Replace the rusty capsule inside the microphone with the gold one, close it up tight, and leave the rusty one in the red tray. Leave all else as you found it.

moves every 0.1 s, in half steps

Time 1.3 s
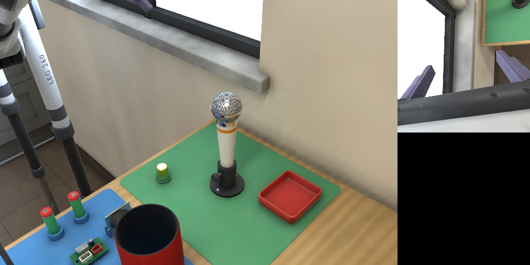C538 R483558444564576490448533421110e444523360

R500500500500500500466
R505500491500502500500
R511500476500506502500
R519502451501514506500
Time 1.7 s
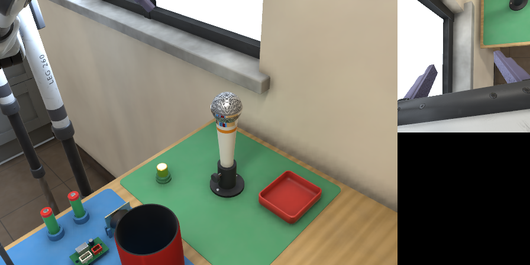C538 R485558440563577488445532423094e443524358

R529504425503524510500
R535506408507532517500
R536508402509538523500e472532462
R536510404514542528500e479530469
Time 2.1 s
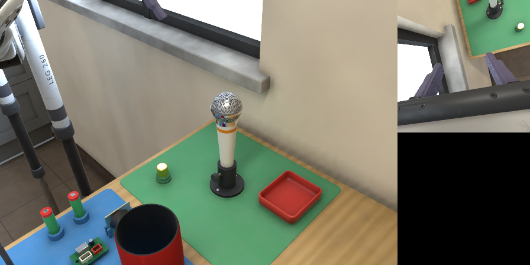C538 R492560421547586479424527441076e437530350

R535510406517544530500e482526474
R533510408519544530500e485524478
R531512410522544529500
R532514412524544527500e478506485
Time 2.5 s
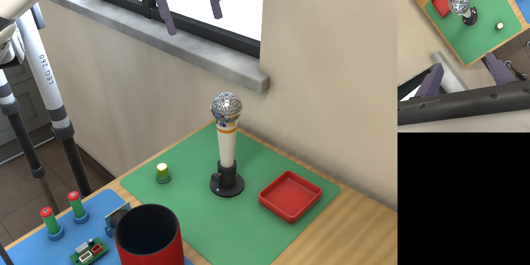C538 R499563401519597483405514472076e434535345

R534516412524544525500e474496490
R538518412523542521500
R540524411522540515500
R537532422516534510500
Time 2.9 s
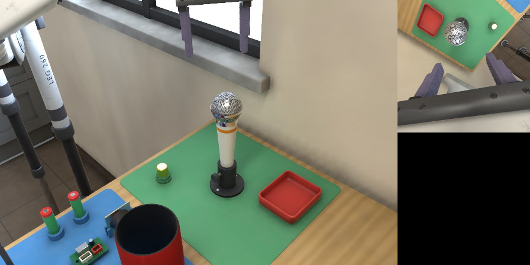C538 R507568382501600497400502504076e430538343

R527538439509524505500
R517540463504514501500
R508536483500506500500
R501524496
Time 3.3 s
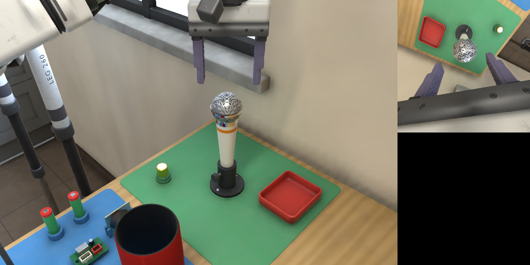C538 R510576375499600500401499513076e430542341

R500510502
hold
hold
R500502500500502500488
R498514498500502498500
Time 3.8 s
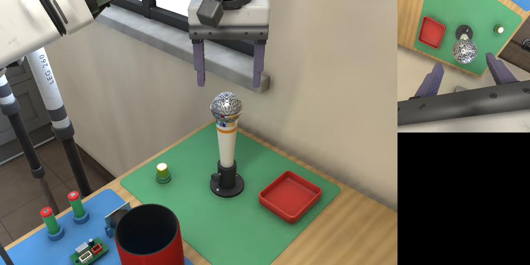C538 R510577375500600500401500513076e430543340

R495530497
R495550495
R497562496e487508492
R498556498e485500494
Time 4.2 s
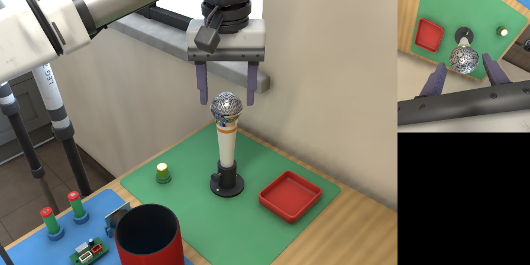C538 R509586374500600500401500514064e428546338

R498540498e491504495
R500522500
hold
hold
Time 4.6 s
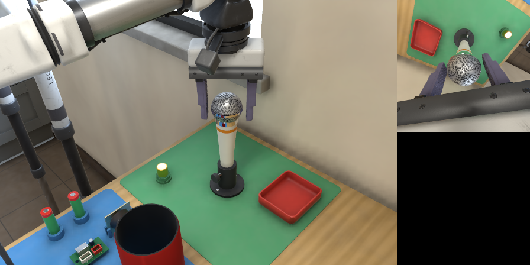C538 R509592374500600500401501514064e427546338

R498498500500500500475
R500500500
R500500500
hold
hold
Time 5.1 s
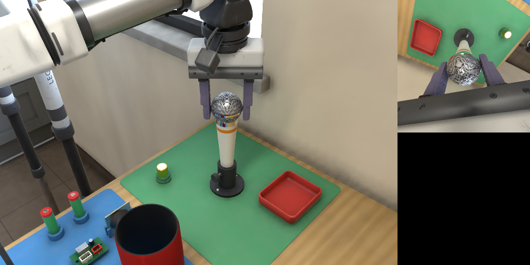C538 R509592374500600500401501514052e427546338

hold
hold
hold
R500500500500478500500
R500500500500452500500
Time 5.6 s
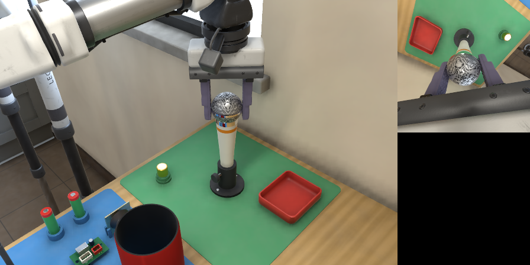C538 R509592374500600500400500503051e427547338

R500500500500424500500
R500498500500404500500
R500498500500394500500e502506500
R500498500500392500500e498496500
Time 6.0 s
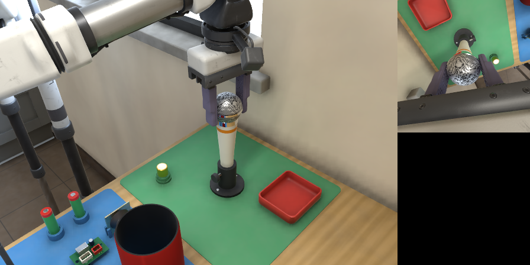C538 R509592374501600500422501438051e427550337

R500498500500394500500
R500498500500394500500e500506498
R498498500500394500500e498490502
R498498500498392500500
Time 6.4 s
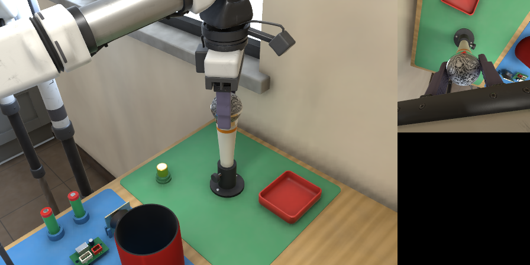C538 R509592374501600500489500401051e427549337

R498498500498392500500
R498498500498394500500e496492501
R498496500498394500500
R500496498498392500500
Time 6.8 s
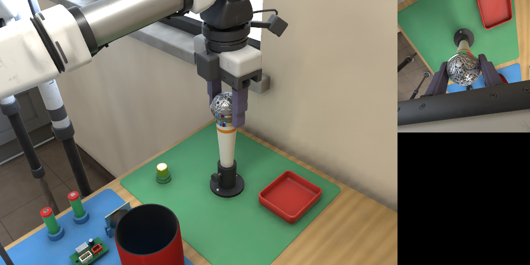C538 R509592374500600500563500422051e427549337

R500496498498392500500e500494502
R500496500500394500500e494482503
R500496500500394498500
R500496500500394498500e500506498
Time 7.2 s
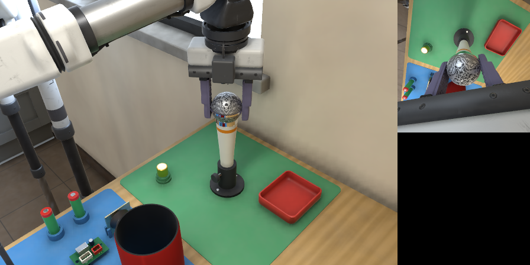C538 R509592374500600500600500490051e427549337

R500496498500394500500e496490501
R500496498500394500500
R500496498500394498500
R500496500500392498500e498498500
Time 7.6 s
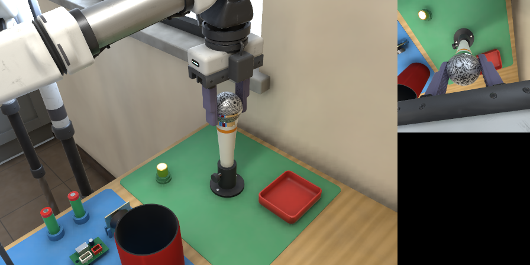C538 R509592374500600500577500564051e428550337

R500494500500392500500e496486503
R500494500500394500500
R500494500500394500500
R500494500500400498500
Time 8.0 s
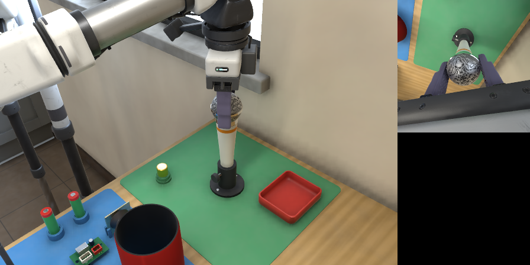C538 R509592374500600500509500600051e428551337

R500494500500438498500
R500494500500478500500
R500494500500496500500
hold
R500500500
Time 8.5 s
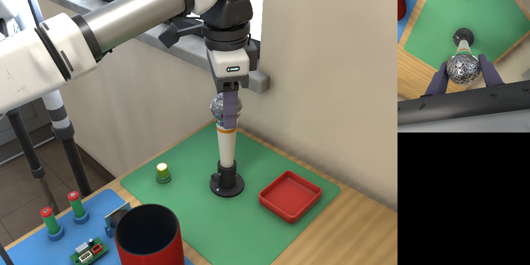C538 R509592374500600500491500600051e428553337

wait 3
R500500500500500500510
R500500500500500500509
hold
hold
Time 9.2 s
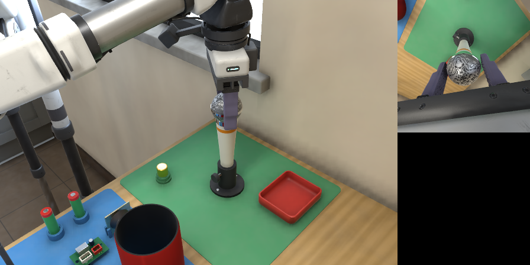C538 R509592374501600500491500600061e428553337

R500500500500502500500
R500498500500526500500
R500496500500560500500
R500496500500584500500
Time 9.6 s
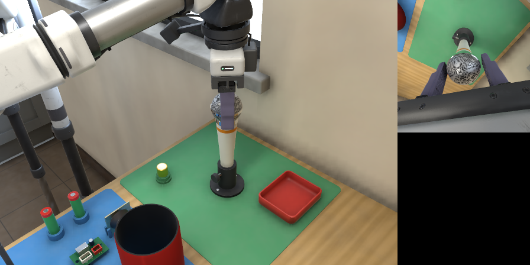C538 R509591374501600500512500599060e428552337

R498498500500598500500
R498500500500604500500
R500500500502604500500
R500500500502604500500
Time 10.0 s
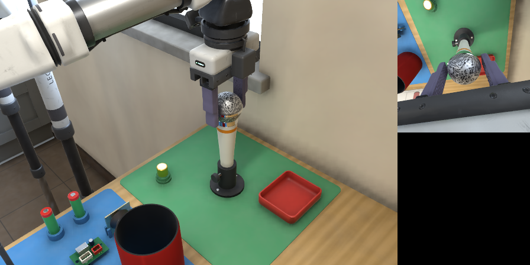C538 R509591374500600500576500565060e427547338

R500500500500604500500
R500502500500604500500
R500502500500604500500
R500500500500604500500
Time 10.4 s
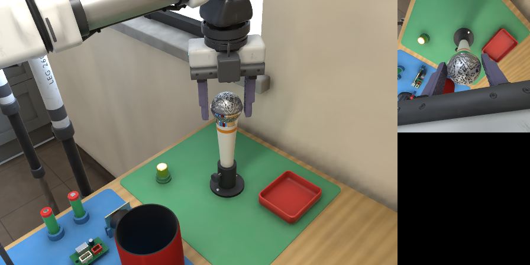C538 R509591374500600500600500494060e425541339

R500500500500604500500e496490503
R500500500500604498500e498502498
R500500500500604498500
R500500500500604500500e500504498
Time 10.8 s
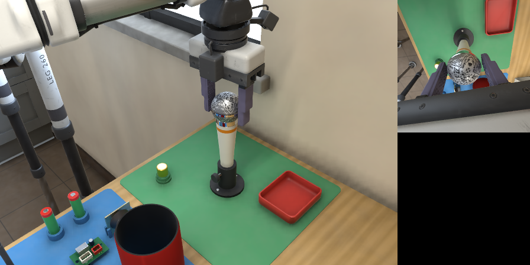C538 R509591374501600500567499426060e425538340

R500500500502604500500
R502502500502604500500e500502500
R500500500500604500500e502508498
R500500500500604500500
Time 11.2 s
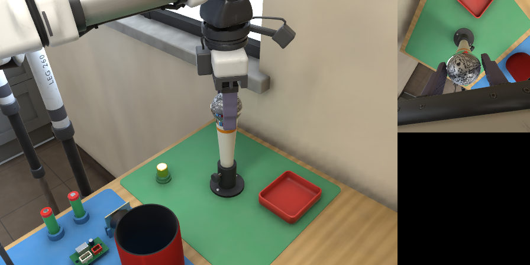C538 R509591374500600500497500400060e425540340

R500500500500604500500e502502500
R500500500500604500500e500504498
R500502500500604500500
R500502500500606500500e500504498
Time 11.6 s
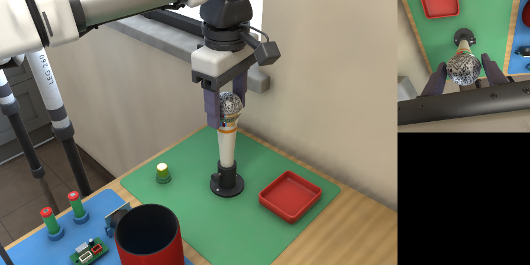C538 R509592374501600500428501431060e425539340

R498500500500606500500
R500500500500604500500e500502500
R500500500500600500500e504510497
R500500500500568500500
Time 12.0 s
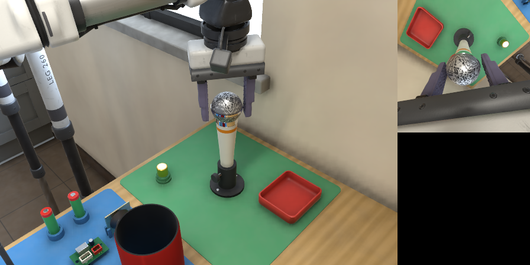C538 R509591374501600500400501500060e425540340

R500500500500530500500
R500500500
R500500500500500500478
hold
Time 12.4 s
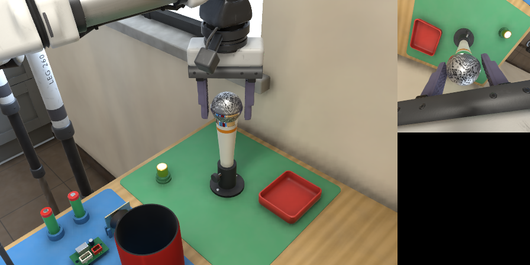C538 R509592374501600500401501514060e425540340

hold
hold
hold
hold
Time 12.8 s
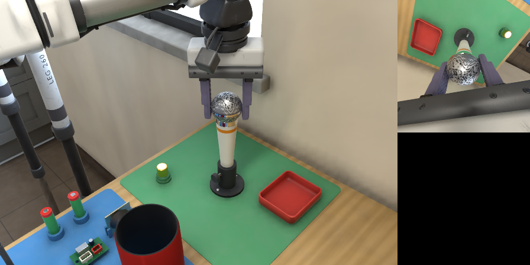C538 R509591374501600500401501513051e425540340

R500500500500498500500
R500500500500472500500
R500500500500440500500
R500500500500416500500
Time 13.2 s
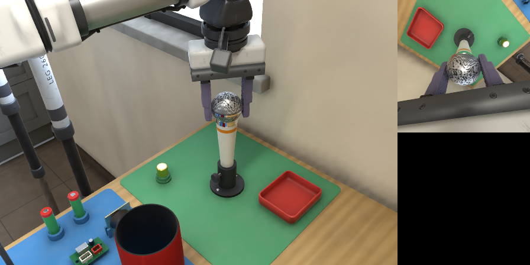C538 R509591374501600500401501484051e425541339

R500500500500404500500
R500498500500398500500
R500498500500396500500
R500498500500396500500e509530495
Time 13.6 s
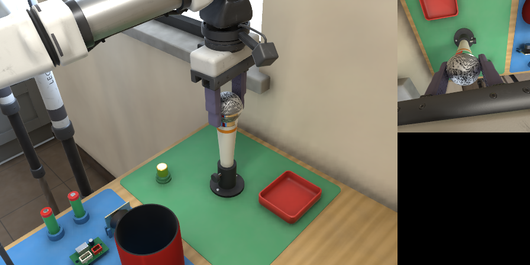C538 R509591374501600500439501421051e426547338

R500498500498396500500
R500498500498396500500e502504500
R500498500498396500500e498490502
R500498500498396500500
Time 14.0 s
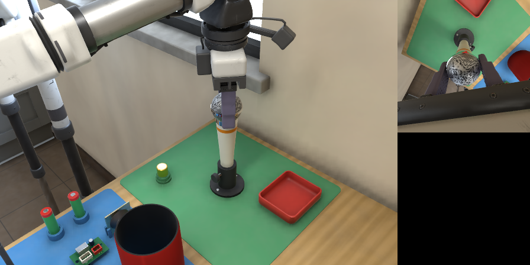C538 R509591374501600501511501401051e427549337

R500498500498396500500e500500500
R500498500498396500500e498488502
R500496500498396500500
R500496500498396500500
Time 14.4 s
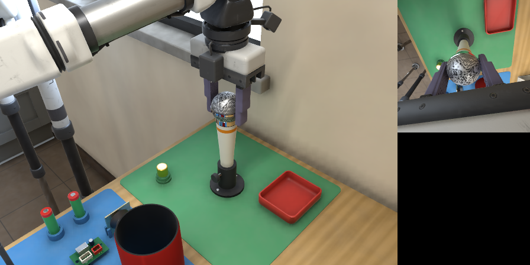C538 R509591374500600500577500437051e428549337

R500496500500396498500e500494502
R500496500500396498500e494488501
R500496500500396498500
R500496500500396498500e500502500
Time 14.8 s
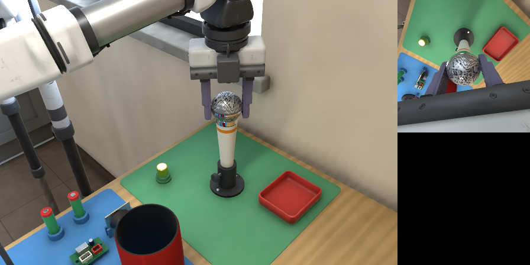C538 R509591374500600500600500508051e428550337

R500496500500396498500e496486503
R500496500500396498500
R500496500500396500500
R500496500500396500500e498490502
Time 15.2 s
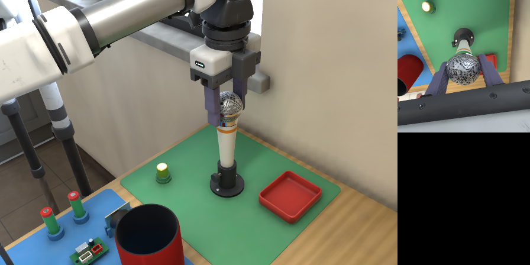C538 R509591374500600500566500575051e428550337

R500494500500396500500
R500494500500396500500
R500494500500400500500
R500494500500432500500
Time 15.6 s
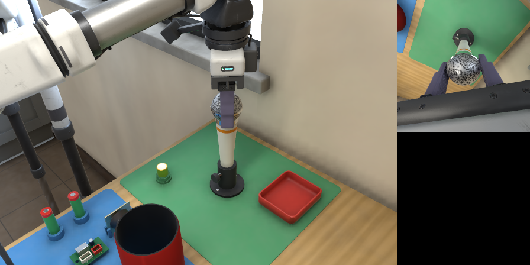C538 R509591374500600500499500600051e428551337

R500494500500472500500
hold
hold
R500500500
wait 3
R500500500500500500510
R500500500500500500509
hold
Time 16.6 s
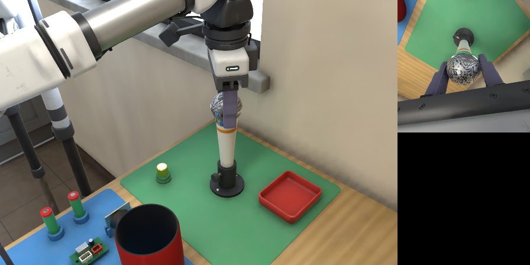C538 R509591374500600500493500600051e428552337

hold
hold
hold
R500498500500506500500
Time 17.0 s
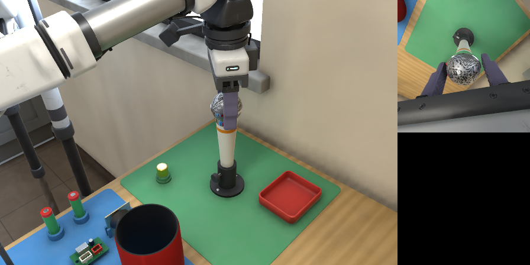C538 R509591374500600500493500600060e428552337

R500496500500536500500
R500496500500568500500
R498498500500588500500
R498500500500598500500
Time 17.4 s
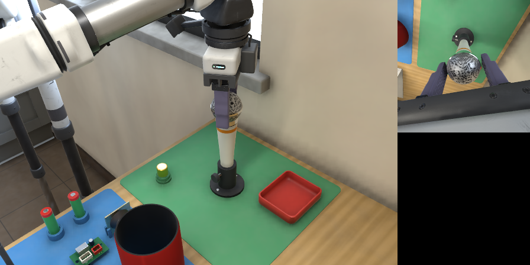C538 R509591374500600500535500594060e428549337

R500500500500604500500
R500500500500604500500
R500500500500604498500
R500500500500604498500
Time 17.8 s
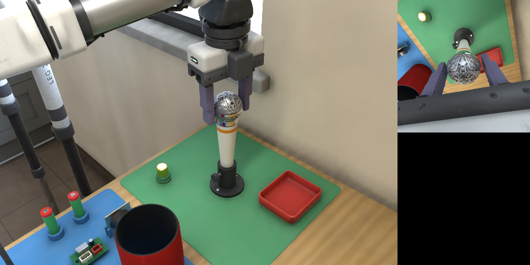C538 R509591374500600499590500543060e426544339

R500500500502604500500
R500500500502604500500
R500502500500604500500e496490503
R500500500500604500500e500502500
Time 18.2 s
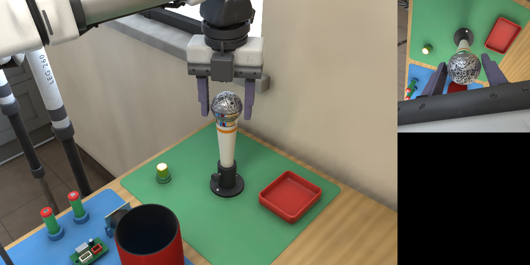C538 R509591374500600500595500468060e425539340

R500500500500604500500
R500500500500604500500e500504498
R500500500500604500500
R500502500500604500500e498500498
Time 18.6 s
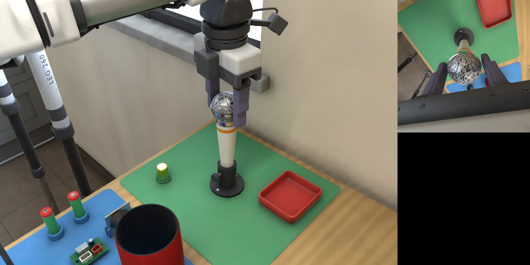C538 R509591374500600500546500411060e425539340

R500500500500604500500e499508496
R500500500500604500500
R500502500500604500500e498492502
R500500500500604500500e500504498
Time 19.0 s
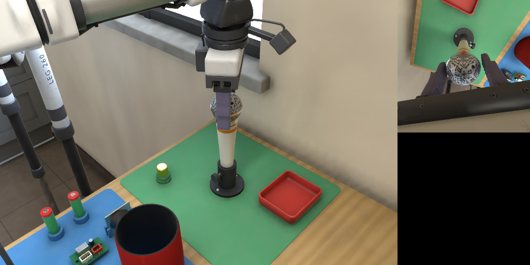C538 R509591374500600500471500404060e425539340

R500500500500602500500
R500500500500604500500e500502500
R500500500500604500500e500506498
R500502500500604500500e498494502
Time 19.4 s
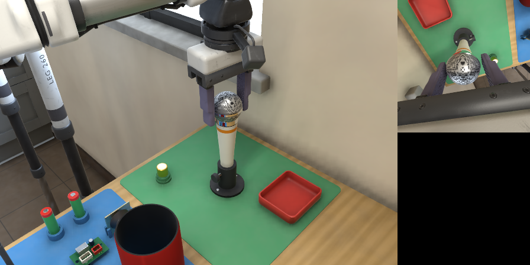C538 R509591374500600500413501452060e425540340

R500500500500604500500e502504500
R500500500500594500500
R500502500500556500500e502502500
R500500500500520500500
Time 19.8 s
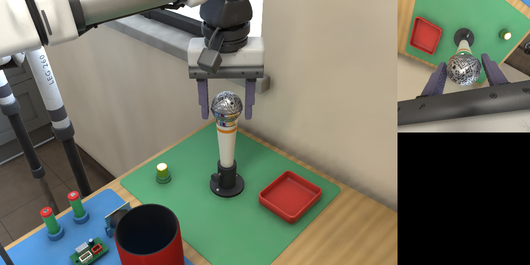C538 R509591374501600500401501512060e425539340

hold
R500500500500500500478
hold
hold
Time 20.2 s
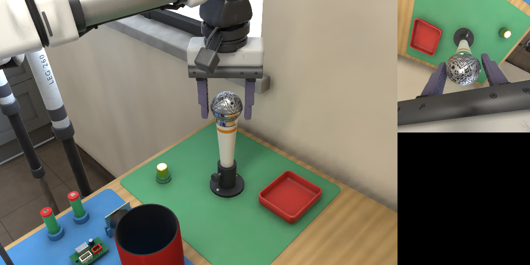C538 R509591374501600500401500514057e425539340

hold
hold
hold
R500500500500492500500
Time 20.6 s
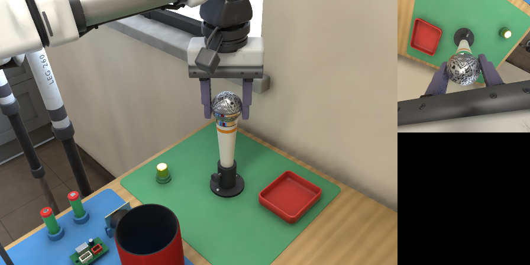C538 R509591374501600500401501513051e425539340

R500500500500462500500
R500500500500432500500
R500498500500412500500
R500498500500402500500
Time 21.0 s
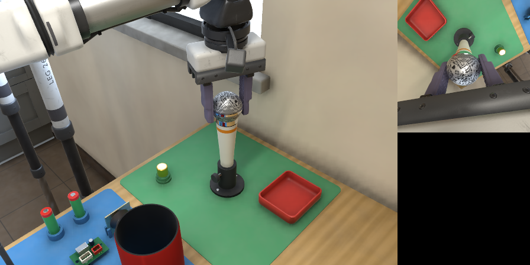C538 R509591374500600500408501462051e426543339

R500498500498396500500
R500498500498396500500
R500498500500396500500
R500498500500396500500
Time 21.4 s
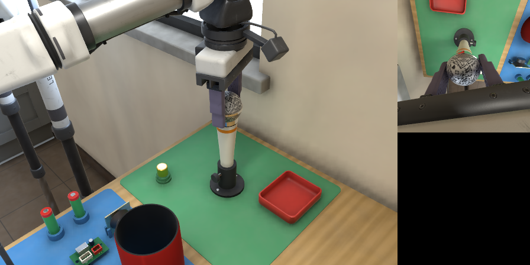C538 R509591374501600500460501408051e427548338

R500498500498396500500e502504500
R500496500498396500500e500494502
R500496500498396500500
R500496500498396500500e502502500
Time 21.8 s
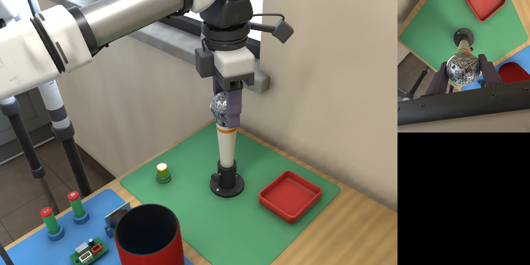C538 R509591374500600501536500407051e427550337

R500496500498396500500e498488502
R500496500498396500500
R500496500500396500500
R500496500500396498500e498496500
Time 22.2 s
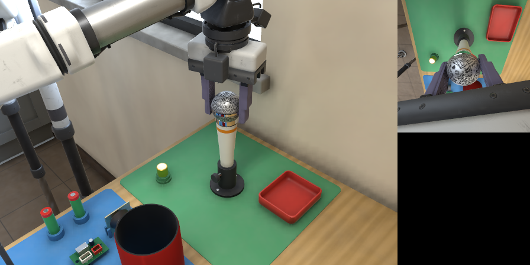C538 R509591374500600500591500458051e428551337

R500496500500396498500e492484501
R500496500500396500500
R500494500500396500500e502504500
R500494500500396498500e498490502
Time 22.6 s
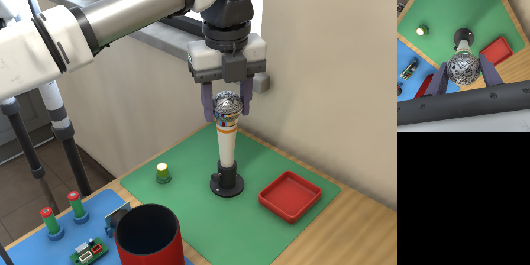C538 R509591374500600500594500533051e428550337

R500494500500396498500
R500494500500396500500e502504500
R500494500500396500500e498488502
R500494500500396500500
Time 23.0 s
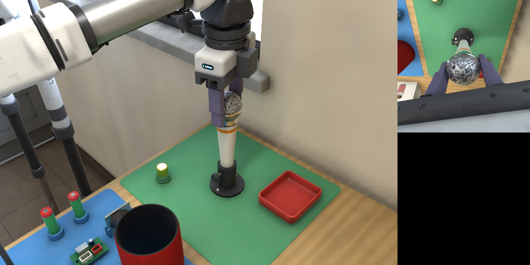C538 R509591374500600500545500589051e427549337

R500494500500396500500
R498494500500406500500
R498494500500444500500
R500494500500480500500
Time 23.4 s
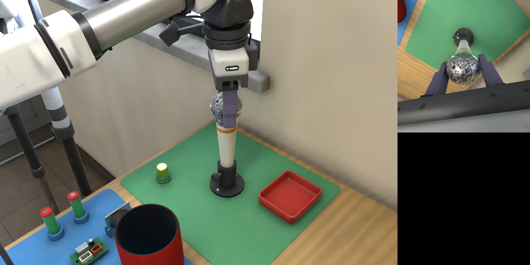C538 R509591374500600500493500600051e428552337

hold
hold
R500500500
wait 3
R500500500500500500510
R500500500500500500509
hold
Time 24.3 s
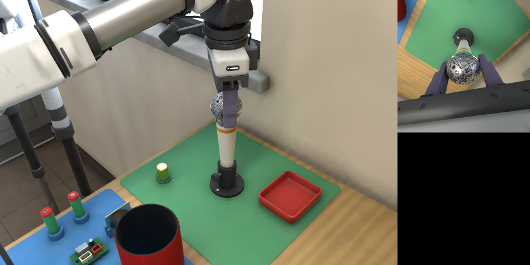C538 R509591374500600500492500600051e428552337

hold
R500500500500504500500
R498498500500530500500
R498494500500562500500
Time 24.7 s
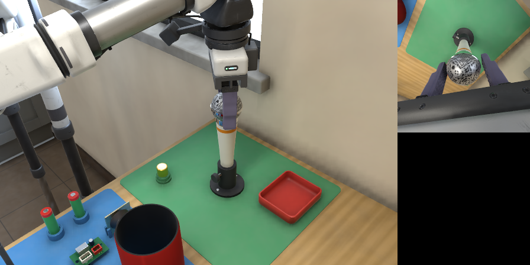C538 R509591374500600500501500600060e428552337

R500496500500586500500
R500498500500598500500
R500500500500604500500
R500500500500604500500
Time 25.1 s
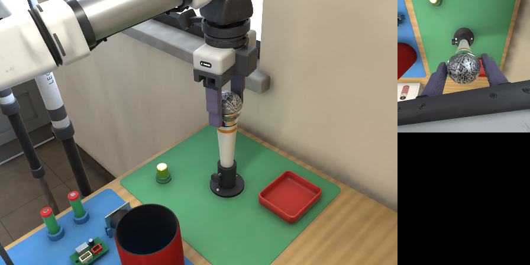C538 R509591374500600500565500576060e427547338

R500500500500604500500
R500500500500604498500
R500502500502604498500
R500500500502604500500
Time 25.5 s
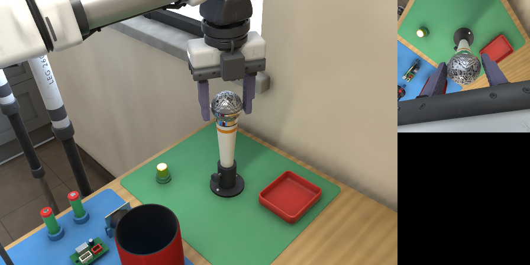C538 R509591374501600500600499510060e425541339

R500500500500604500500e497484505
R500500500500604500500e500500500
R500502500500604500500
R500500500500604500500e500504498
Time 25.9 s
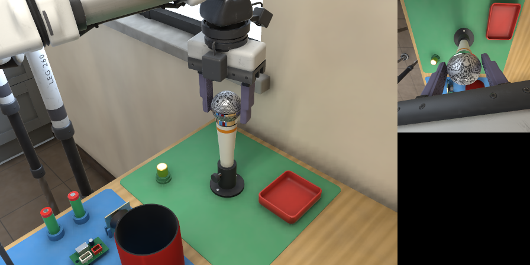C538 R509591374500600500578500437060e425539340

R500498500500604500500e500506498
R500502500500604500500
R500502500500604500500e498502498
R500500500500604500500
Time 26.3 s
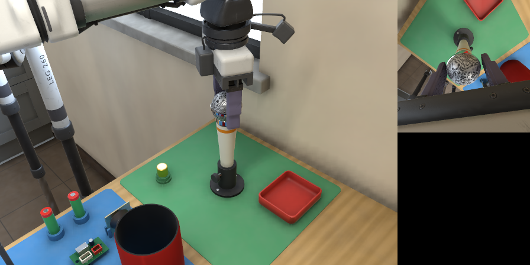C538 R509591374500600500512500401060e425539340

R500500500500604500500e500504498
R500500500500604500500e502508498
R500500500500604500500
R500500500500604500500e500504498
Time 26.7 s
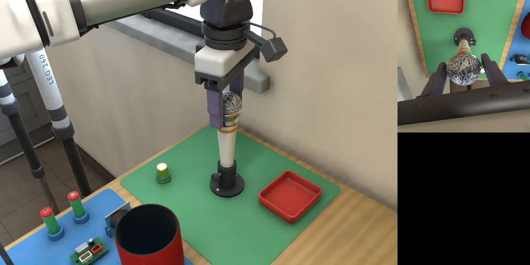C538 R509591374500600500440500420060e425539340

R500500500500604500500e500504498
R500502500500604500500e498496500
R500500500500604500500e500504498
R500500500500598500500
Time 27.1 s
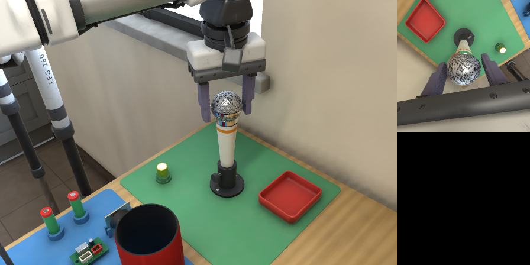C538 R509591374500600500401500485060e425539340

R500502500500564500500e500496502
R500500500500526500500
hold
R500500500500500500478
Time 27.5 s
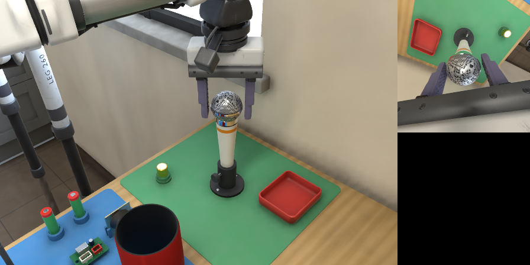C538 R509591374500600500401500514060e425539340

hold
hold
hold
hold
hold
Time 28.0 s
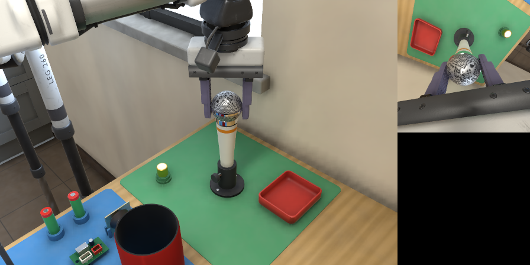C538 R509591374501600500401501514051e425539340

R498500500500496500500
R498500500500470500500
R498498500500438500500
R500498500500414500500
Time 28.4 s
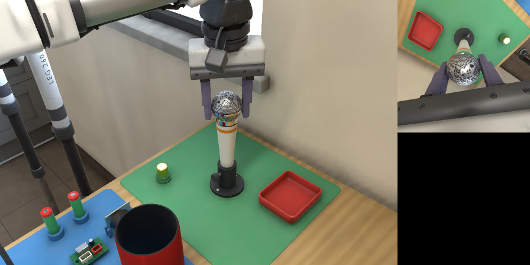C538 R509591374501600500400501492051e425540339

R500498500500402500500
R500498500500396500500
R500498500498396500500
R500498500498396500500
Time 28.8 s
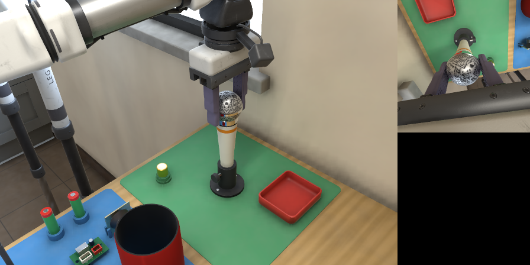C538 R509591374500600500432500426051e426546338

R500496500500396500500
R500496500500396500500
R500496500498396500500e502498502
R500496500498396500500
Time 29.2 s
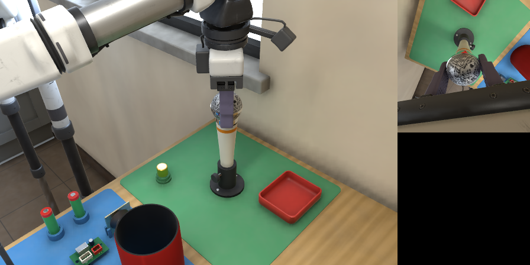C538 R509591374500600500503500400051e427549337

R500496500500396500500
R500496500500396500500e498490502
R500496500500396498500e494482503
R500496500500396498500
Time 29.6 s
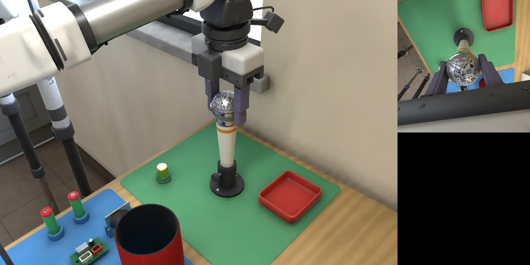C538 R509591374500600501572500430051e427549337

R500496500498396500500e502502500
R500496500498396500500e498488502
R500494502500396498500
R500494502500396500500
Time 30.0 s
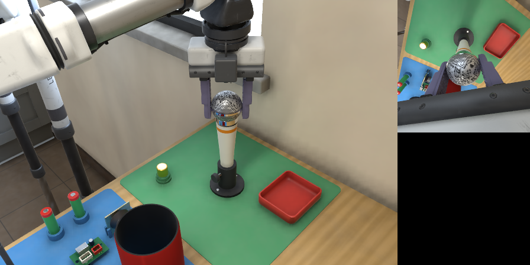C538 R509591374500600500600500500051e428549337

R500494502500396500500e498494500
R500494500500396500500e494486501
R498494500500396500500
R498494500500396500500e500502500
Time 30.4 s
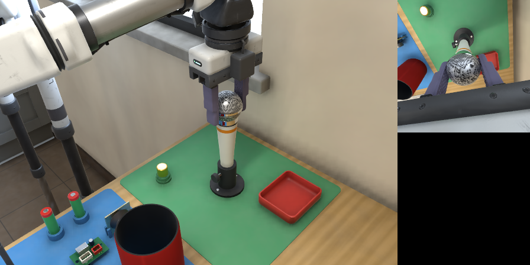C538 R509591374500600500572500569051e428549337

R498494502500396500500e496488503
R500498500500396500500
R500500500500400500500
R500500500500434500500
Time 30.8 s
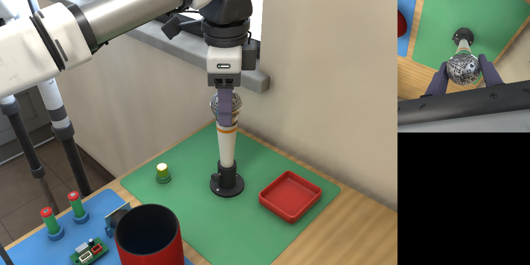C538 R509590374501600500504500600051e428550337

hold
hold
hold
R500490500
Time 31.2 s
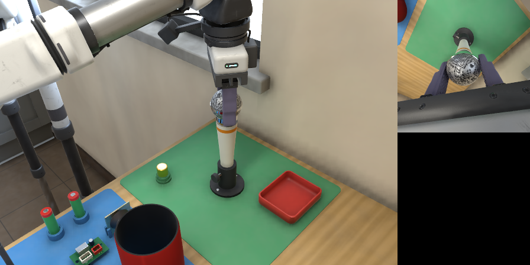C538 R509590374501600500493500600051e428551337

R500478500
R500464500
R500458500
R500462500
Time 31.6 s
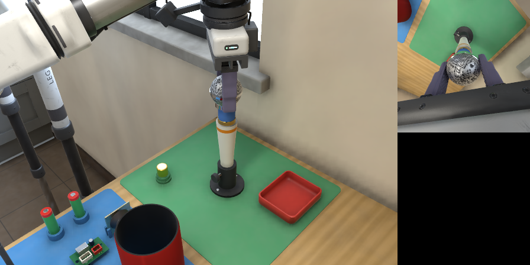C538 R509583374501600500494500600051e428548338

R500472500
R500484500
hold
hold
hold
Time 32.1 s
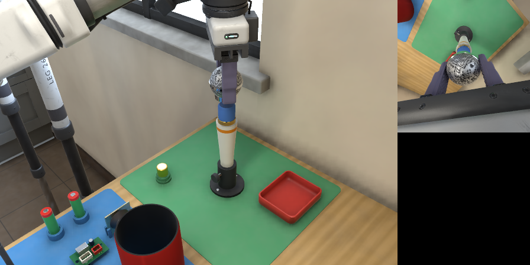C538 R509580374501600500494500600051e429546339

R495496497500510500500
R489492492500524500500
R480488485500546500500
R473488482500562500500
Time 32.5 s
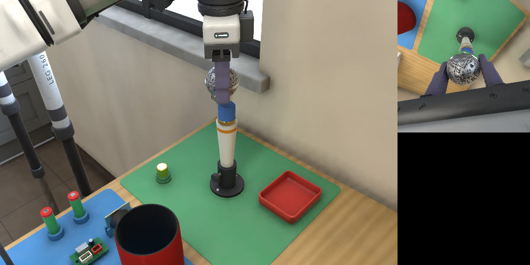C538 R507578372501600500512500599051e426544338

R471494480500572500500
R470502478500576502500e459476496
R473508480500576502500e459476498
R475512481500576500500
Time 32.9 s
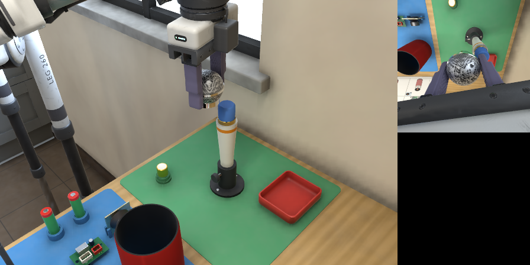C538 R500578368500600500562500578051e417539338

R479516483500576500500
R482520486500576500500
R484522488500576500500
R486524490500576500500e479502495
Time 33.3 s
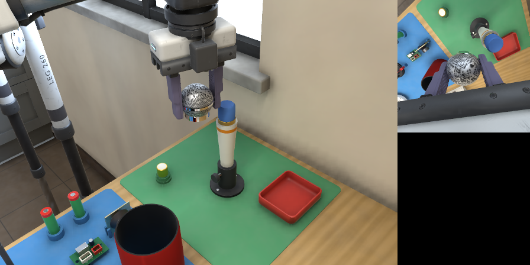C538 R496582365500600500594500533051e411536337

R486526490500576500500e486516490
R489528492500576500500e487510494
R489528494500578500500e486498498
R491526493498578500500e491514493
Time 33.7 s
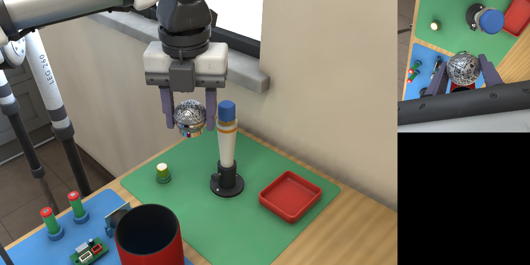C538 R494588363499600500597501476051e408538336

R491528493498576500500e493520491
R493532493500576498500
R493532495500576498500
R493532497500576500500e493510495
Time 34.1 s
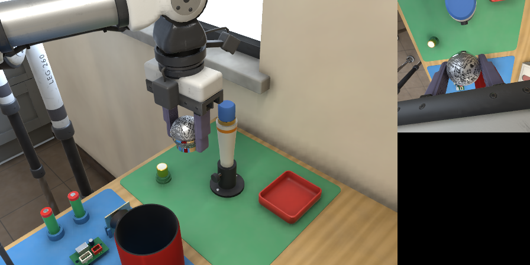C538 R492595362500600499569500428051e406539335

R493536497500576500500e497526490
R495544495500574500500e495522493
R493566495500560500500
R491586495500542500500
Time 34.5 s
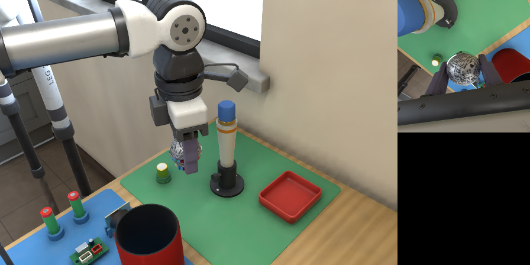C538 R491605361499600500524500403051e405544334

R493598495500522500500
R495596497
R498578500500500498500
R498556500
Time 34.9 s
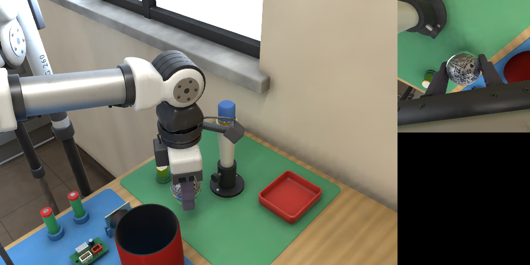C538 R490625360499600500515500401051e405552331

R500538500
R500530500
R500516500
hold
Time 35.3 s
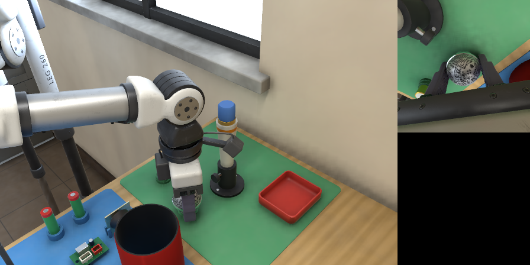C538 R490631360500600500515500401051e406555331

hold
R500500500
hold
hold
hold
R500500500500500500515
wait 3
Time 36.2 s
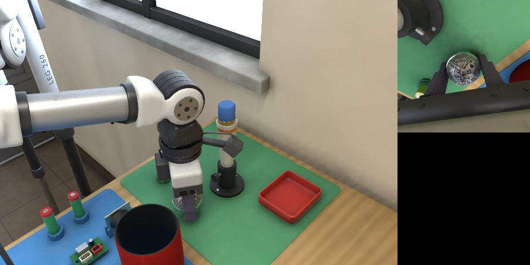C538 R490631360500600500515500401060e406555331

hold
hold
R500496500
R500486500
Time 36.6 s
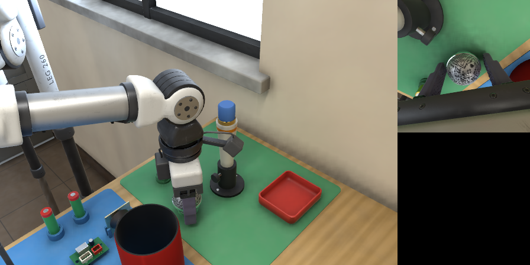C538 R490630360500600500515500401066e406555331

R500470500
R500454500
R500440500500502498478
R502430502501508492500
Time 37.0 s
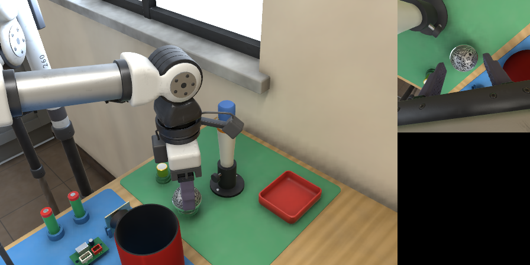C538 R490620360501600500514500401066e404550332

R507422503502514484500
R511416504503518477500
R513414506502520473500
R517418508502522471500
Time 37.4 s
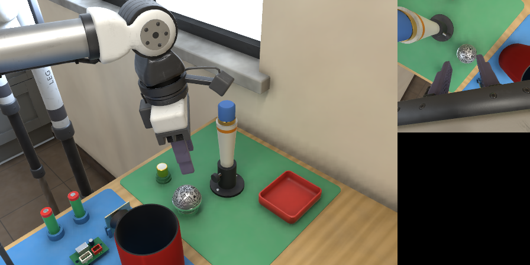C538 R492601361519598500500500400044e396544333

R520422509500522472500
R524426513498522472500e477480507
R527428516496522472500e490500499
R531432522496522472500e504504497
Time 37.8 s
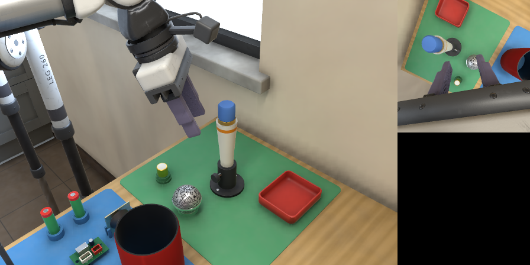C538 R498585364538592493483500401044e391540335

R538438527494522473500e515486504
R548450535492520473500e535486505
R550472539492518475500e548502499
R543506534495516479500e548506499
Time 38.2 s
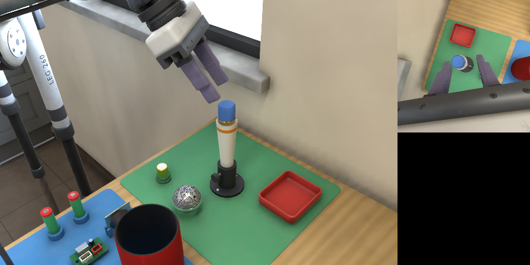C538 R507577372553583482469500405044e398539335

R532532524496514484500e534504499
R516546514497508490500
R505548505497504494500
R500542500
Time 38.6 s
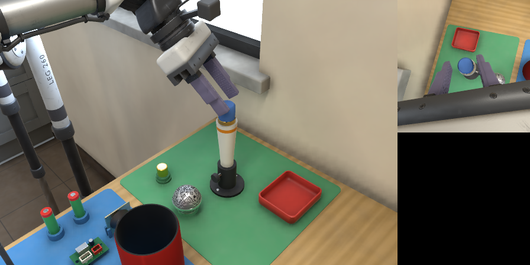C538 R510586374557579477463500407044e403541335

R500532500
R500516500
hold
hold
R499498496
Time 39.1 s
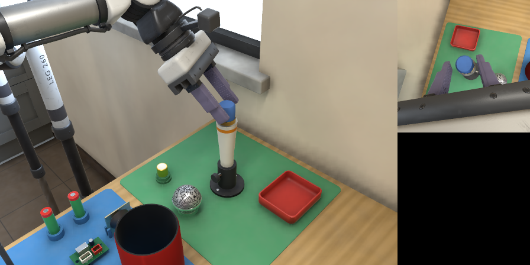C538 R511589374558578477463500407044e404543334

R501498494500500500479
hold
hold
hold
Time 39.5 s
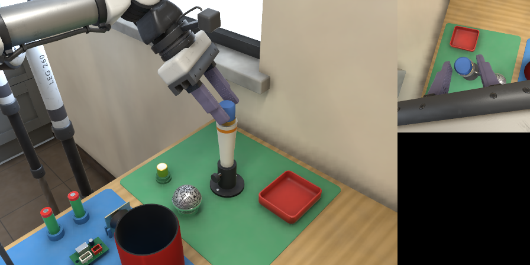C538 R511589373558578477463500407044e403543334

hold
hold
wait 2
R500498500500500500494
R500492500
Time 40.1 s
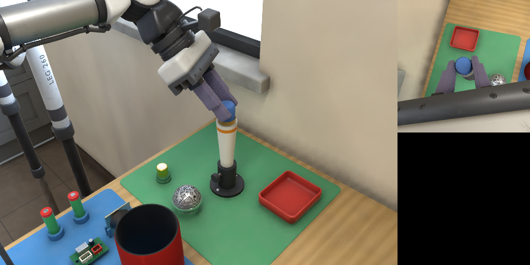C538 R511589373558578477463500407028e403543334

R500484500
R500472500
R500466500
R500470500
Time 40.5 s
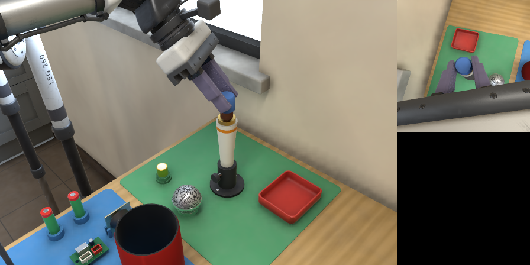C538 R511583373558578477463500407028e403541335

R500478500
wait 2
R500500500
hold
R500498502
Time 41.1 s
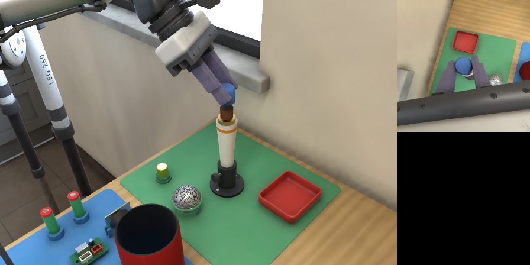C538 R511580373558578477463500407028e402539335

R497492508500498500500
R495486521e514514496
R489500546500496500500e527528492
R482524569500494500500
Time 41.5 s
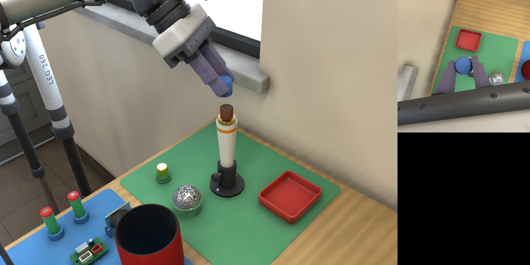C538 R509579378558578478465500406028e405542334

R480552574500492500500
R482574567500490500500
R486592555502488500500
R488600542502488500500
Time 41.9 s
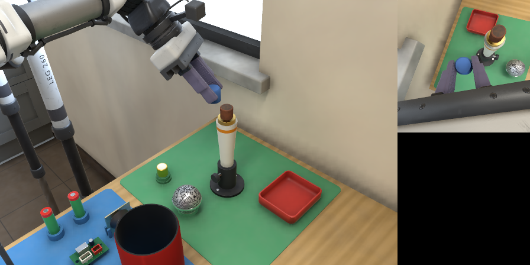C538 R506594393560578482471500404028e412546334

R491602532500488500500
R493602523500488500500
R496598515502490500500
R497590508502494500500
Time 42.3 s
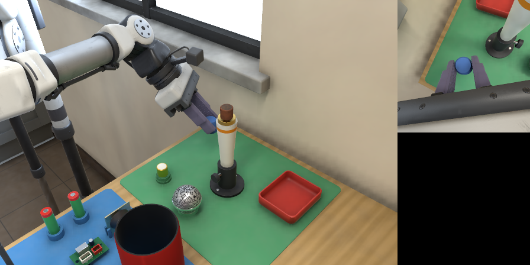C538 R505616398561578487479500402028e416558332

R499570504500496500500
R500550502
R500536500
R500528500
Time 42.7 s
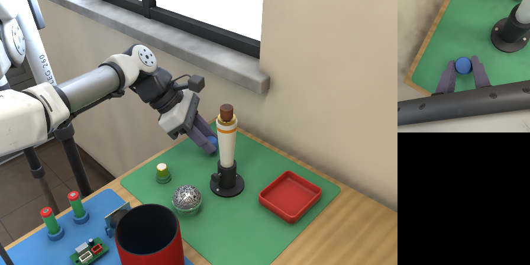C538 R504628399561578488481500402028e418566332

R500516500
Re502492500
hold
hold
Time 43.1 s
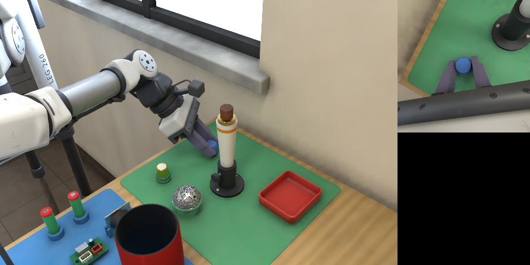C538 R504630399562578488481500402028e419566332

R500502500500500502514
hold
hold
R500500500
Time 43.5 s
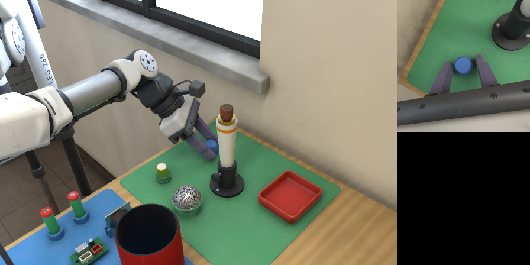C538 R504630399561578488481500402042e419566332

R500496500
R500484500
R500470498500500500497
R500452498
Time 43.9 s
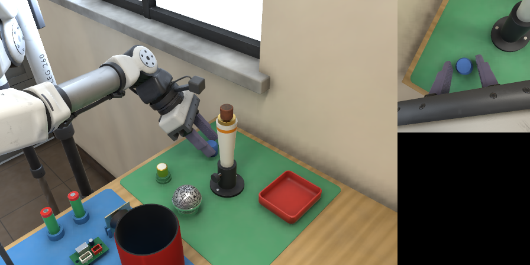C538 R504627399561578488481500402042e418564332

R500436498500502502500
R499420496501506506500
R501408492501508510500
R504402485502510512500
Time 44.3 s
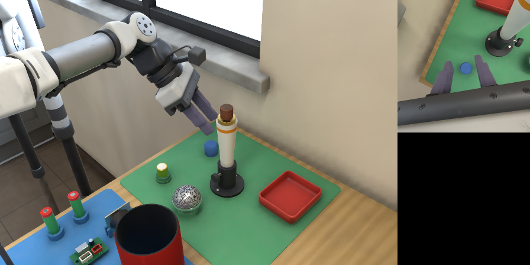C538 R504610398557581487478500403039e416553333

R505402477504510512500
R509406466504512512500
R514410456504512512500
R518422443504510512500
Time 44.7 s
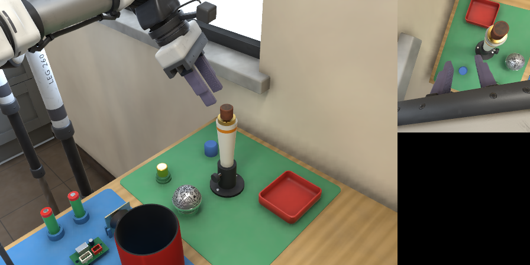C538 R506590391549586485470500405039e414543335

R520436432504510512500
R524464428501508510500
R523490434501506508500
R513518454501504504500
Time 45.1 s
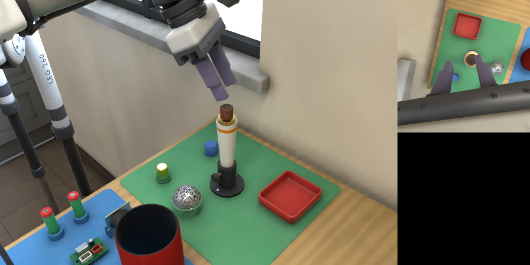C538 R510581376541590484464500407039e412541335

R505536479
R501538494500502500500
R502532500
R500520500
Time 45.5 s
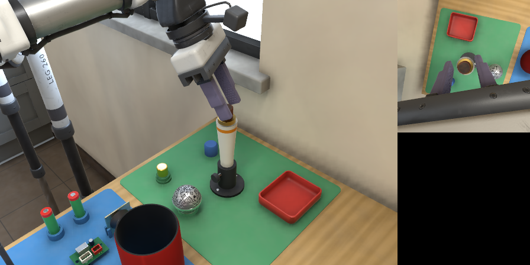C538 R511589373540590484463500407039e411545334

hold
R500500500
hold
R500500500500500500470
hold
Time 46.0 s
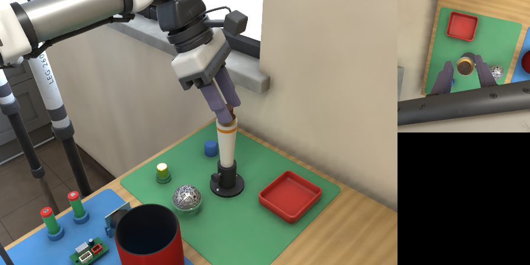C538 R511589373540590484463500407039e411545334

hold
hold
hold
hold
R500498500
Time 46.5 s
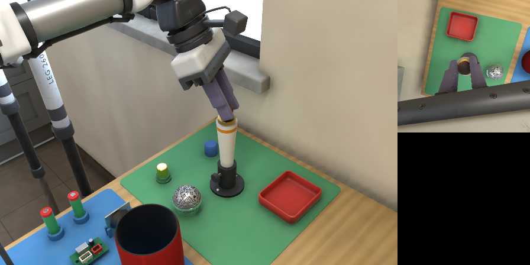C538 R511589373540590484463500407020e411545334

R500490500
R500480500
R504474499
R512474496500504500500
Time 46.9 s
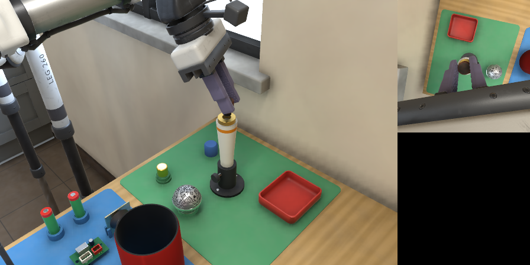C538 R512585373540590484463500407020e411543335

R532484485500510500500
R555500476500516500500
R572522467500524500500
R578542464500530498500
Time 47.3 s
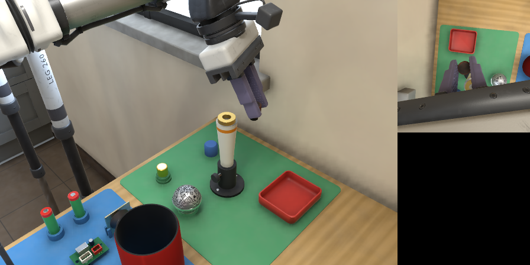C538 R524587368537590479450500414020e420542337

R572560467498532498500
R562574471498534498500
R549584475500534498500
R536590481500532498500
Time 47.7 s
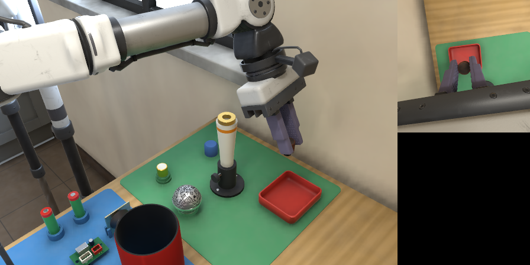C538 R536604362531590470430500428020e434547341

R520592487500528500500
R511586494500522500500
R504564497500512498500
R500540500
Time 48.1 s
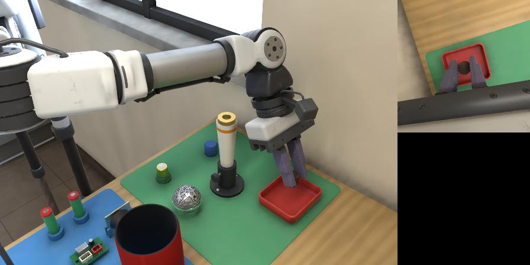C538 R538619361527590466421500438020e440555342

R500518500500502500500
hold
hold
hold
R498508500
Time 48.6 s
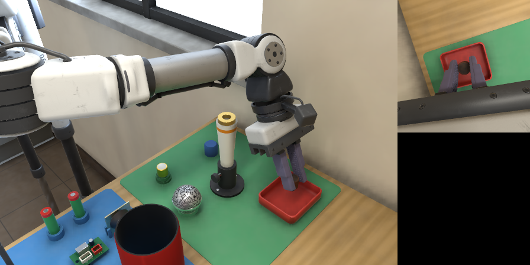C538 R538621361527590466421500439020e441556342

R498516498
R498524498
R498526498
R500524500
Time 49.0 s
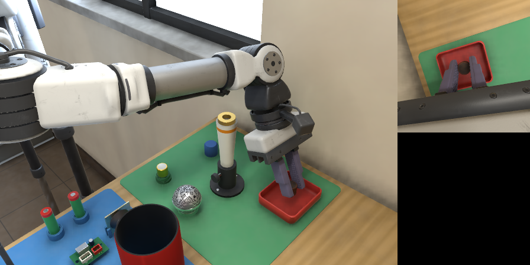C538 R538625360526590466421500439020e441558342

R500518500
R500510500
R500504500
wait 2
R500502500
R500504500
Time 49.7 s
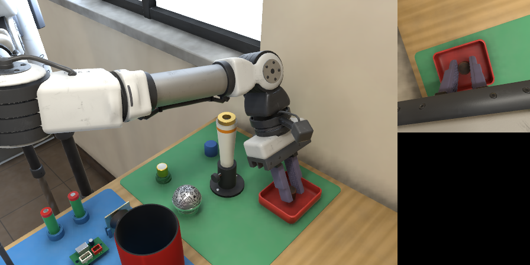C538 R538628360527590466421500439020e441560342

hold
hold
R500500500
hold
hold
hold
R500500500500500500511
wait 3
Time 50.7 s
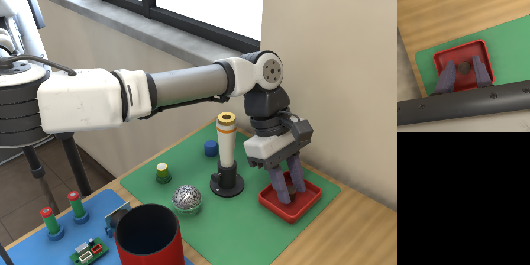C538 R538628360527590466421500439031e441560342

hold
hold
R500496500
R500484500
R500468500500500500510
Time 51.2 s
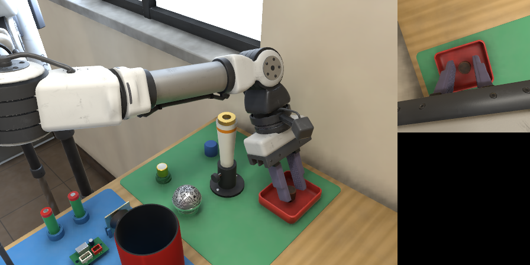C538 R538626360527590466421500439031e441559342

R498446500
R494428503
R486412504
R475406510
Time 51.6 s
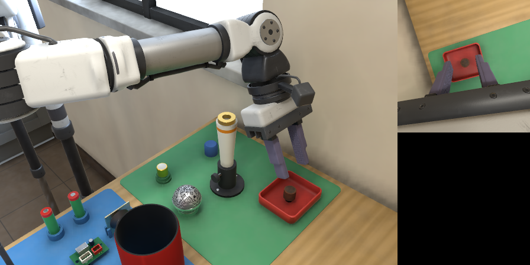C538 R536609361527590466421500439041e439551342

R462406514
R450412517
R436424519
R425436525498504500500e452472489
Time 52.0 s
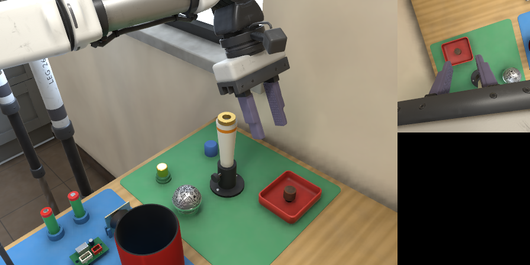C538 R524591365527590465421500439041e430541341

R415450527496512499500e455494484
R409468528495518497500e456494486
R403486528493520497500e456484492
R401502531492522497500
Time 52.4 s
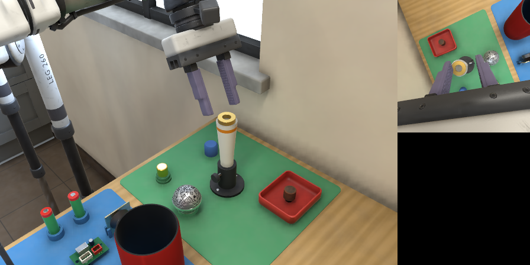C538 R504585371525587458414500449041e420538339

R401522529492524497500
R407542526492526497500
R416560522492526497500
R430574518492524497500
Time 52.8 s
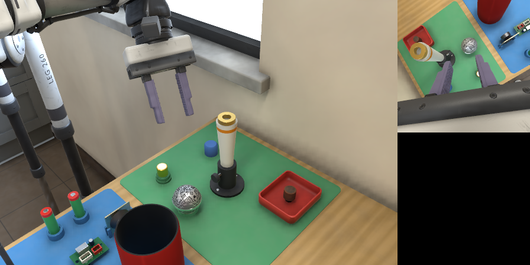C538 R486594377520583448406501465041e415535338

R443586514492524499500
R459592510492522499500e547526503
R475590506492518499500
R486578504494512499500e548518509
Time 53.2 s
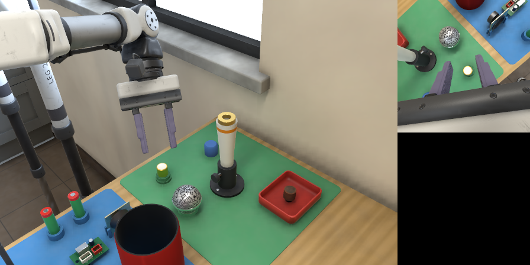C538 R478614378513580441402500479041e424540339

R492556501498508500500e532508509
R496534501
R500516500
hold
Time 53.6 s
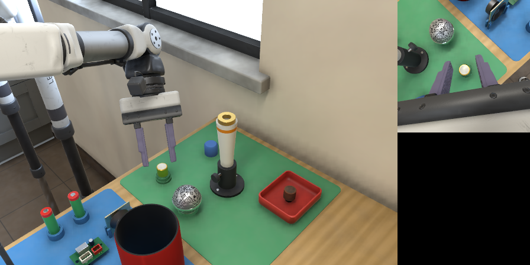C538 R478620379511579440402500482041e428542340

hold
R501510504500500500493
R503522508
R503528508
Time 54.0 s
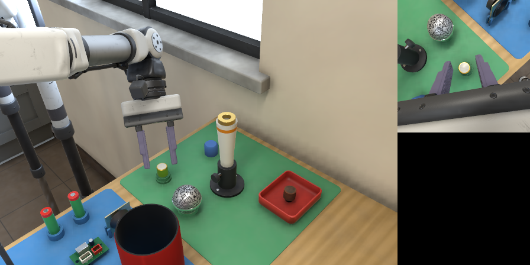C538 R478623380511579440402500482041e430543340

R503528504
R500518500
hold
hold
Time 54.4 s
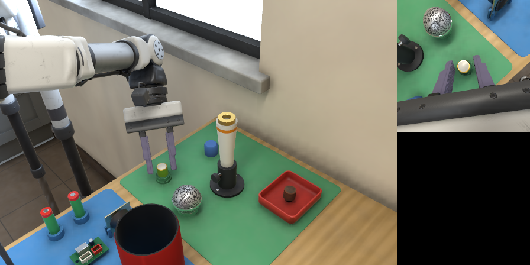C538 R478626380511579440402500482034e432545340

R500498500500500500474
hold
R500500500
hold
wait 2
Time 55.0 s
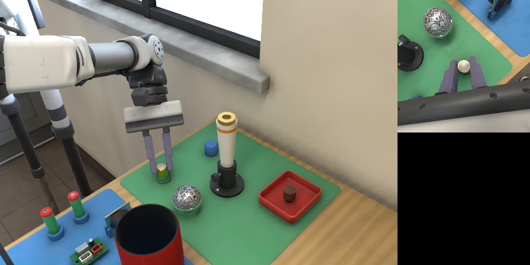C538 R478626380511579440402500482020e432545340

R500486500
R500468500500498500500
R502444500500490500500
R504424501500480500500
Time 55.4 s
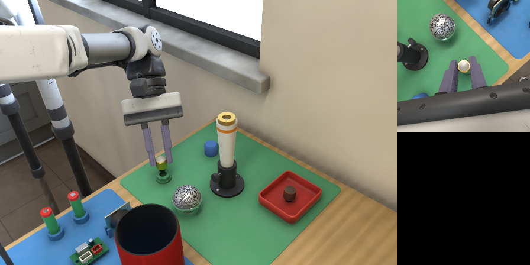C538 R478619380513579441402500479020e429541340

R508414501500470500500
R512414500500466500500
R516416500498464500500e437498481
R518420499500462500500e442522478
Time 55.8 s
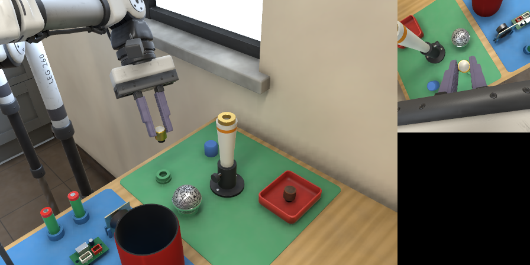C538 R481601380527579445410500456020e415534339

R522426497500462500500e445516482
R526428496500464498500
R534432497500464498500
R540434494500464500500
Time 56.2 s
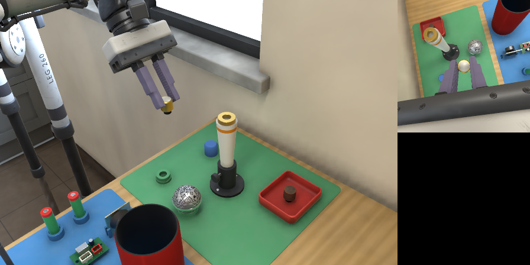C538 R486585379541579455426500433020e404537336

R551442490500464500500
R563454487500462498500
R574478483500462498500
R580500482500464498500
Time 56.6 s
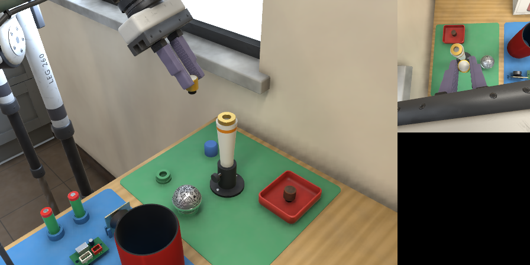C538 R499575376551579467446500416020e403541334

R573526485500468500500
R555542488500476500500
R529544494500486498500
R508534499500494498500
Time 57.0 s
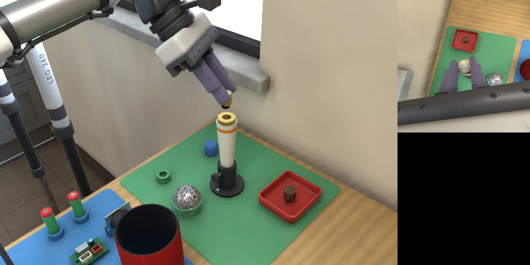C538 R511583374556579477462500407020e407549332

R498520500
hold
hold
hold
hold
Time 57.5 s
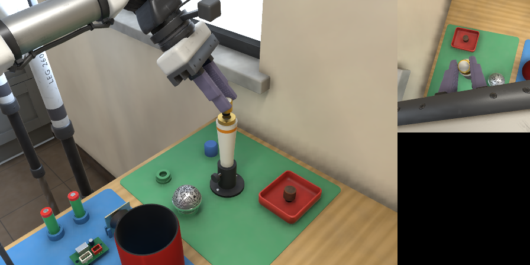C538 R510585374557579477463500407020e406551332

R502504500
R502508500
R502510500
R500510500
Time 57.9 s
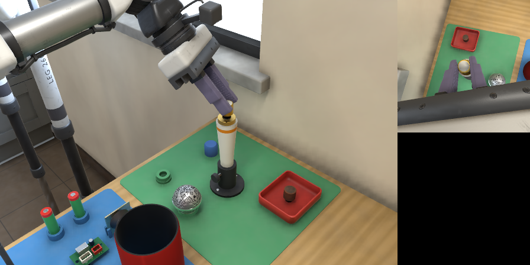C538 R511587374557579477463500407020e406551332

R500510500
R500512500
R500510500
R500512500
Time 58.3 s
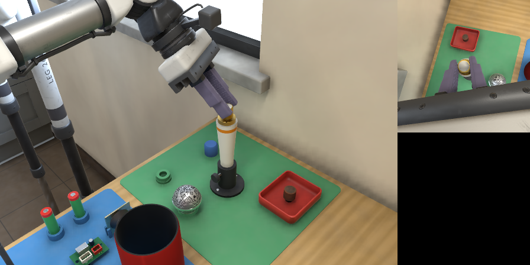C538 R511588374557579477463500407020e406552331

R500516500
R500520500
R500524500
R500528502
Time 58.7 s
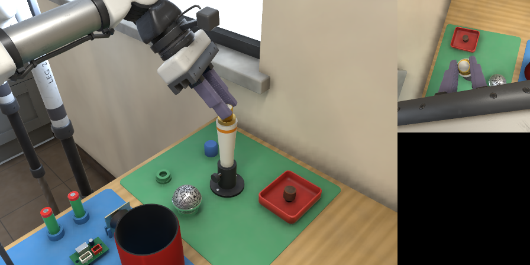C538 R511588373559578477463500407021e406553331

R502502500500500502500
hold
hold
hold
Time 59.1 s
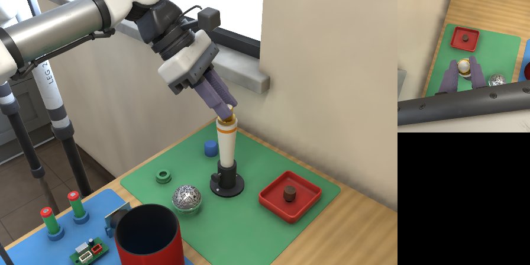C538 R511588373558578477463500407020e406553331

hold
hold
R500498502502500502500
R500496502
R500496502500500502500
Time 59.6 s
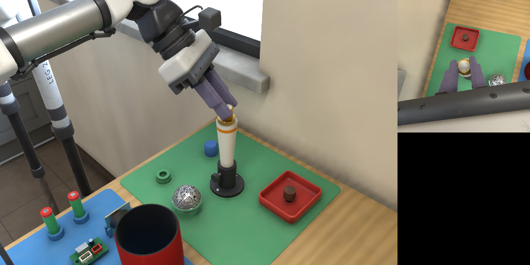C538 R511588373557579477463500407020e406552331

hold
hold
R500500500
hold
hold
hold
R500500500500500500516
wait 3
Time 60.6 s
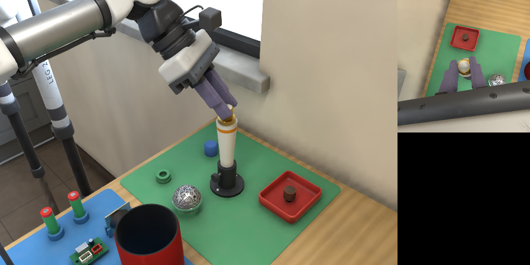C538 R511589373557579477463500407023e406552331

hold
hold
R500494500
R500480502
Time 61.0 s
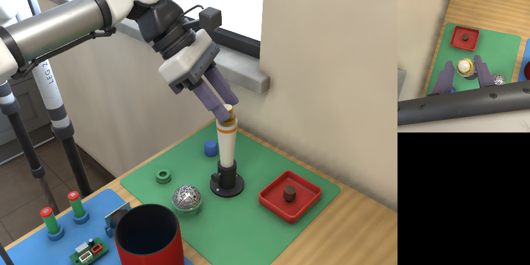C538 R511588373557579477463500407036e406552331

R501470504500500500512
R499470508
R495476523500498500500
R487488548500496500500
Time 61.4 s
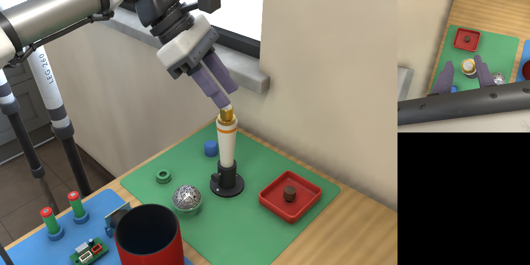C538 R510582376557579478464500407043e407549332

R480506570500492500500
R479534578500490500500
R482560571500490500500
R486582557500488500500
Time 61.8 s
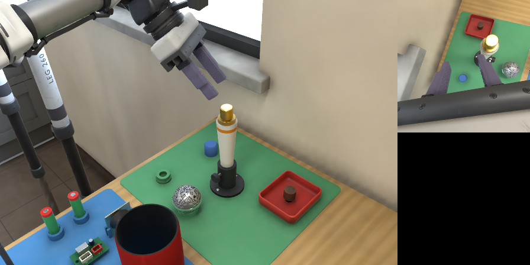C538 R506588391559579481470500405048e413548333

R488592542500488500500
R490598528500488500500
R495598519502490500500
R497592510502492500500
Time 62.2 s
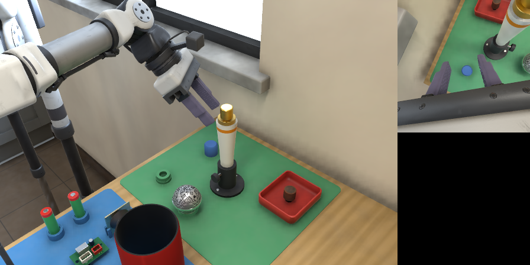C538 R505609398560579486477500403048e417558332

R497578507500492500500
R498556502
R500532500
R500514500
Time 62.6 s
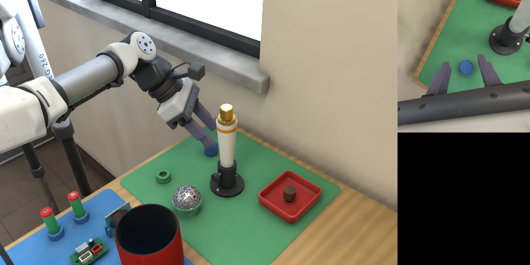C538 R504622399561579488481500402048e417566332

hold
hold
R500508500500500500492
R500516498
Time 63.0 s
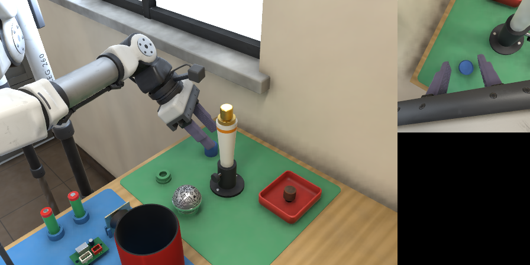C538 R504623399561579488481500402048e418567332

R500526498
R500530498
R500528500
R500520500
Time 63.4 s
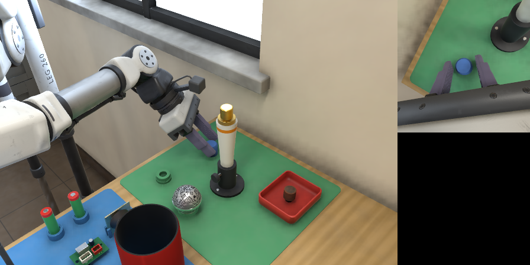C538 R504629399561579488481500402040e418571331

R500510500
hold
hold
R498500500502500500483
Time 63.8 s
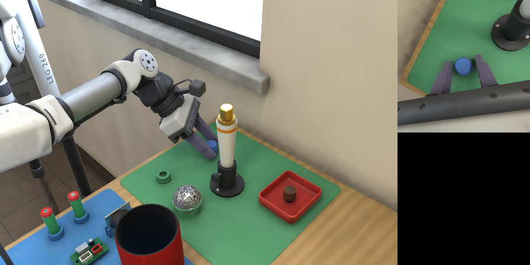C538 R504630399561579488481500402040e418571331

hold
R500500500
hold
hold
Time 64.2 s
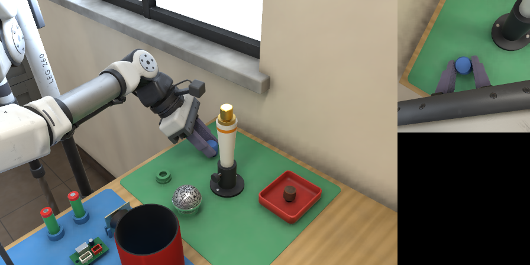C538 R504630399561579489481500402028e417572331

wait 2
R500500500498500500494
hold
R500500500500500500500
hold
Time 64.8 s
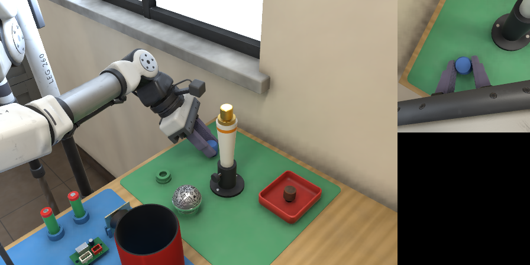C538 R504630399561579488481500402028e418572331

R500492500
R500478500
R500454498500502500500e498464500
R499426496500504500500e499446504
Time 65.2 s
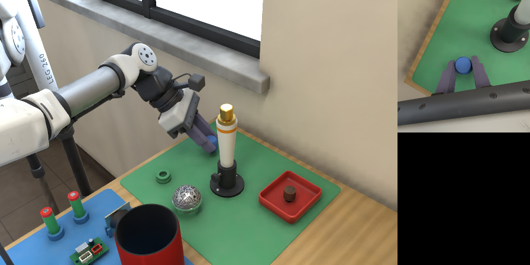C538 R504625398561579488480500402028e417568331

R501406492500508500500
R504400487500510500500
R507398479500510500500
R508398471500510498500
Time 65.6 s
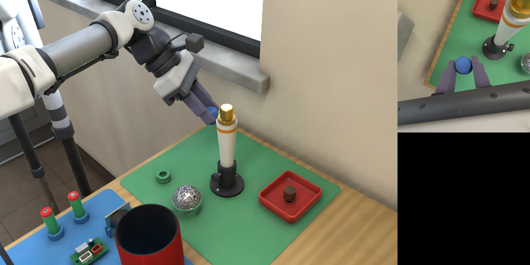C538 R505604396560579484474500403028e415556332

R509400462500510498500
R513406454500510500500
R518416441500510500500
R520430428500510500500
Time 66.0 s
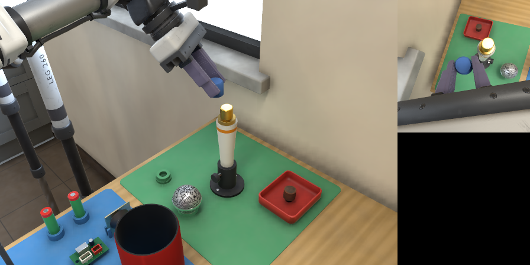C538 R507583386559578480467501406028e410548333

R518456431500508498500
R514486445498506498500
R509512466
R504526485500502500500
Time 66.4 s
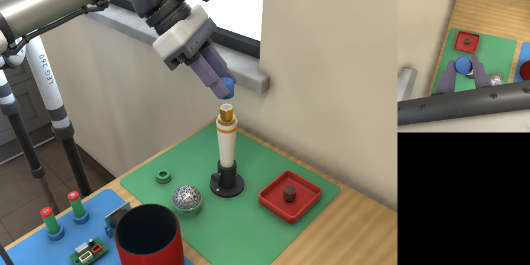C538 R510579374558578477463500407028e405548332

R501522496
R500512500
hold
hold
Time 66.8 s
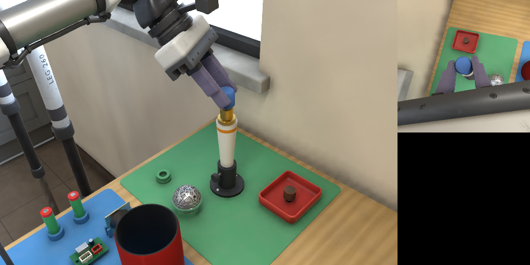C538 R510582373558578477463501407028e405550332

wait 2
R502504502
R502508502
R500510502
R500510500
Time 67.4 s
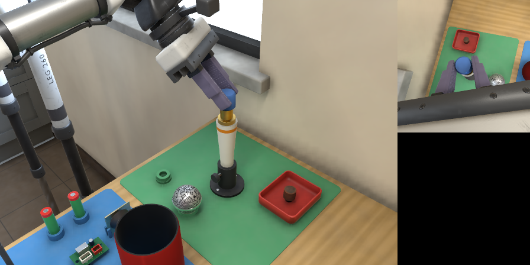C538 R511583374558578477463501407028e406550332

R500510500
R500510500
R500510500
R500510500
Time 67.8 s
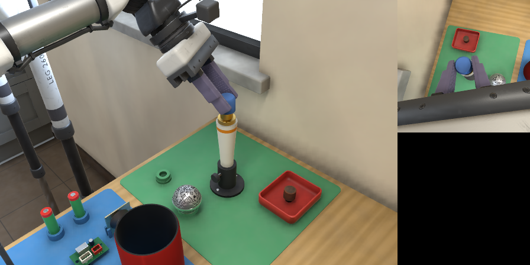C538 R511586374558578477463501407028e406551332

R500510500
R500510500
R500512500
R500512500
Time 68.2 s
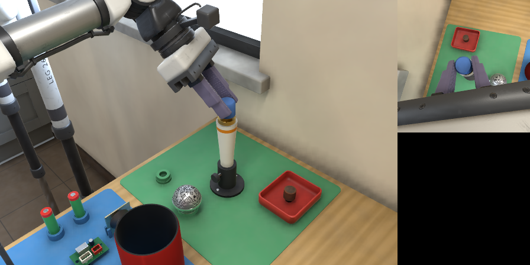C538 R511588374558578477463501407028e406552331

R500510500
R500510500
R500512500
R500500500
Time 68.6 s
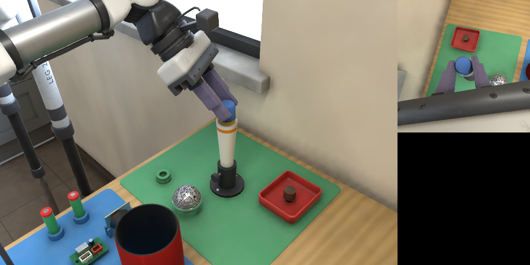C538 R511589374559578477462501407028e406553331

hold
hold
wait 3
R500500500500500500514
hold
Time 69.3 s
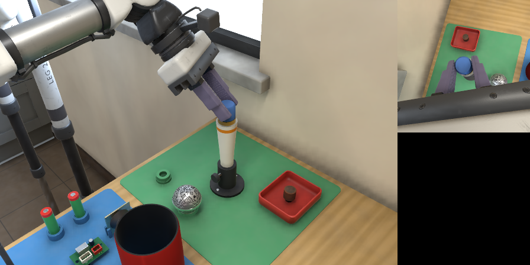C538 R511589374558578477463501407028e406553331

hold
hold
hold
hold
R500494500
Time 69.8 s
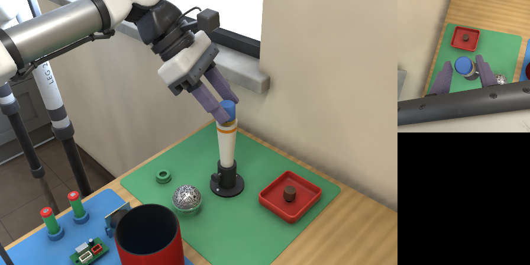C538 R511589374558578477463501407042e406553331

R500482500
R498466498500498502532
R493456495503496504500
R482456486503492510500
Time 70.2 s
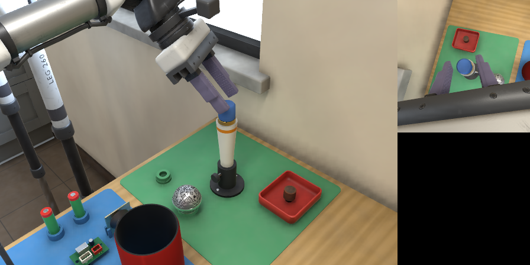C538 R510583373557579478464501407042e405550332

R461468471505486518500
R449490459507480523500
R448518459508478527500
R455542466506478529500
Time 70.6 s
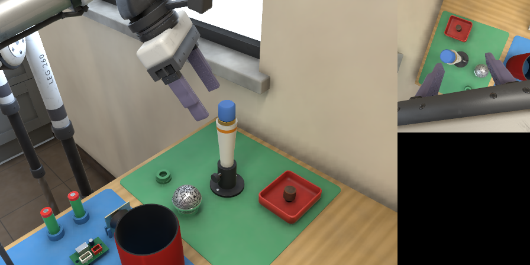C538 R500580366546588489476500403074e396552331

R464556475504478530500
R471564480504478530500
R476566487502478530500
R480568491500478530500
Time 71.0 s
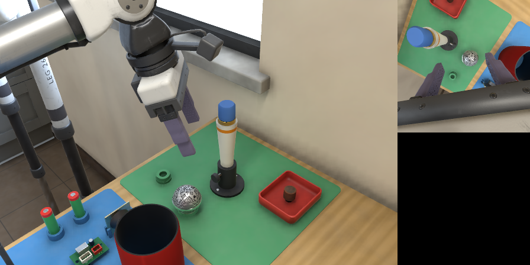C538 R494593362527596498493500400074e395557330

R483572492500478528500
R485576492500478528500
R487578496498478527500
R492570497497484523500
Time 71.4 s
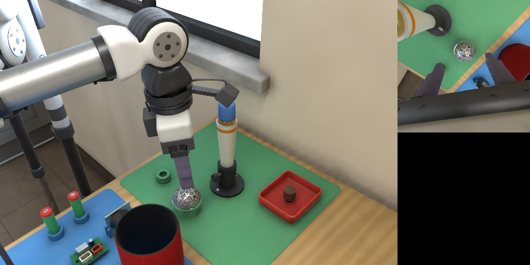C538 R490610360506600501510500400074e401560330

R496554499498490512500
R500534498499496504500e508520499
R500516500
hold
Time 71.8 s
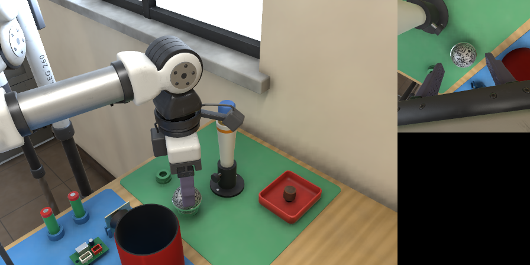C538 R490618360500600500515500401074e404564330

R500500500500500500500
hold
R500504500500500500490
R500516500
R500530502
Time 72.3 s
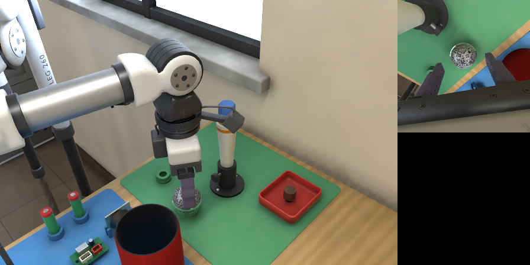C538 R490620360500600500515500401074e404565330

R500546502
R500552500
R500544500
R500528500
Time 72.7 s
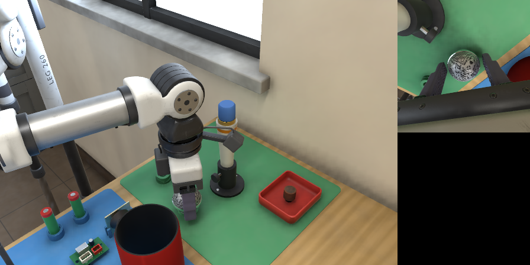C538 R490629360500600500515500401064e404569329

R500512500
hold
R500500500500500500475
hold
hold
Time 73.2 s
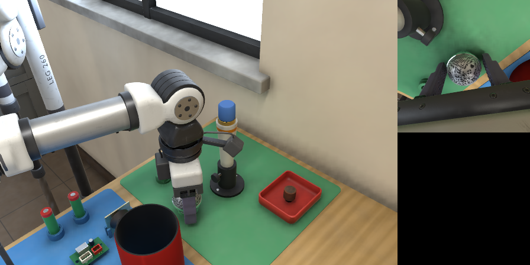C538 R490631360500600500515500401064e404570329

hold
hold
hold
hold
hold
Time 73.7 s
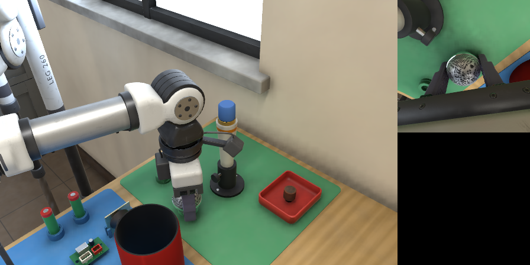C538 R490631360500600500515500401051e404570329

R500484500
R500462500
R502434500
R502412502
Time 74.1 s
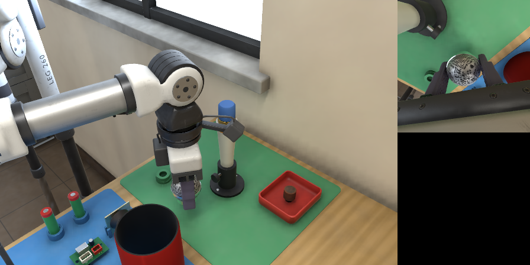C538 R490621360500600500515500401051e404566329

R505394503500494500500
R507390505500482500500
R507412505500460502500e517470506
R507442505500438502500e517486504
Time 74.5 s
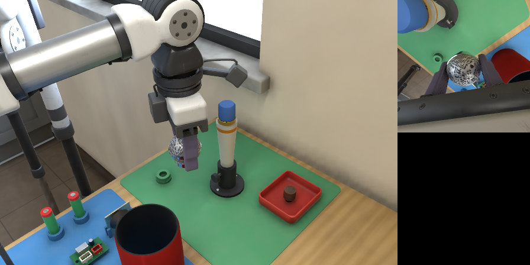C538 R491600361500600500535500406051e406556331

R507460505500428500500e507468507
R507464505500426500500e503464508
R507464505500426500500e509476507
R509466505500426500500e507470509
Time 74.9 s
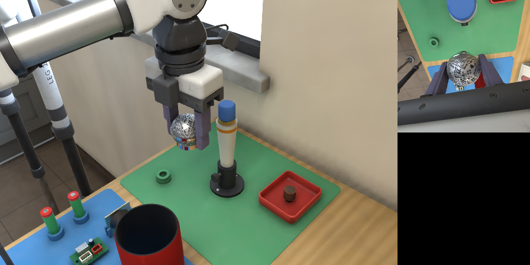C538 R493592362500600500579500438051e408551332

R509470505500426500500e509472509
R507470507500426500500
R509470507500426500500
R511472506500426500500e511478508
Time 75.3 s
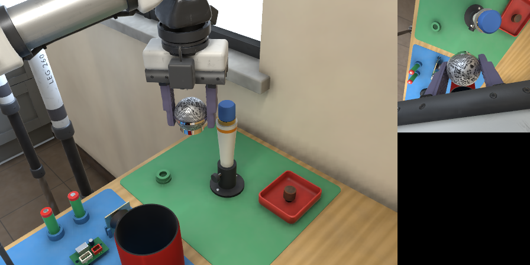C538 R495586364500600500599500489051e411548333

R511474508500426502500e512472510
R511472508500426500500
R514474510500426500500
R516476510500426500500e518482510
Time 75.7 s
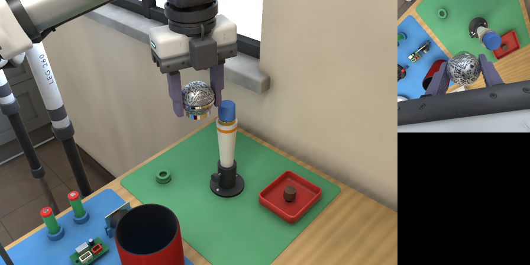C538 R498580366500600500590500543051e415545335

R518478514500426500500e518476512
R520478515500426500500e524492509
R525484517500426500500
R527490518500426500500
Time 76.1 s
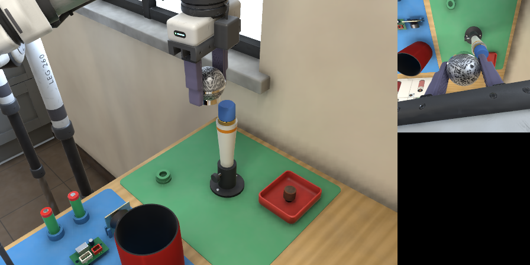C538 R502576369500600501555500584051e420543337

R530496522500426500500e530490514
R530504522500428500500e526486514
R527510520500434498500
R522518515500446498500
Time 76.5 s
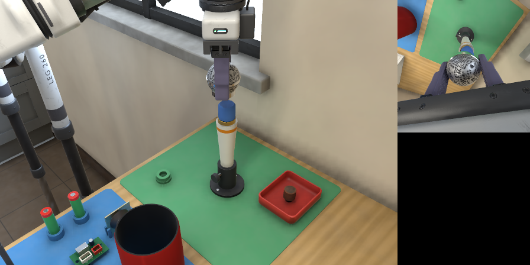C538 R508578373500600501507499600051e427543339

R513524508500468500500
R505526503500488500500
R500516502
hold
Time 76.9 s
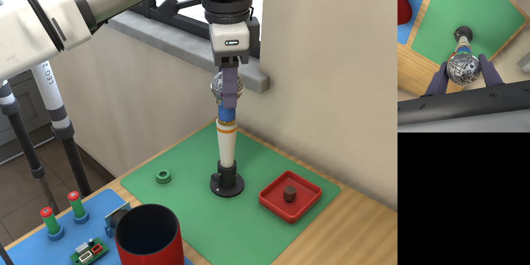C538 R509582374500600500497500600051e429546339

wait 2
R498504500
R498506502
R498508500
R498510500
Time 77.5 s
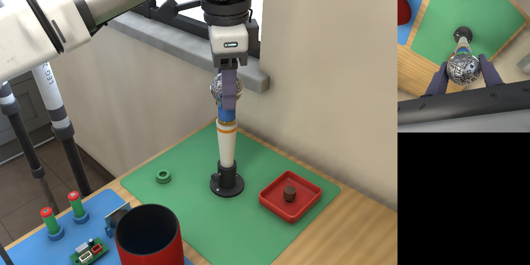C538 R509583375500600500497500600051e428546339

R500512500
R500512500
R500512500
R500510500
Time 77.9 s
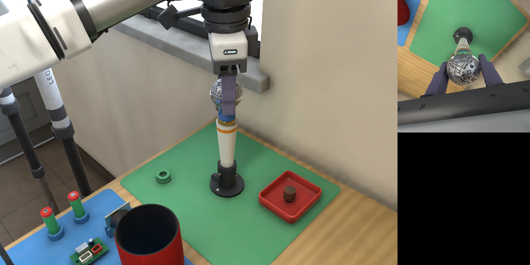C538 R509586375500600500497500600051e428548338

R500510500
R500510500
R500510500
R500510500
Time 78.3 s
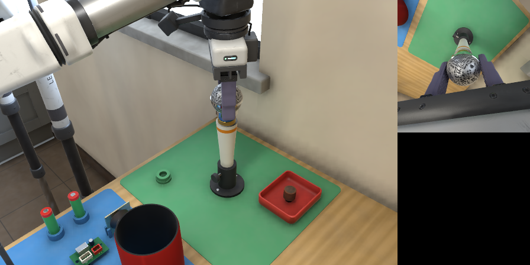C538 R509588375500600500498500600051e428549338

R500512500
R500512500
R500512500
R500510500
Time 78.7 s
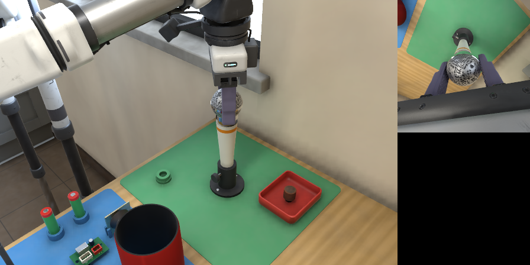C538 R509590375500600500497500600051e428550337

R500500500
hold
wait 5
R500502498
R500504498
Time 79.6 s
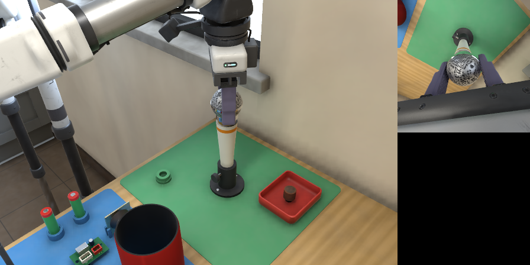C538 R509590375500600500497500600051e428550337

R500508500
R500508500
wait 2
R500506498
R498506500
hold
R500508502
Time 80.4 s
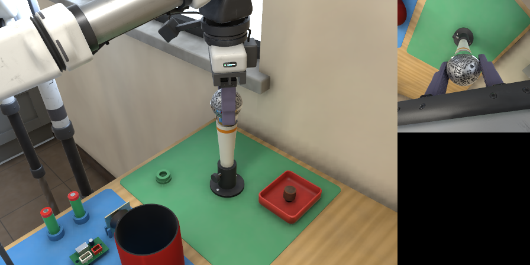C538 R509590375501600500497500600051e428550337

hold
R502506500
hold
hold
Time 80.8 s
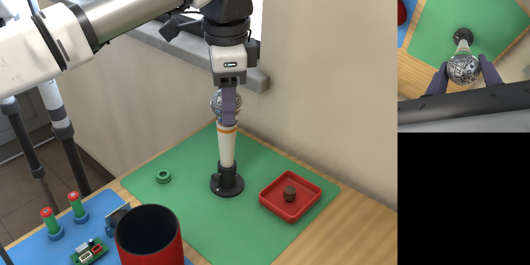C538 R509590375500600500498500600051e428550337

R504508497
R501506496
R499508496
R498508498
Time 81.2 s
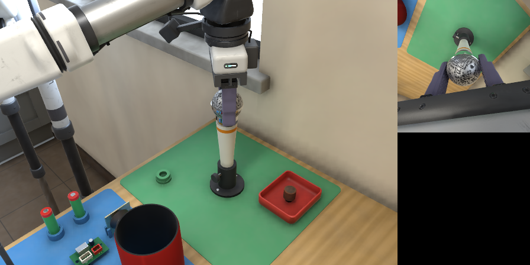C538 R509591374500600500497500600051e428550337

hold
R500500498
R500502498
R500506500
R500508500
R500510500
hold
R500508500500500502500
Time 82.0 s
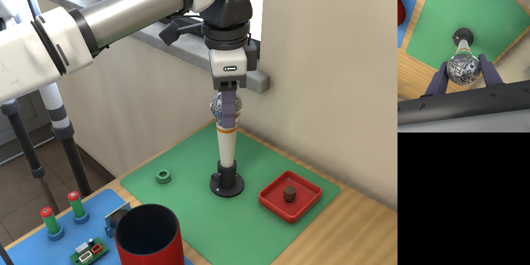C538 R509591374500600501497499600051e428551337

hold
R500508500502498502500
hold
R500506500
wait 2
R498506502
R500506502
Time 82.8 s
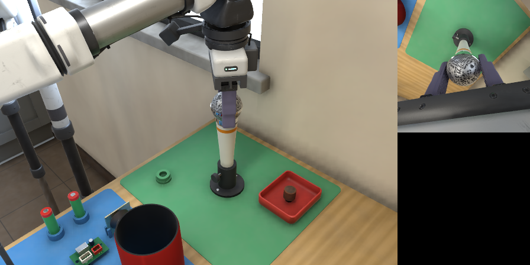C538 R509591374500600501497499600051e428551337

R502506502
hold
R502506500
R502508498
hold
R502506498
R500506498
hold
R498508498
hold
R496506501
hold
R496506503
R497506505
hold
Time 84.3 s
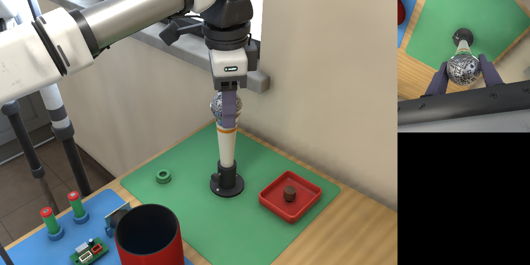C538 R509591374500600501497499600051e428551337

R499508504
R499506506
hold
R503506506
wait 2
R507506503
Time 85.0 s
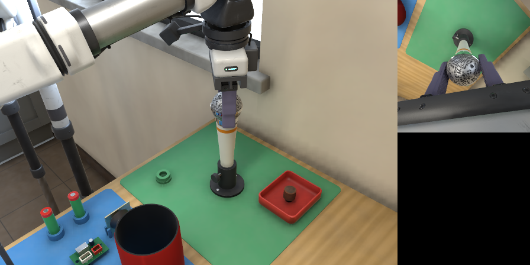C538 R509591374500600501497499600051e428551337

hold
hold
R502502500500500500500
hold
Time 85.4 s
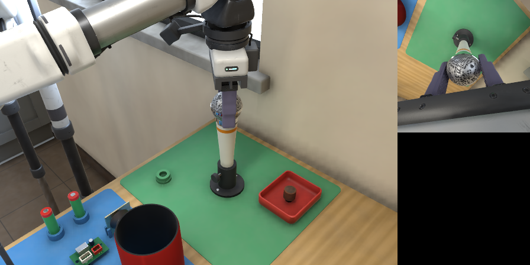C538 R509591374499600501497499600051e428551337

hold
hold
hold
R502502502500522500500
R502504500500548500500
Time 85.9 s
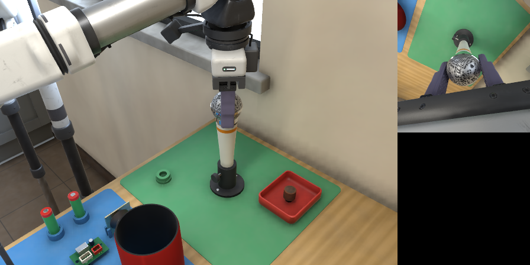C538 R509591374499600501508499600051e428550337

R502504500500574500500
R502506500498596500500
R502506500498606502500
R502506500498606502500
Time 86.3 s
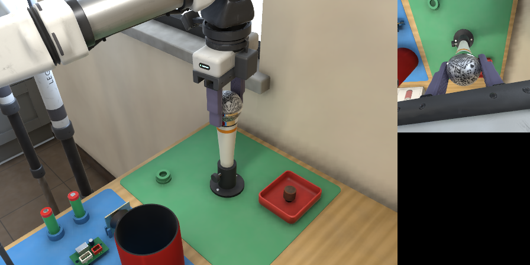C538 R509591374499600502569499572051e427546338

R502506500498606502500
R502508500498606502500
R502508500498606502500
R502508500499608504500
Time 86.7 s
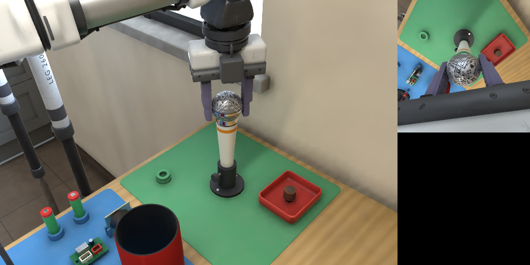C538 R509591374500600501600500503051e425541339

R502506500499608504500e505496503
R500506500498608502500
R502506500498606502500e502504500
R502506500498606502500e504506499
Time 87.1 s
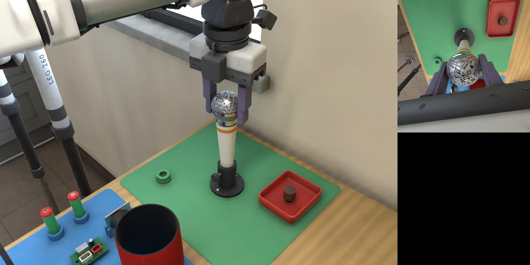C538 R509591374499600501573501432051e425539340

R502506500500606502500
R502506500500608502500e502504498
R500506500498608502500e502506498
R500506500498606502500e502508498
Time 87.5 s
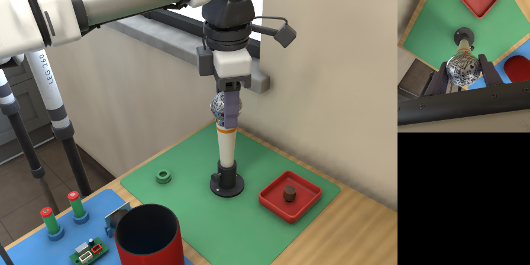C538 R509591374499600501503501400051e426539340

R502506500498606500500e502508498
R502506500498608500500
R500506500498608502500e502502500
R500506500498606502500e502502500
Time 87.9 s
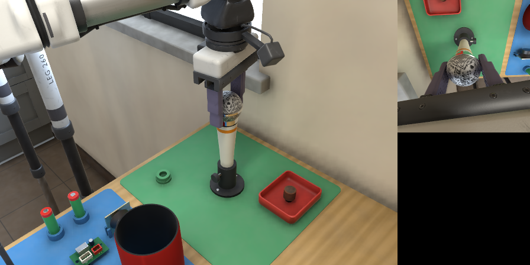C538 R509591374500600502432501427051e425540340

R500506500498606502500e505496503
R500506500496608503500e504502501
R500506500499608504500
R500506500499600504510e505494503
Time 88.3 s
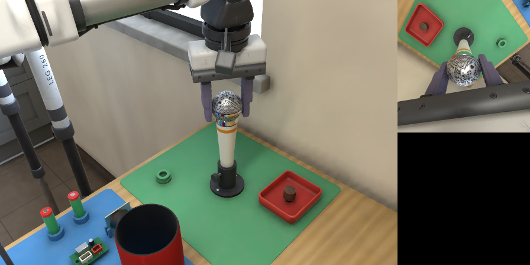C538 R509591374500600502400500496051e425539340

R500506500498564502509
hold
hold
R502504500500500502500
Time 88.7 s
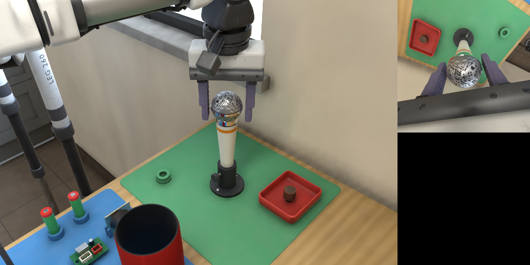C538 R509592374499600501401499514060e425539340

hold
R500500502500496500500
R500500502500468500500
R500500500502434500500
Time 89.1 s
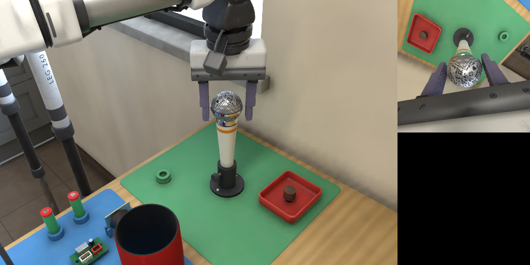C538 R509592374499600501400499498060e426539340

R500498500502412500500e507532491
R500500500500402500500
R500500500500396498500
R500500500502396498500
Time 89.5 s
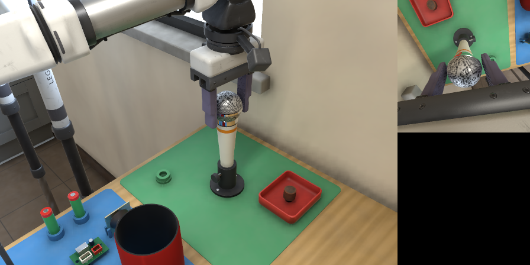C538 R509592374499600501427500432060e427546338

R500500500502396500500
R500500500500396500500
R500500502502396500500e504508499
R500500500502396500500e498496500
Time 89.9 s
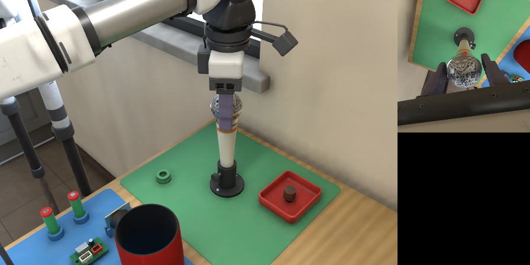C538 R509592374499600501495501400060e428549338

R500500500502396498500
R500500500502396498500e500508498
R500500500502396500500e498490502
R500500500500398500500
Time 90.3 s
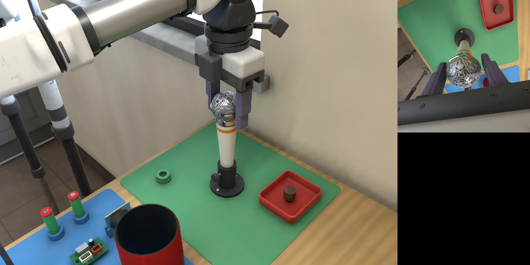C538 R509592374499600501566502425060e428549338

R500498500500398498500
R500500500502396498500e498496500
R500500500502396500500
R500498500500396500500e502504500
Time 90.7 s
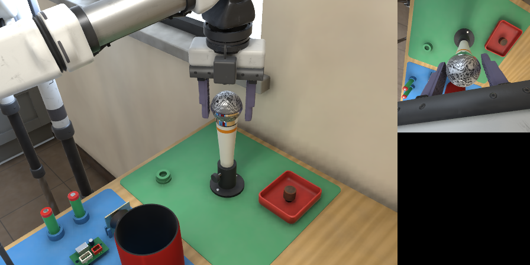C538 R509592375499600501600501491060e428549338

R500500500502396500500e500500500
R500502500502396500500e496490501
R500500500502396500500
R500498500500396498500e500508498
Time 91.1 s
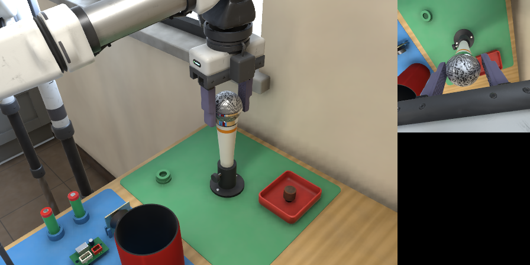C538 R509592375499600501577500563060e428549338

R500500500502396498500e498492502
R500500500502396500500
R500498500500396500500
R500500500500404500500
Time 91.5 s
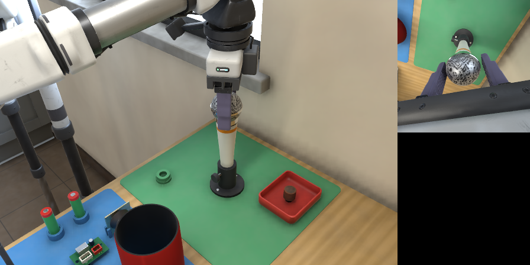C538 R509592374499600501512499599060e428551337

R500500500500438500500
hold
R500500500
R500502500500500500478
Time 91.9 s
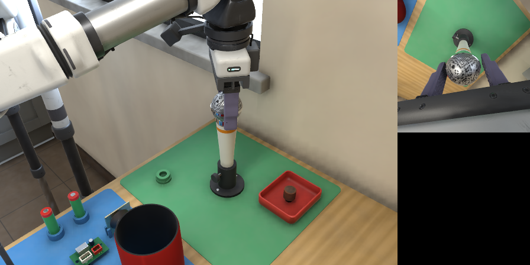C538 R509592374499600501494499600060e429552337

hold
R500500500
hold
hold
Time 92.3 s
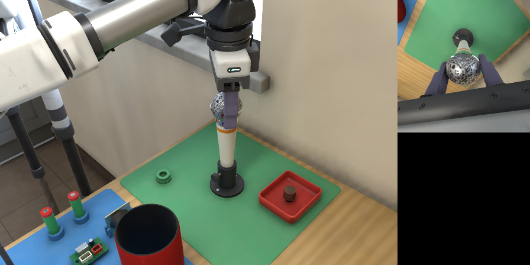C538 R509592374499600501493499600052e429552337

hold
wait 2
R500500500500534500500
R500500500500570500500
R500502500500590500500
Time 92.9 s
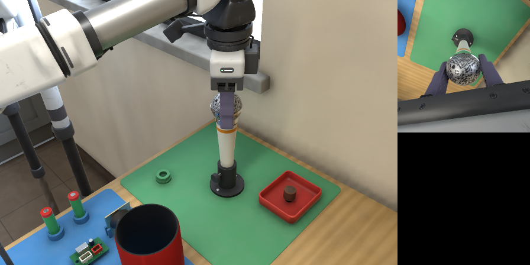C538 R509592374499600501518499598051e429551337

R500502500498598500500
R500502500498602502500e493466507
R500502500498604502500
R500502502498604502500
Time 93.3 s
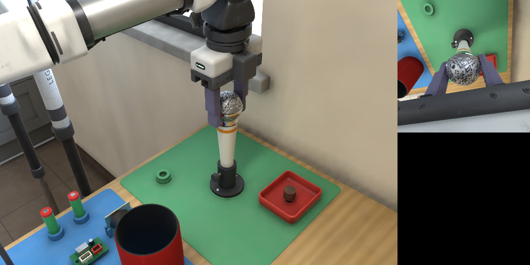C538 R509592374500600502580499560051e426545338

R500504502498604502500
R500504502499604504500
R500504502499604504500e499478508
R500502502498604502500e504500501
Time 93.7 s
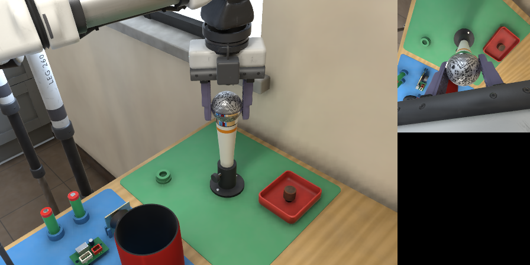C538 R509592374500600501599500487051e425539340

R502502502498604502500
R502502502500604502500e504502501
R502502502500604502500e506508499
R502502502500604502500
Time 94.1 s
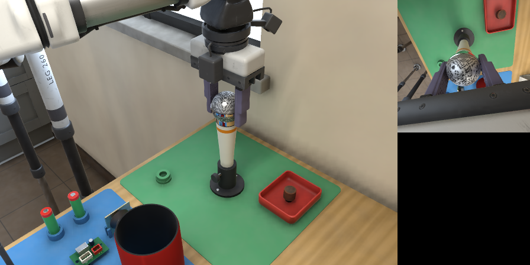C538 R509592374500600501562501422051e425540340

R502502502500604502500e504504499
R504502501500604502500
R504502501500604502500e502498502
R504502501500604500500e504510497
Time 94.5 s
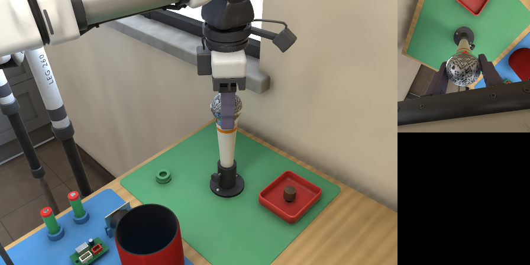C538 R509592374499600501490501400051e425539340

R504502499498602500500
R504502499498604500500e502502500
R504502499498604500500e504506499
R504502497498604502500
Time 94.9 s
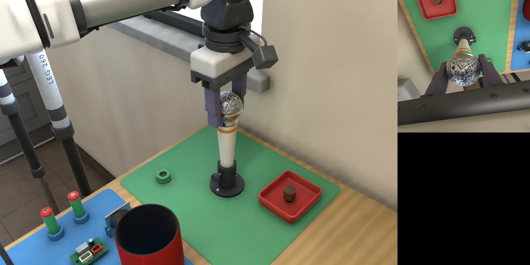C538 R509592375500600502424501435051e425540340

R504502497498604502500e504502501
R502502498496604503500e504504499
R502502498497598505510
R502502498499562504509
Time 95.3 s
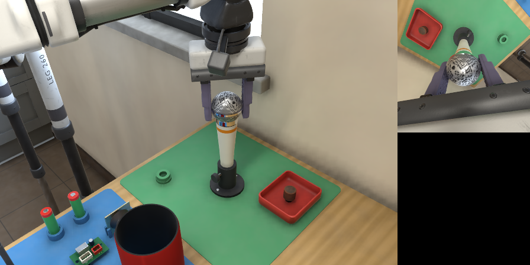C538 R509592375500600501400500505051e425538340

hold
hold
R502502498500500502500
R500500500
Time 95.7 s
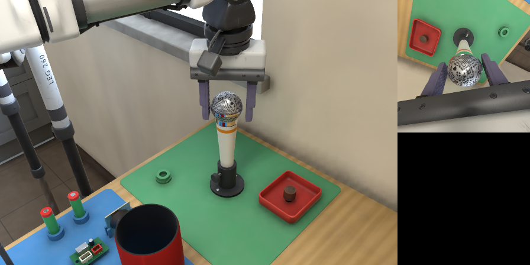C538 R509592374499600501401499515060e425537341

R498500500500494500500
R500500500500466500500
R500500500500434500500
R500500500500412500500
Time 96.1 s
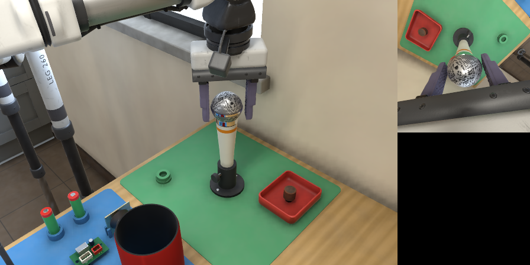C538 R509592374499600501400499490060e426539340

R500500500502402498500
R500500500502398498500
R500498500502396500500
R500500502500396500500
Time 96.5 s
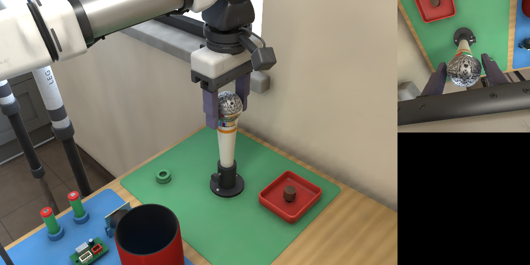C538 R509592374499600501433500425060e427545338

R502500502500396498500
R500500500500396498500
R500500500502396500500e502512498
R500500500502396500500e500498500
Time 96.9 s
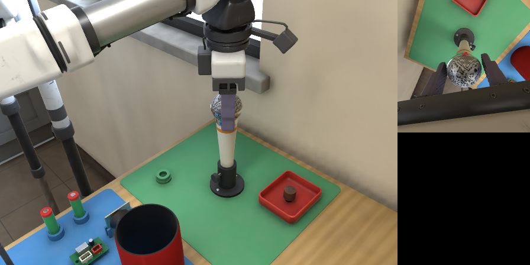C538 R509592374499600501504501400060e428549338

R500500500502396500500
R498500500500396500500e504508499
R500500500502396500500e496494501
R500500500502396498500
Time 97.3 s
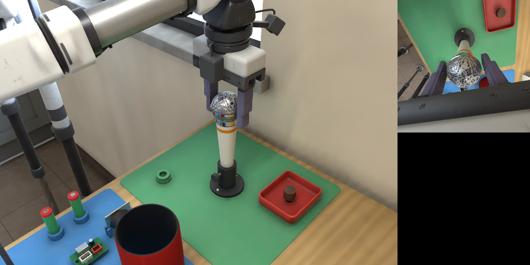C538 R509592375499600501573502431060e428549338

R500498498502396498500
R500500500500396500500e500494502
R502500500500398500500e501486504
R500500500502398500500
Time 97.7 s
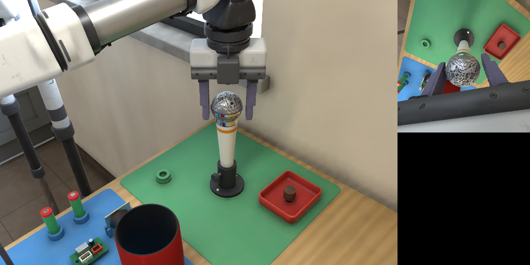C538 R509592374499600501600501501060e428549338

R500500500502396500500e498502498
R500502500502396498500e496492501
R500498500502396498500
R500498500500396500500e502506500
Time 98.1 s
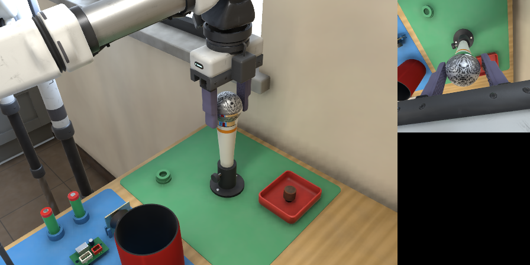C538 R509592374499600501571500570060e428550337

R500500500500396500500e498490502
R500500500500396500500
R500500500502404500500
R500502500502438500500
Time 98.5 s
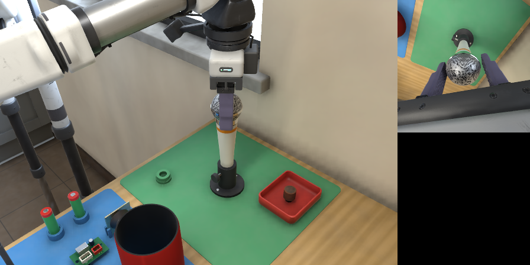C538 R509592374499600501504499600060e429551337

hold
hold
R500498500500500500478
hold
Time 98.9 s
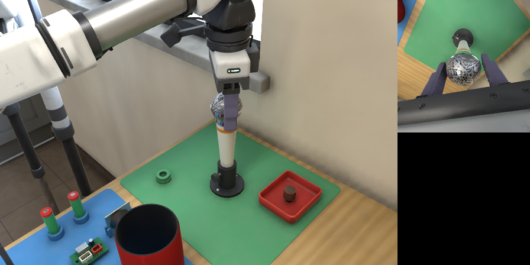C538 R509592374499600501493499600060e429552337

hold
hold
hold
hold
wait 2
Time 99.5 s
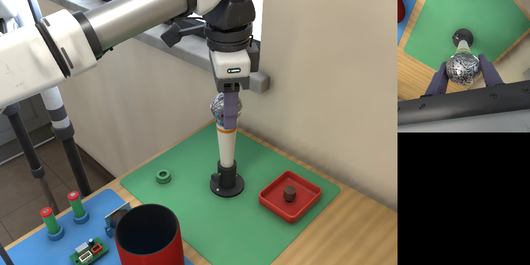C538 R509592374499600501493499600051e429551337

R500500500498534500500
R500502500498570500500e492476503
R500502500498590500500
R500502500498598502500
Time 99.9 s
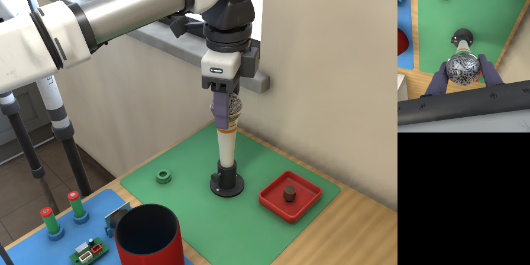C538 R509592374500600502543499590051e427548338

R500502500498602502500
R500504500496604503500
R500504500496604503500
R500504502498604502500
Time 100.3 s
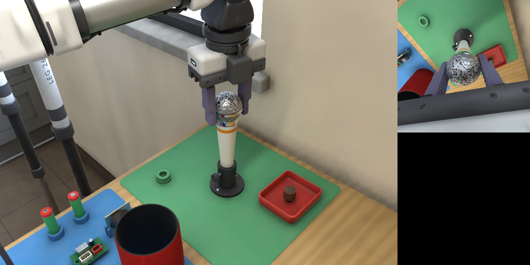C538 R509592374500600501594500535051e426542339

R500504502499604504500
R500504502499604504500e505496503
R500504502498604502500
R502502502500604502500e504504499
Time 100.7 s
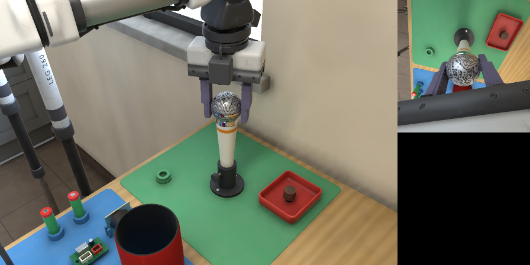C538 R509592374500600501591501459051e425539340

R502502502500604502500e506508499
R502502502500604502500
R502502502500604502500e504506499
R502502502500604502500
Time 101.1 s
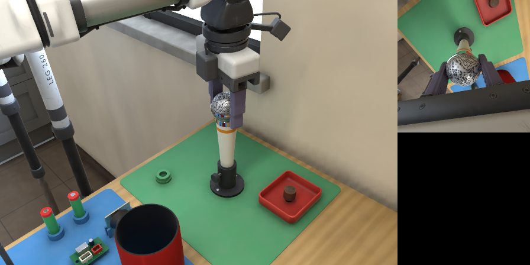C538 R509592374499600501537501407051e425539340

R504502501500604502500e502498502
R504502501500604500500e506510497
R504502499498604500500
R504502499498604500500e502502500
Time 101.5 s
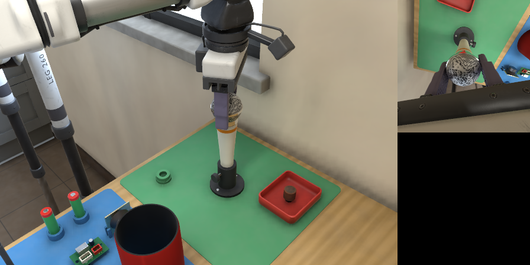C538 R509592375499600501462501407051e425539340

R504502499498604500500e504506499
R504502499498604502500
R504502499498604502500e504502501
R504502497496604503500e506504501
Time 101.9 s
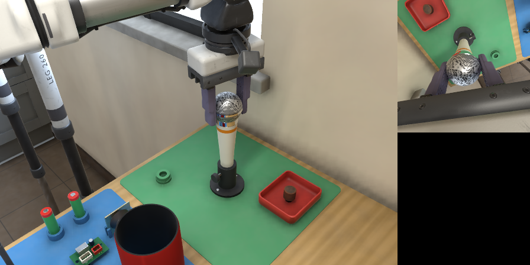C538 R509592375500600502408501460051e425540340

R502502498496604503500e505496503
R502502498498598502510e504504499
R502502498498562502509
hold
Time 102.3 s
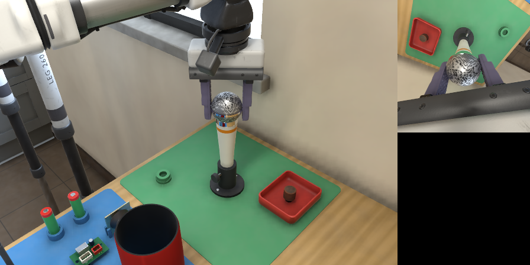C538 R509592375500600501401500515051e425540340

R502502498500504502500
hold
hold
R498500502500494502500
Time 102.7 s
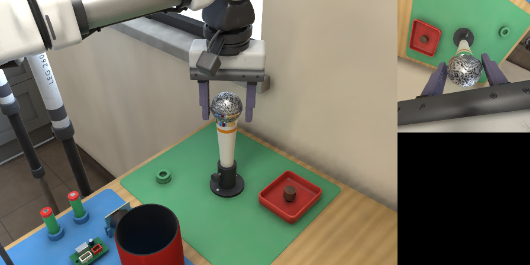C538 R509592374499600501401499515060e426540340

R500500500500466500500
R500500500500434500500
R500500500500412500500
R500500500502400498500e509532493
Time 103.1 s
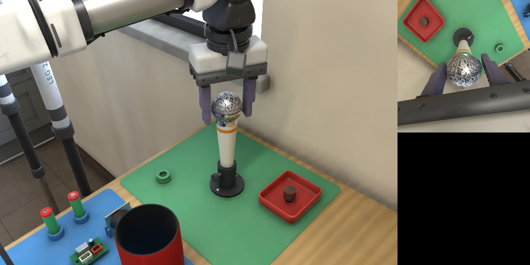C538 R509592374499600501406499465060e427543339

R500500500502396498500
R500500500500396500500
R500498502500396500500
R500500500502396500500
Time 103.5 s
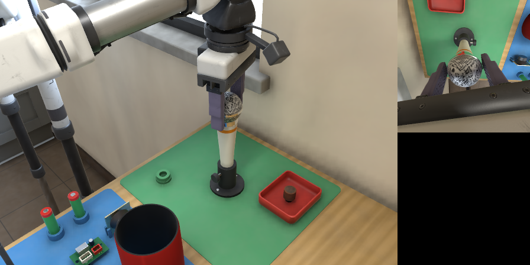C538 R509592375499600501457500410060e428549338

R500500500502396498500e498498500
R500500500502398498500
R500498500500398500500
R500500500502396500500e500492502
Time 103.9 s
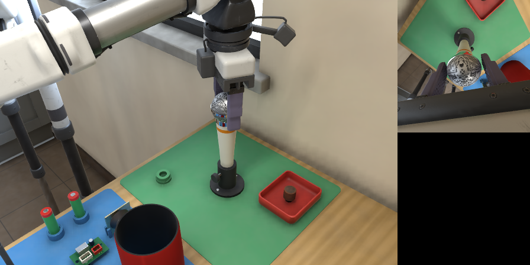C538 R509592375499600501532501405060e428550337

R500502500502396500500
R500500500502396498500
R500500500502396498500e500500500
R500500498500396500500e496486503
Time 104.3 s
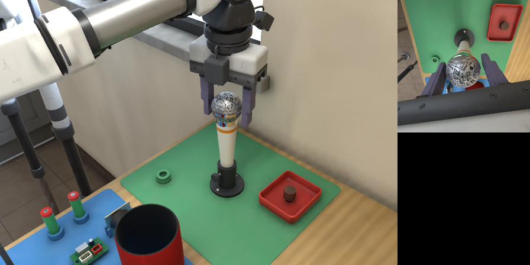C538 R509592374499600501589501454060e428550337

R500498500500396500500
R500500502502396500500
R500502500502396500500e498494500
R500500498502396498500
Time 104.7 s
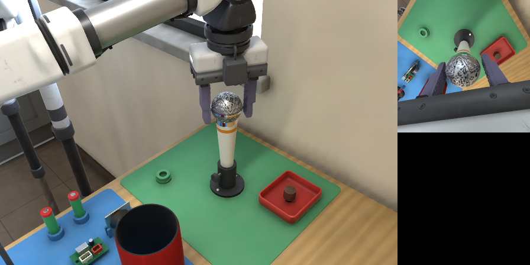C538 R509592374499600501596501529060e428550338

R500498500502396498500e502504500
R500500500502396500500e502498502
R502500500500396500500e498488502
R500500500500398498500
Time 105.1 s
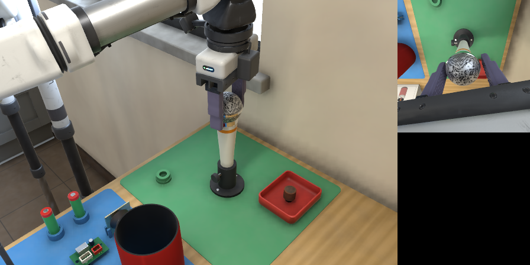C538 R509592374499600501548500588060e428549338

R498500500502396500500
R500500500502402500500
R502500500500438500500
hold
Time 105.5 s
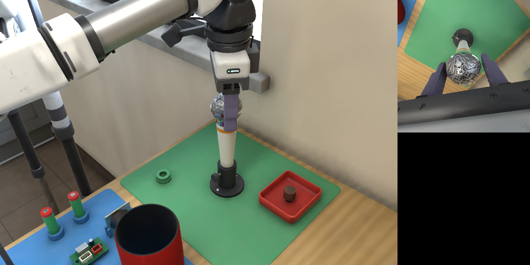C538 R509592374499600501494499600060e429553337

hold
R500500500500500500478
hold
hold
hold
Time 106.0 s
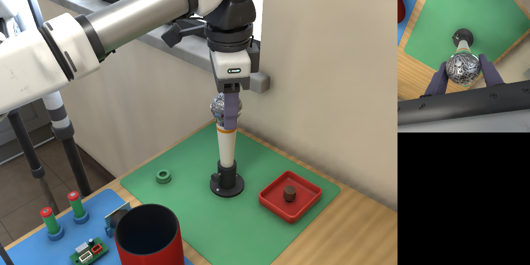C538 R509592374499600501494499600052e429553337

hold
hold
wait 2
R500500500500532500500
R500500500500564500500
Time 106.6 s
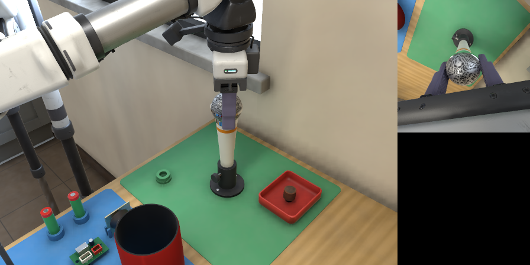C538 R509592374499600501510499600051e429552337

R498500500498586500500
R498500500498598500500
R498500500498604502500
R498500502498604502500
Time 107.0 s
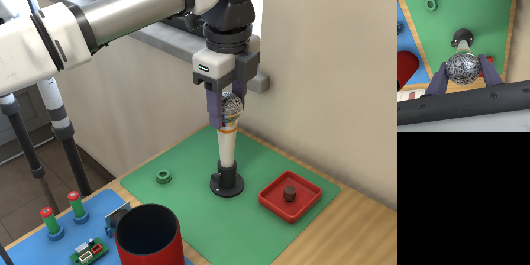C538 R509592374500600502573499568051e427548338

R500500502498604502500
R500500502498604502500
R500502502499604504500e496462513
R500502502499604504500
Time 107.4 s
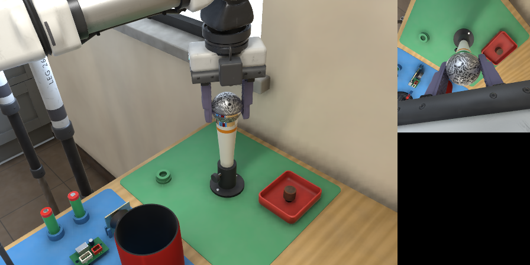C538 R509592374500600502600500498051e425542339

R500500502499604504500e503484508
R500500502499604504500e506500501
R503500504500604502500
R503500504500604502500e506504501
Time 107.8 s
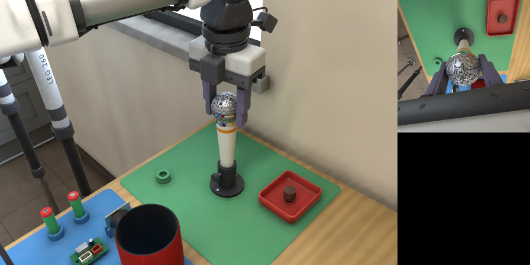C538 R509592374500600501570501429051e425539340

R503500504500604502500
R504500501500604502500e502498502
R504500501500604500500e504508497
R504500501500604500500
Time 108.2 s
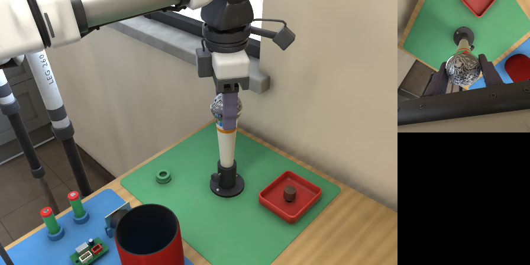C538 R509592374499600501501501400051e425540340

R504500501500604500500e502502500
R504500499498604500500e506508499
R504500499498594500500
R504500499498580500500e502498502
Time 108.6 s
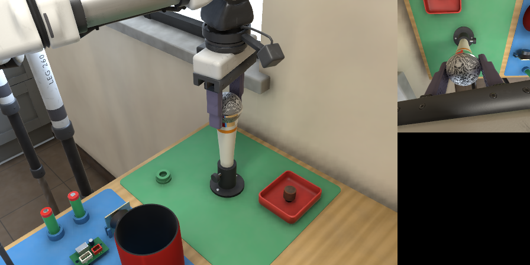C538 R509592375499600502435501424051e425539340

R504500497498566500500e506512497
R504500497498554502500
R504500497498544502500
R502500500498536500500
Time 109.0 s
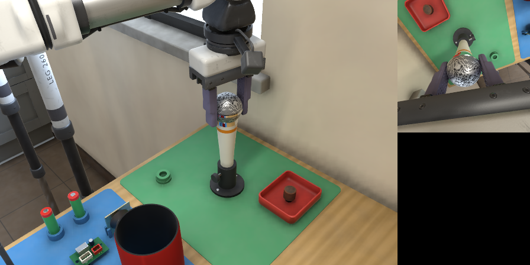C538 R509592374499600501412499452051e426540340

R500500502500526500500
R502500502500518500500
R502500500500512500500
hold
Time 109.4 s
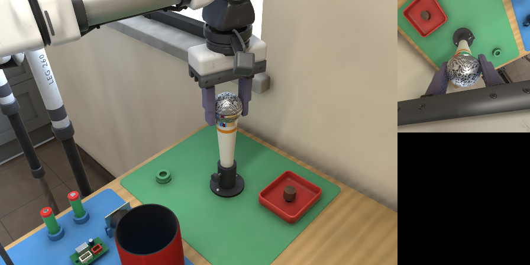C538 R509592374499600501408499461050e425539340

hold
R502500502500504500521
hold
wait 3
R500500500
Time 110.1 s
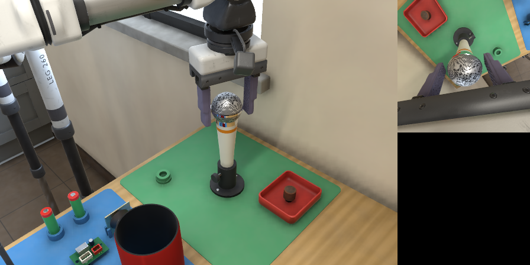C538 R509592375499600501407499462072e426538340

R498498498
R498484498
R500468500
R500452500
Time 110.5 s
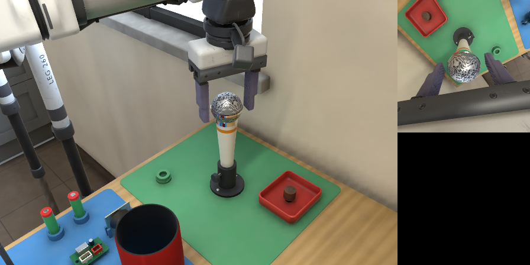C538 R509589374499600501407499463072e425537341

R500444502498498498538e501482508
R496446501491492495500e499490504
R490454501483484492500e496496501
R482462503476480489500e484488500
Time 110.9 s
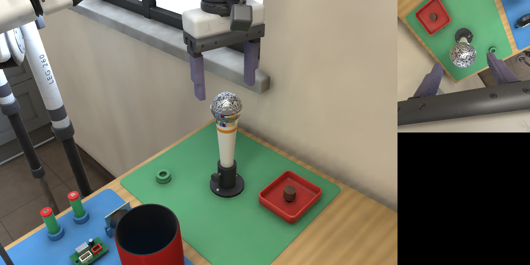C538 R508578375502600495410500457086e425534342

R478468503474476488500
R478472503476476485500
R479474505475476483500e469494494
R479476505475476481500e474514486
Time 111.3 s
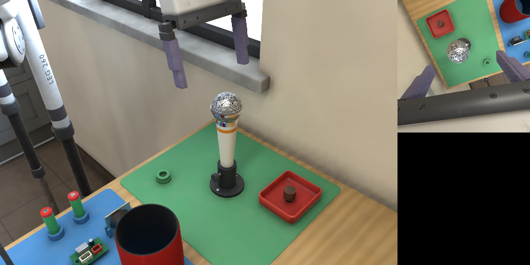C538 R504571375516596478418500442110e418531342

R477476507477476481500e470510486
R475474508477476481500e460498492
R473476510479478483500
R479482509486482486500
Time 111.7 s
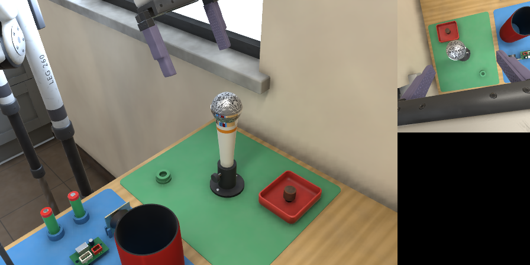C538 R498565377534588466430500429110e411532339

R485486506493488491500
hold
R498498500498500498500
hold
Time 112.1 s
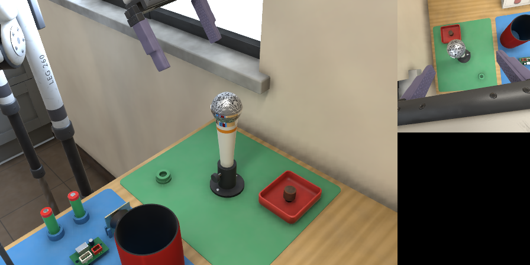C538 R496564378540585465433500426110e407532339

R500500500500500500500
hold
hold
hold
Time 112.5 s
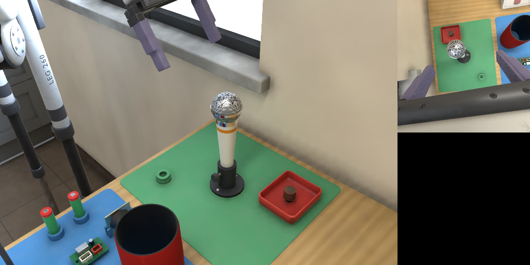C538 R496564378540585465433500426110e407532339

hold
hold
hold
hold
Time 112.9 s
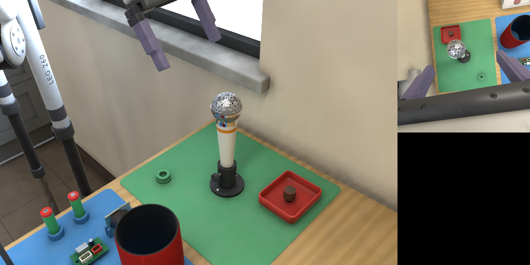C538 R496564378540585465433500426110e407532339

done
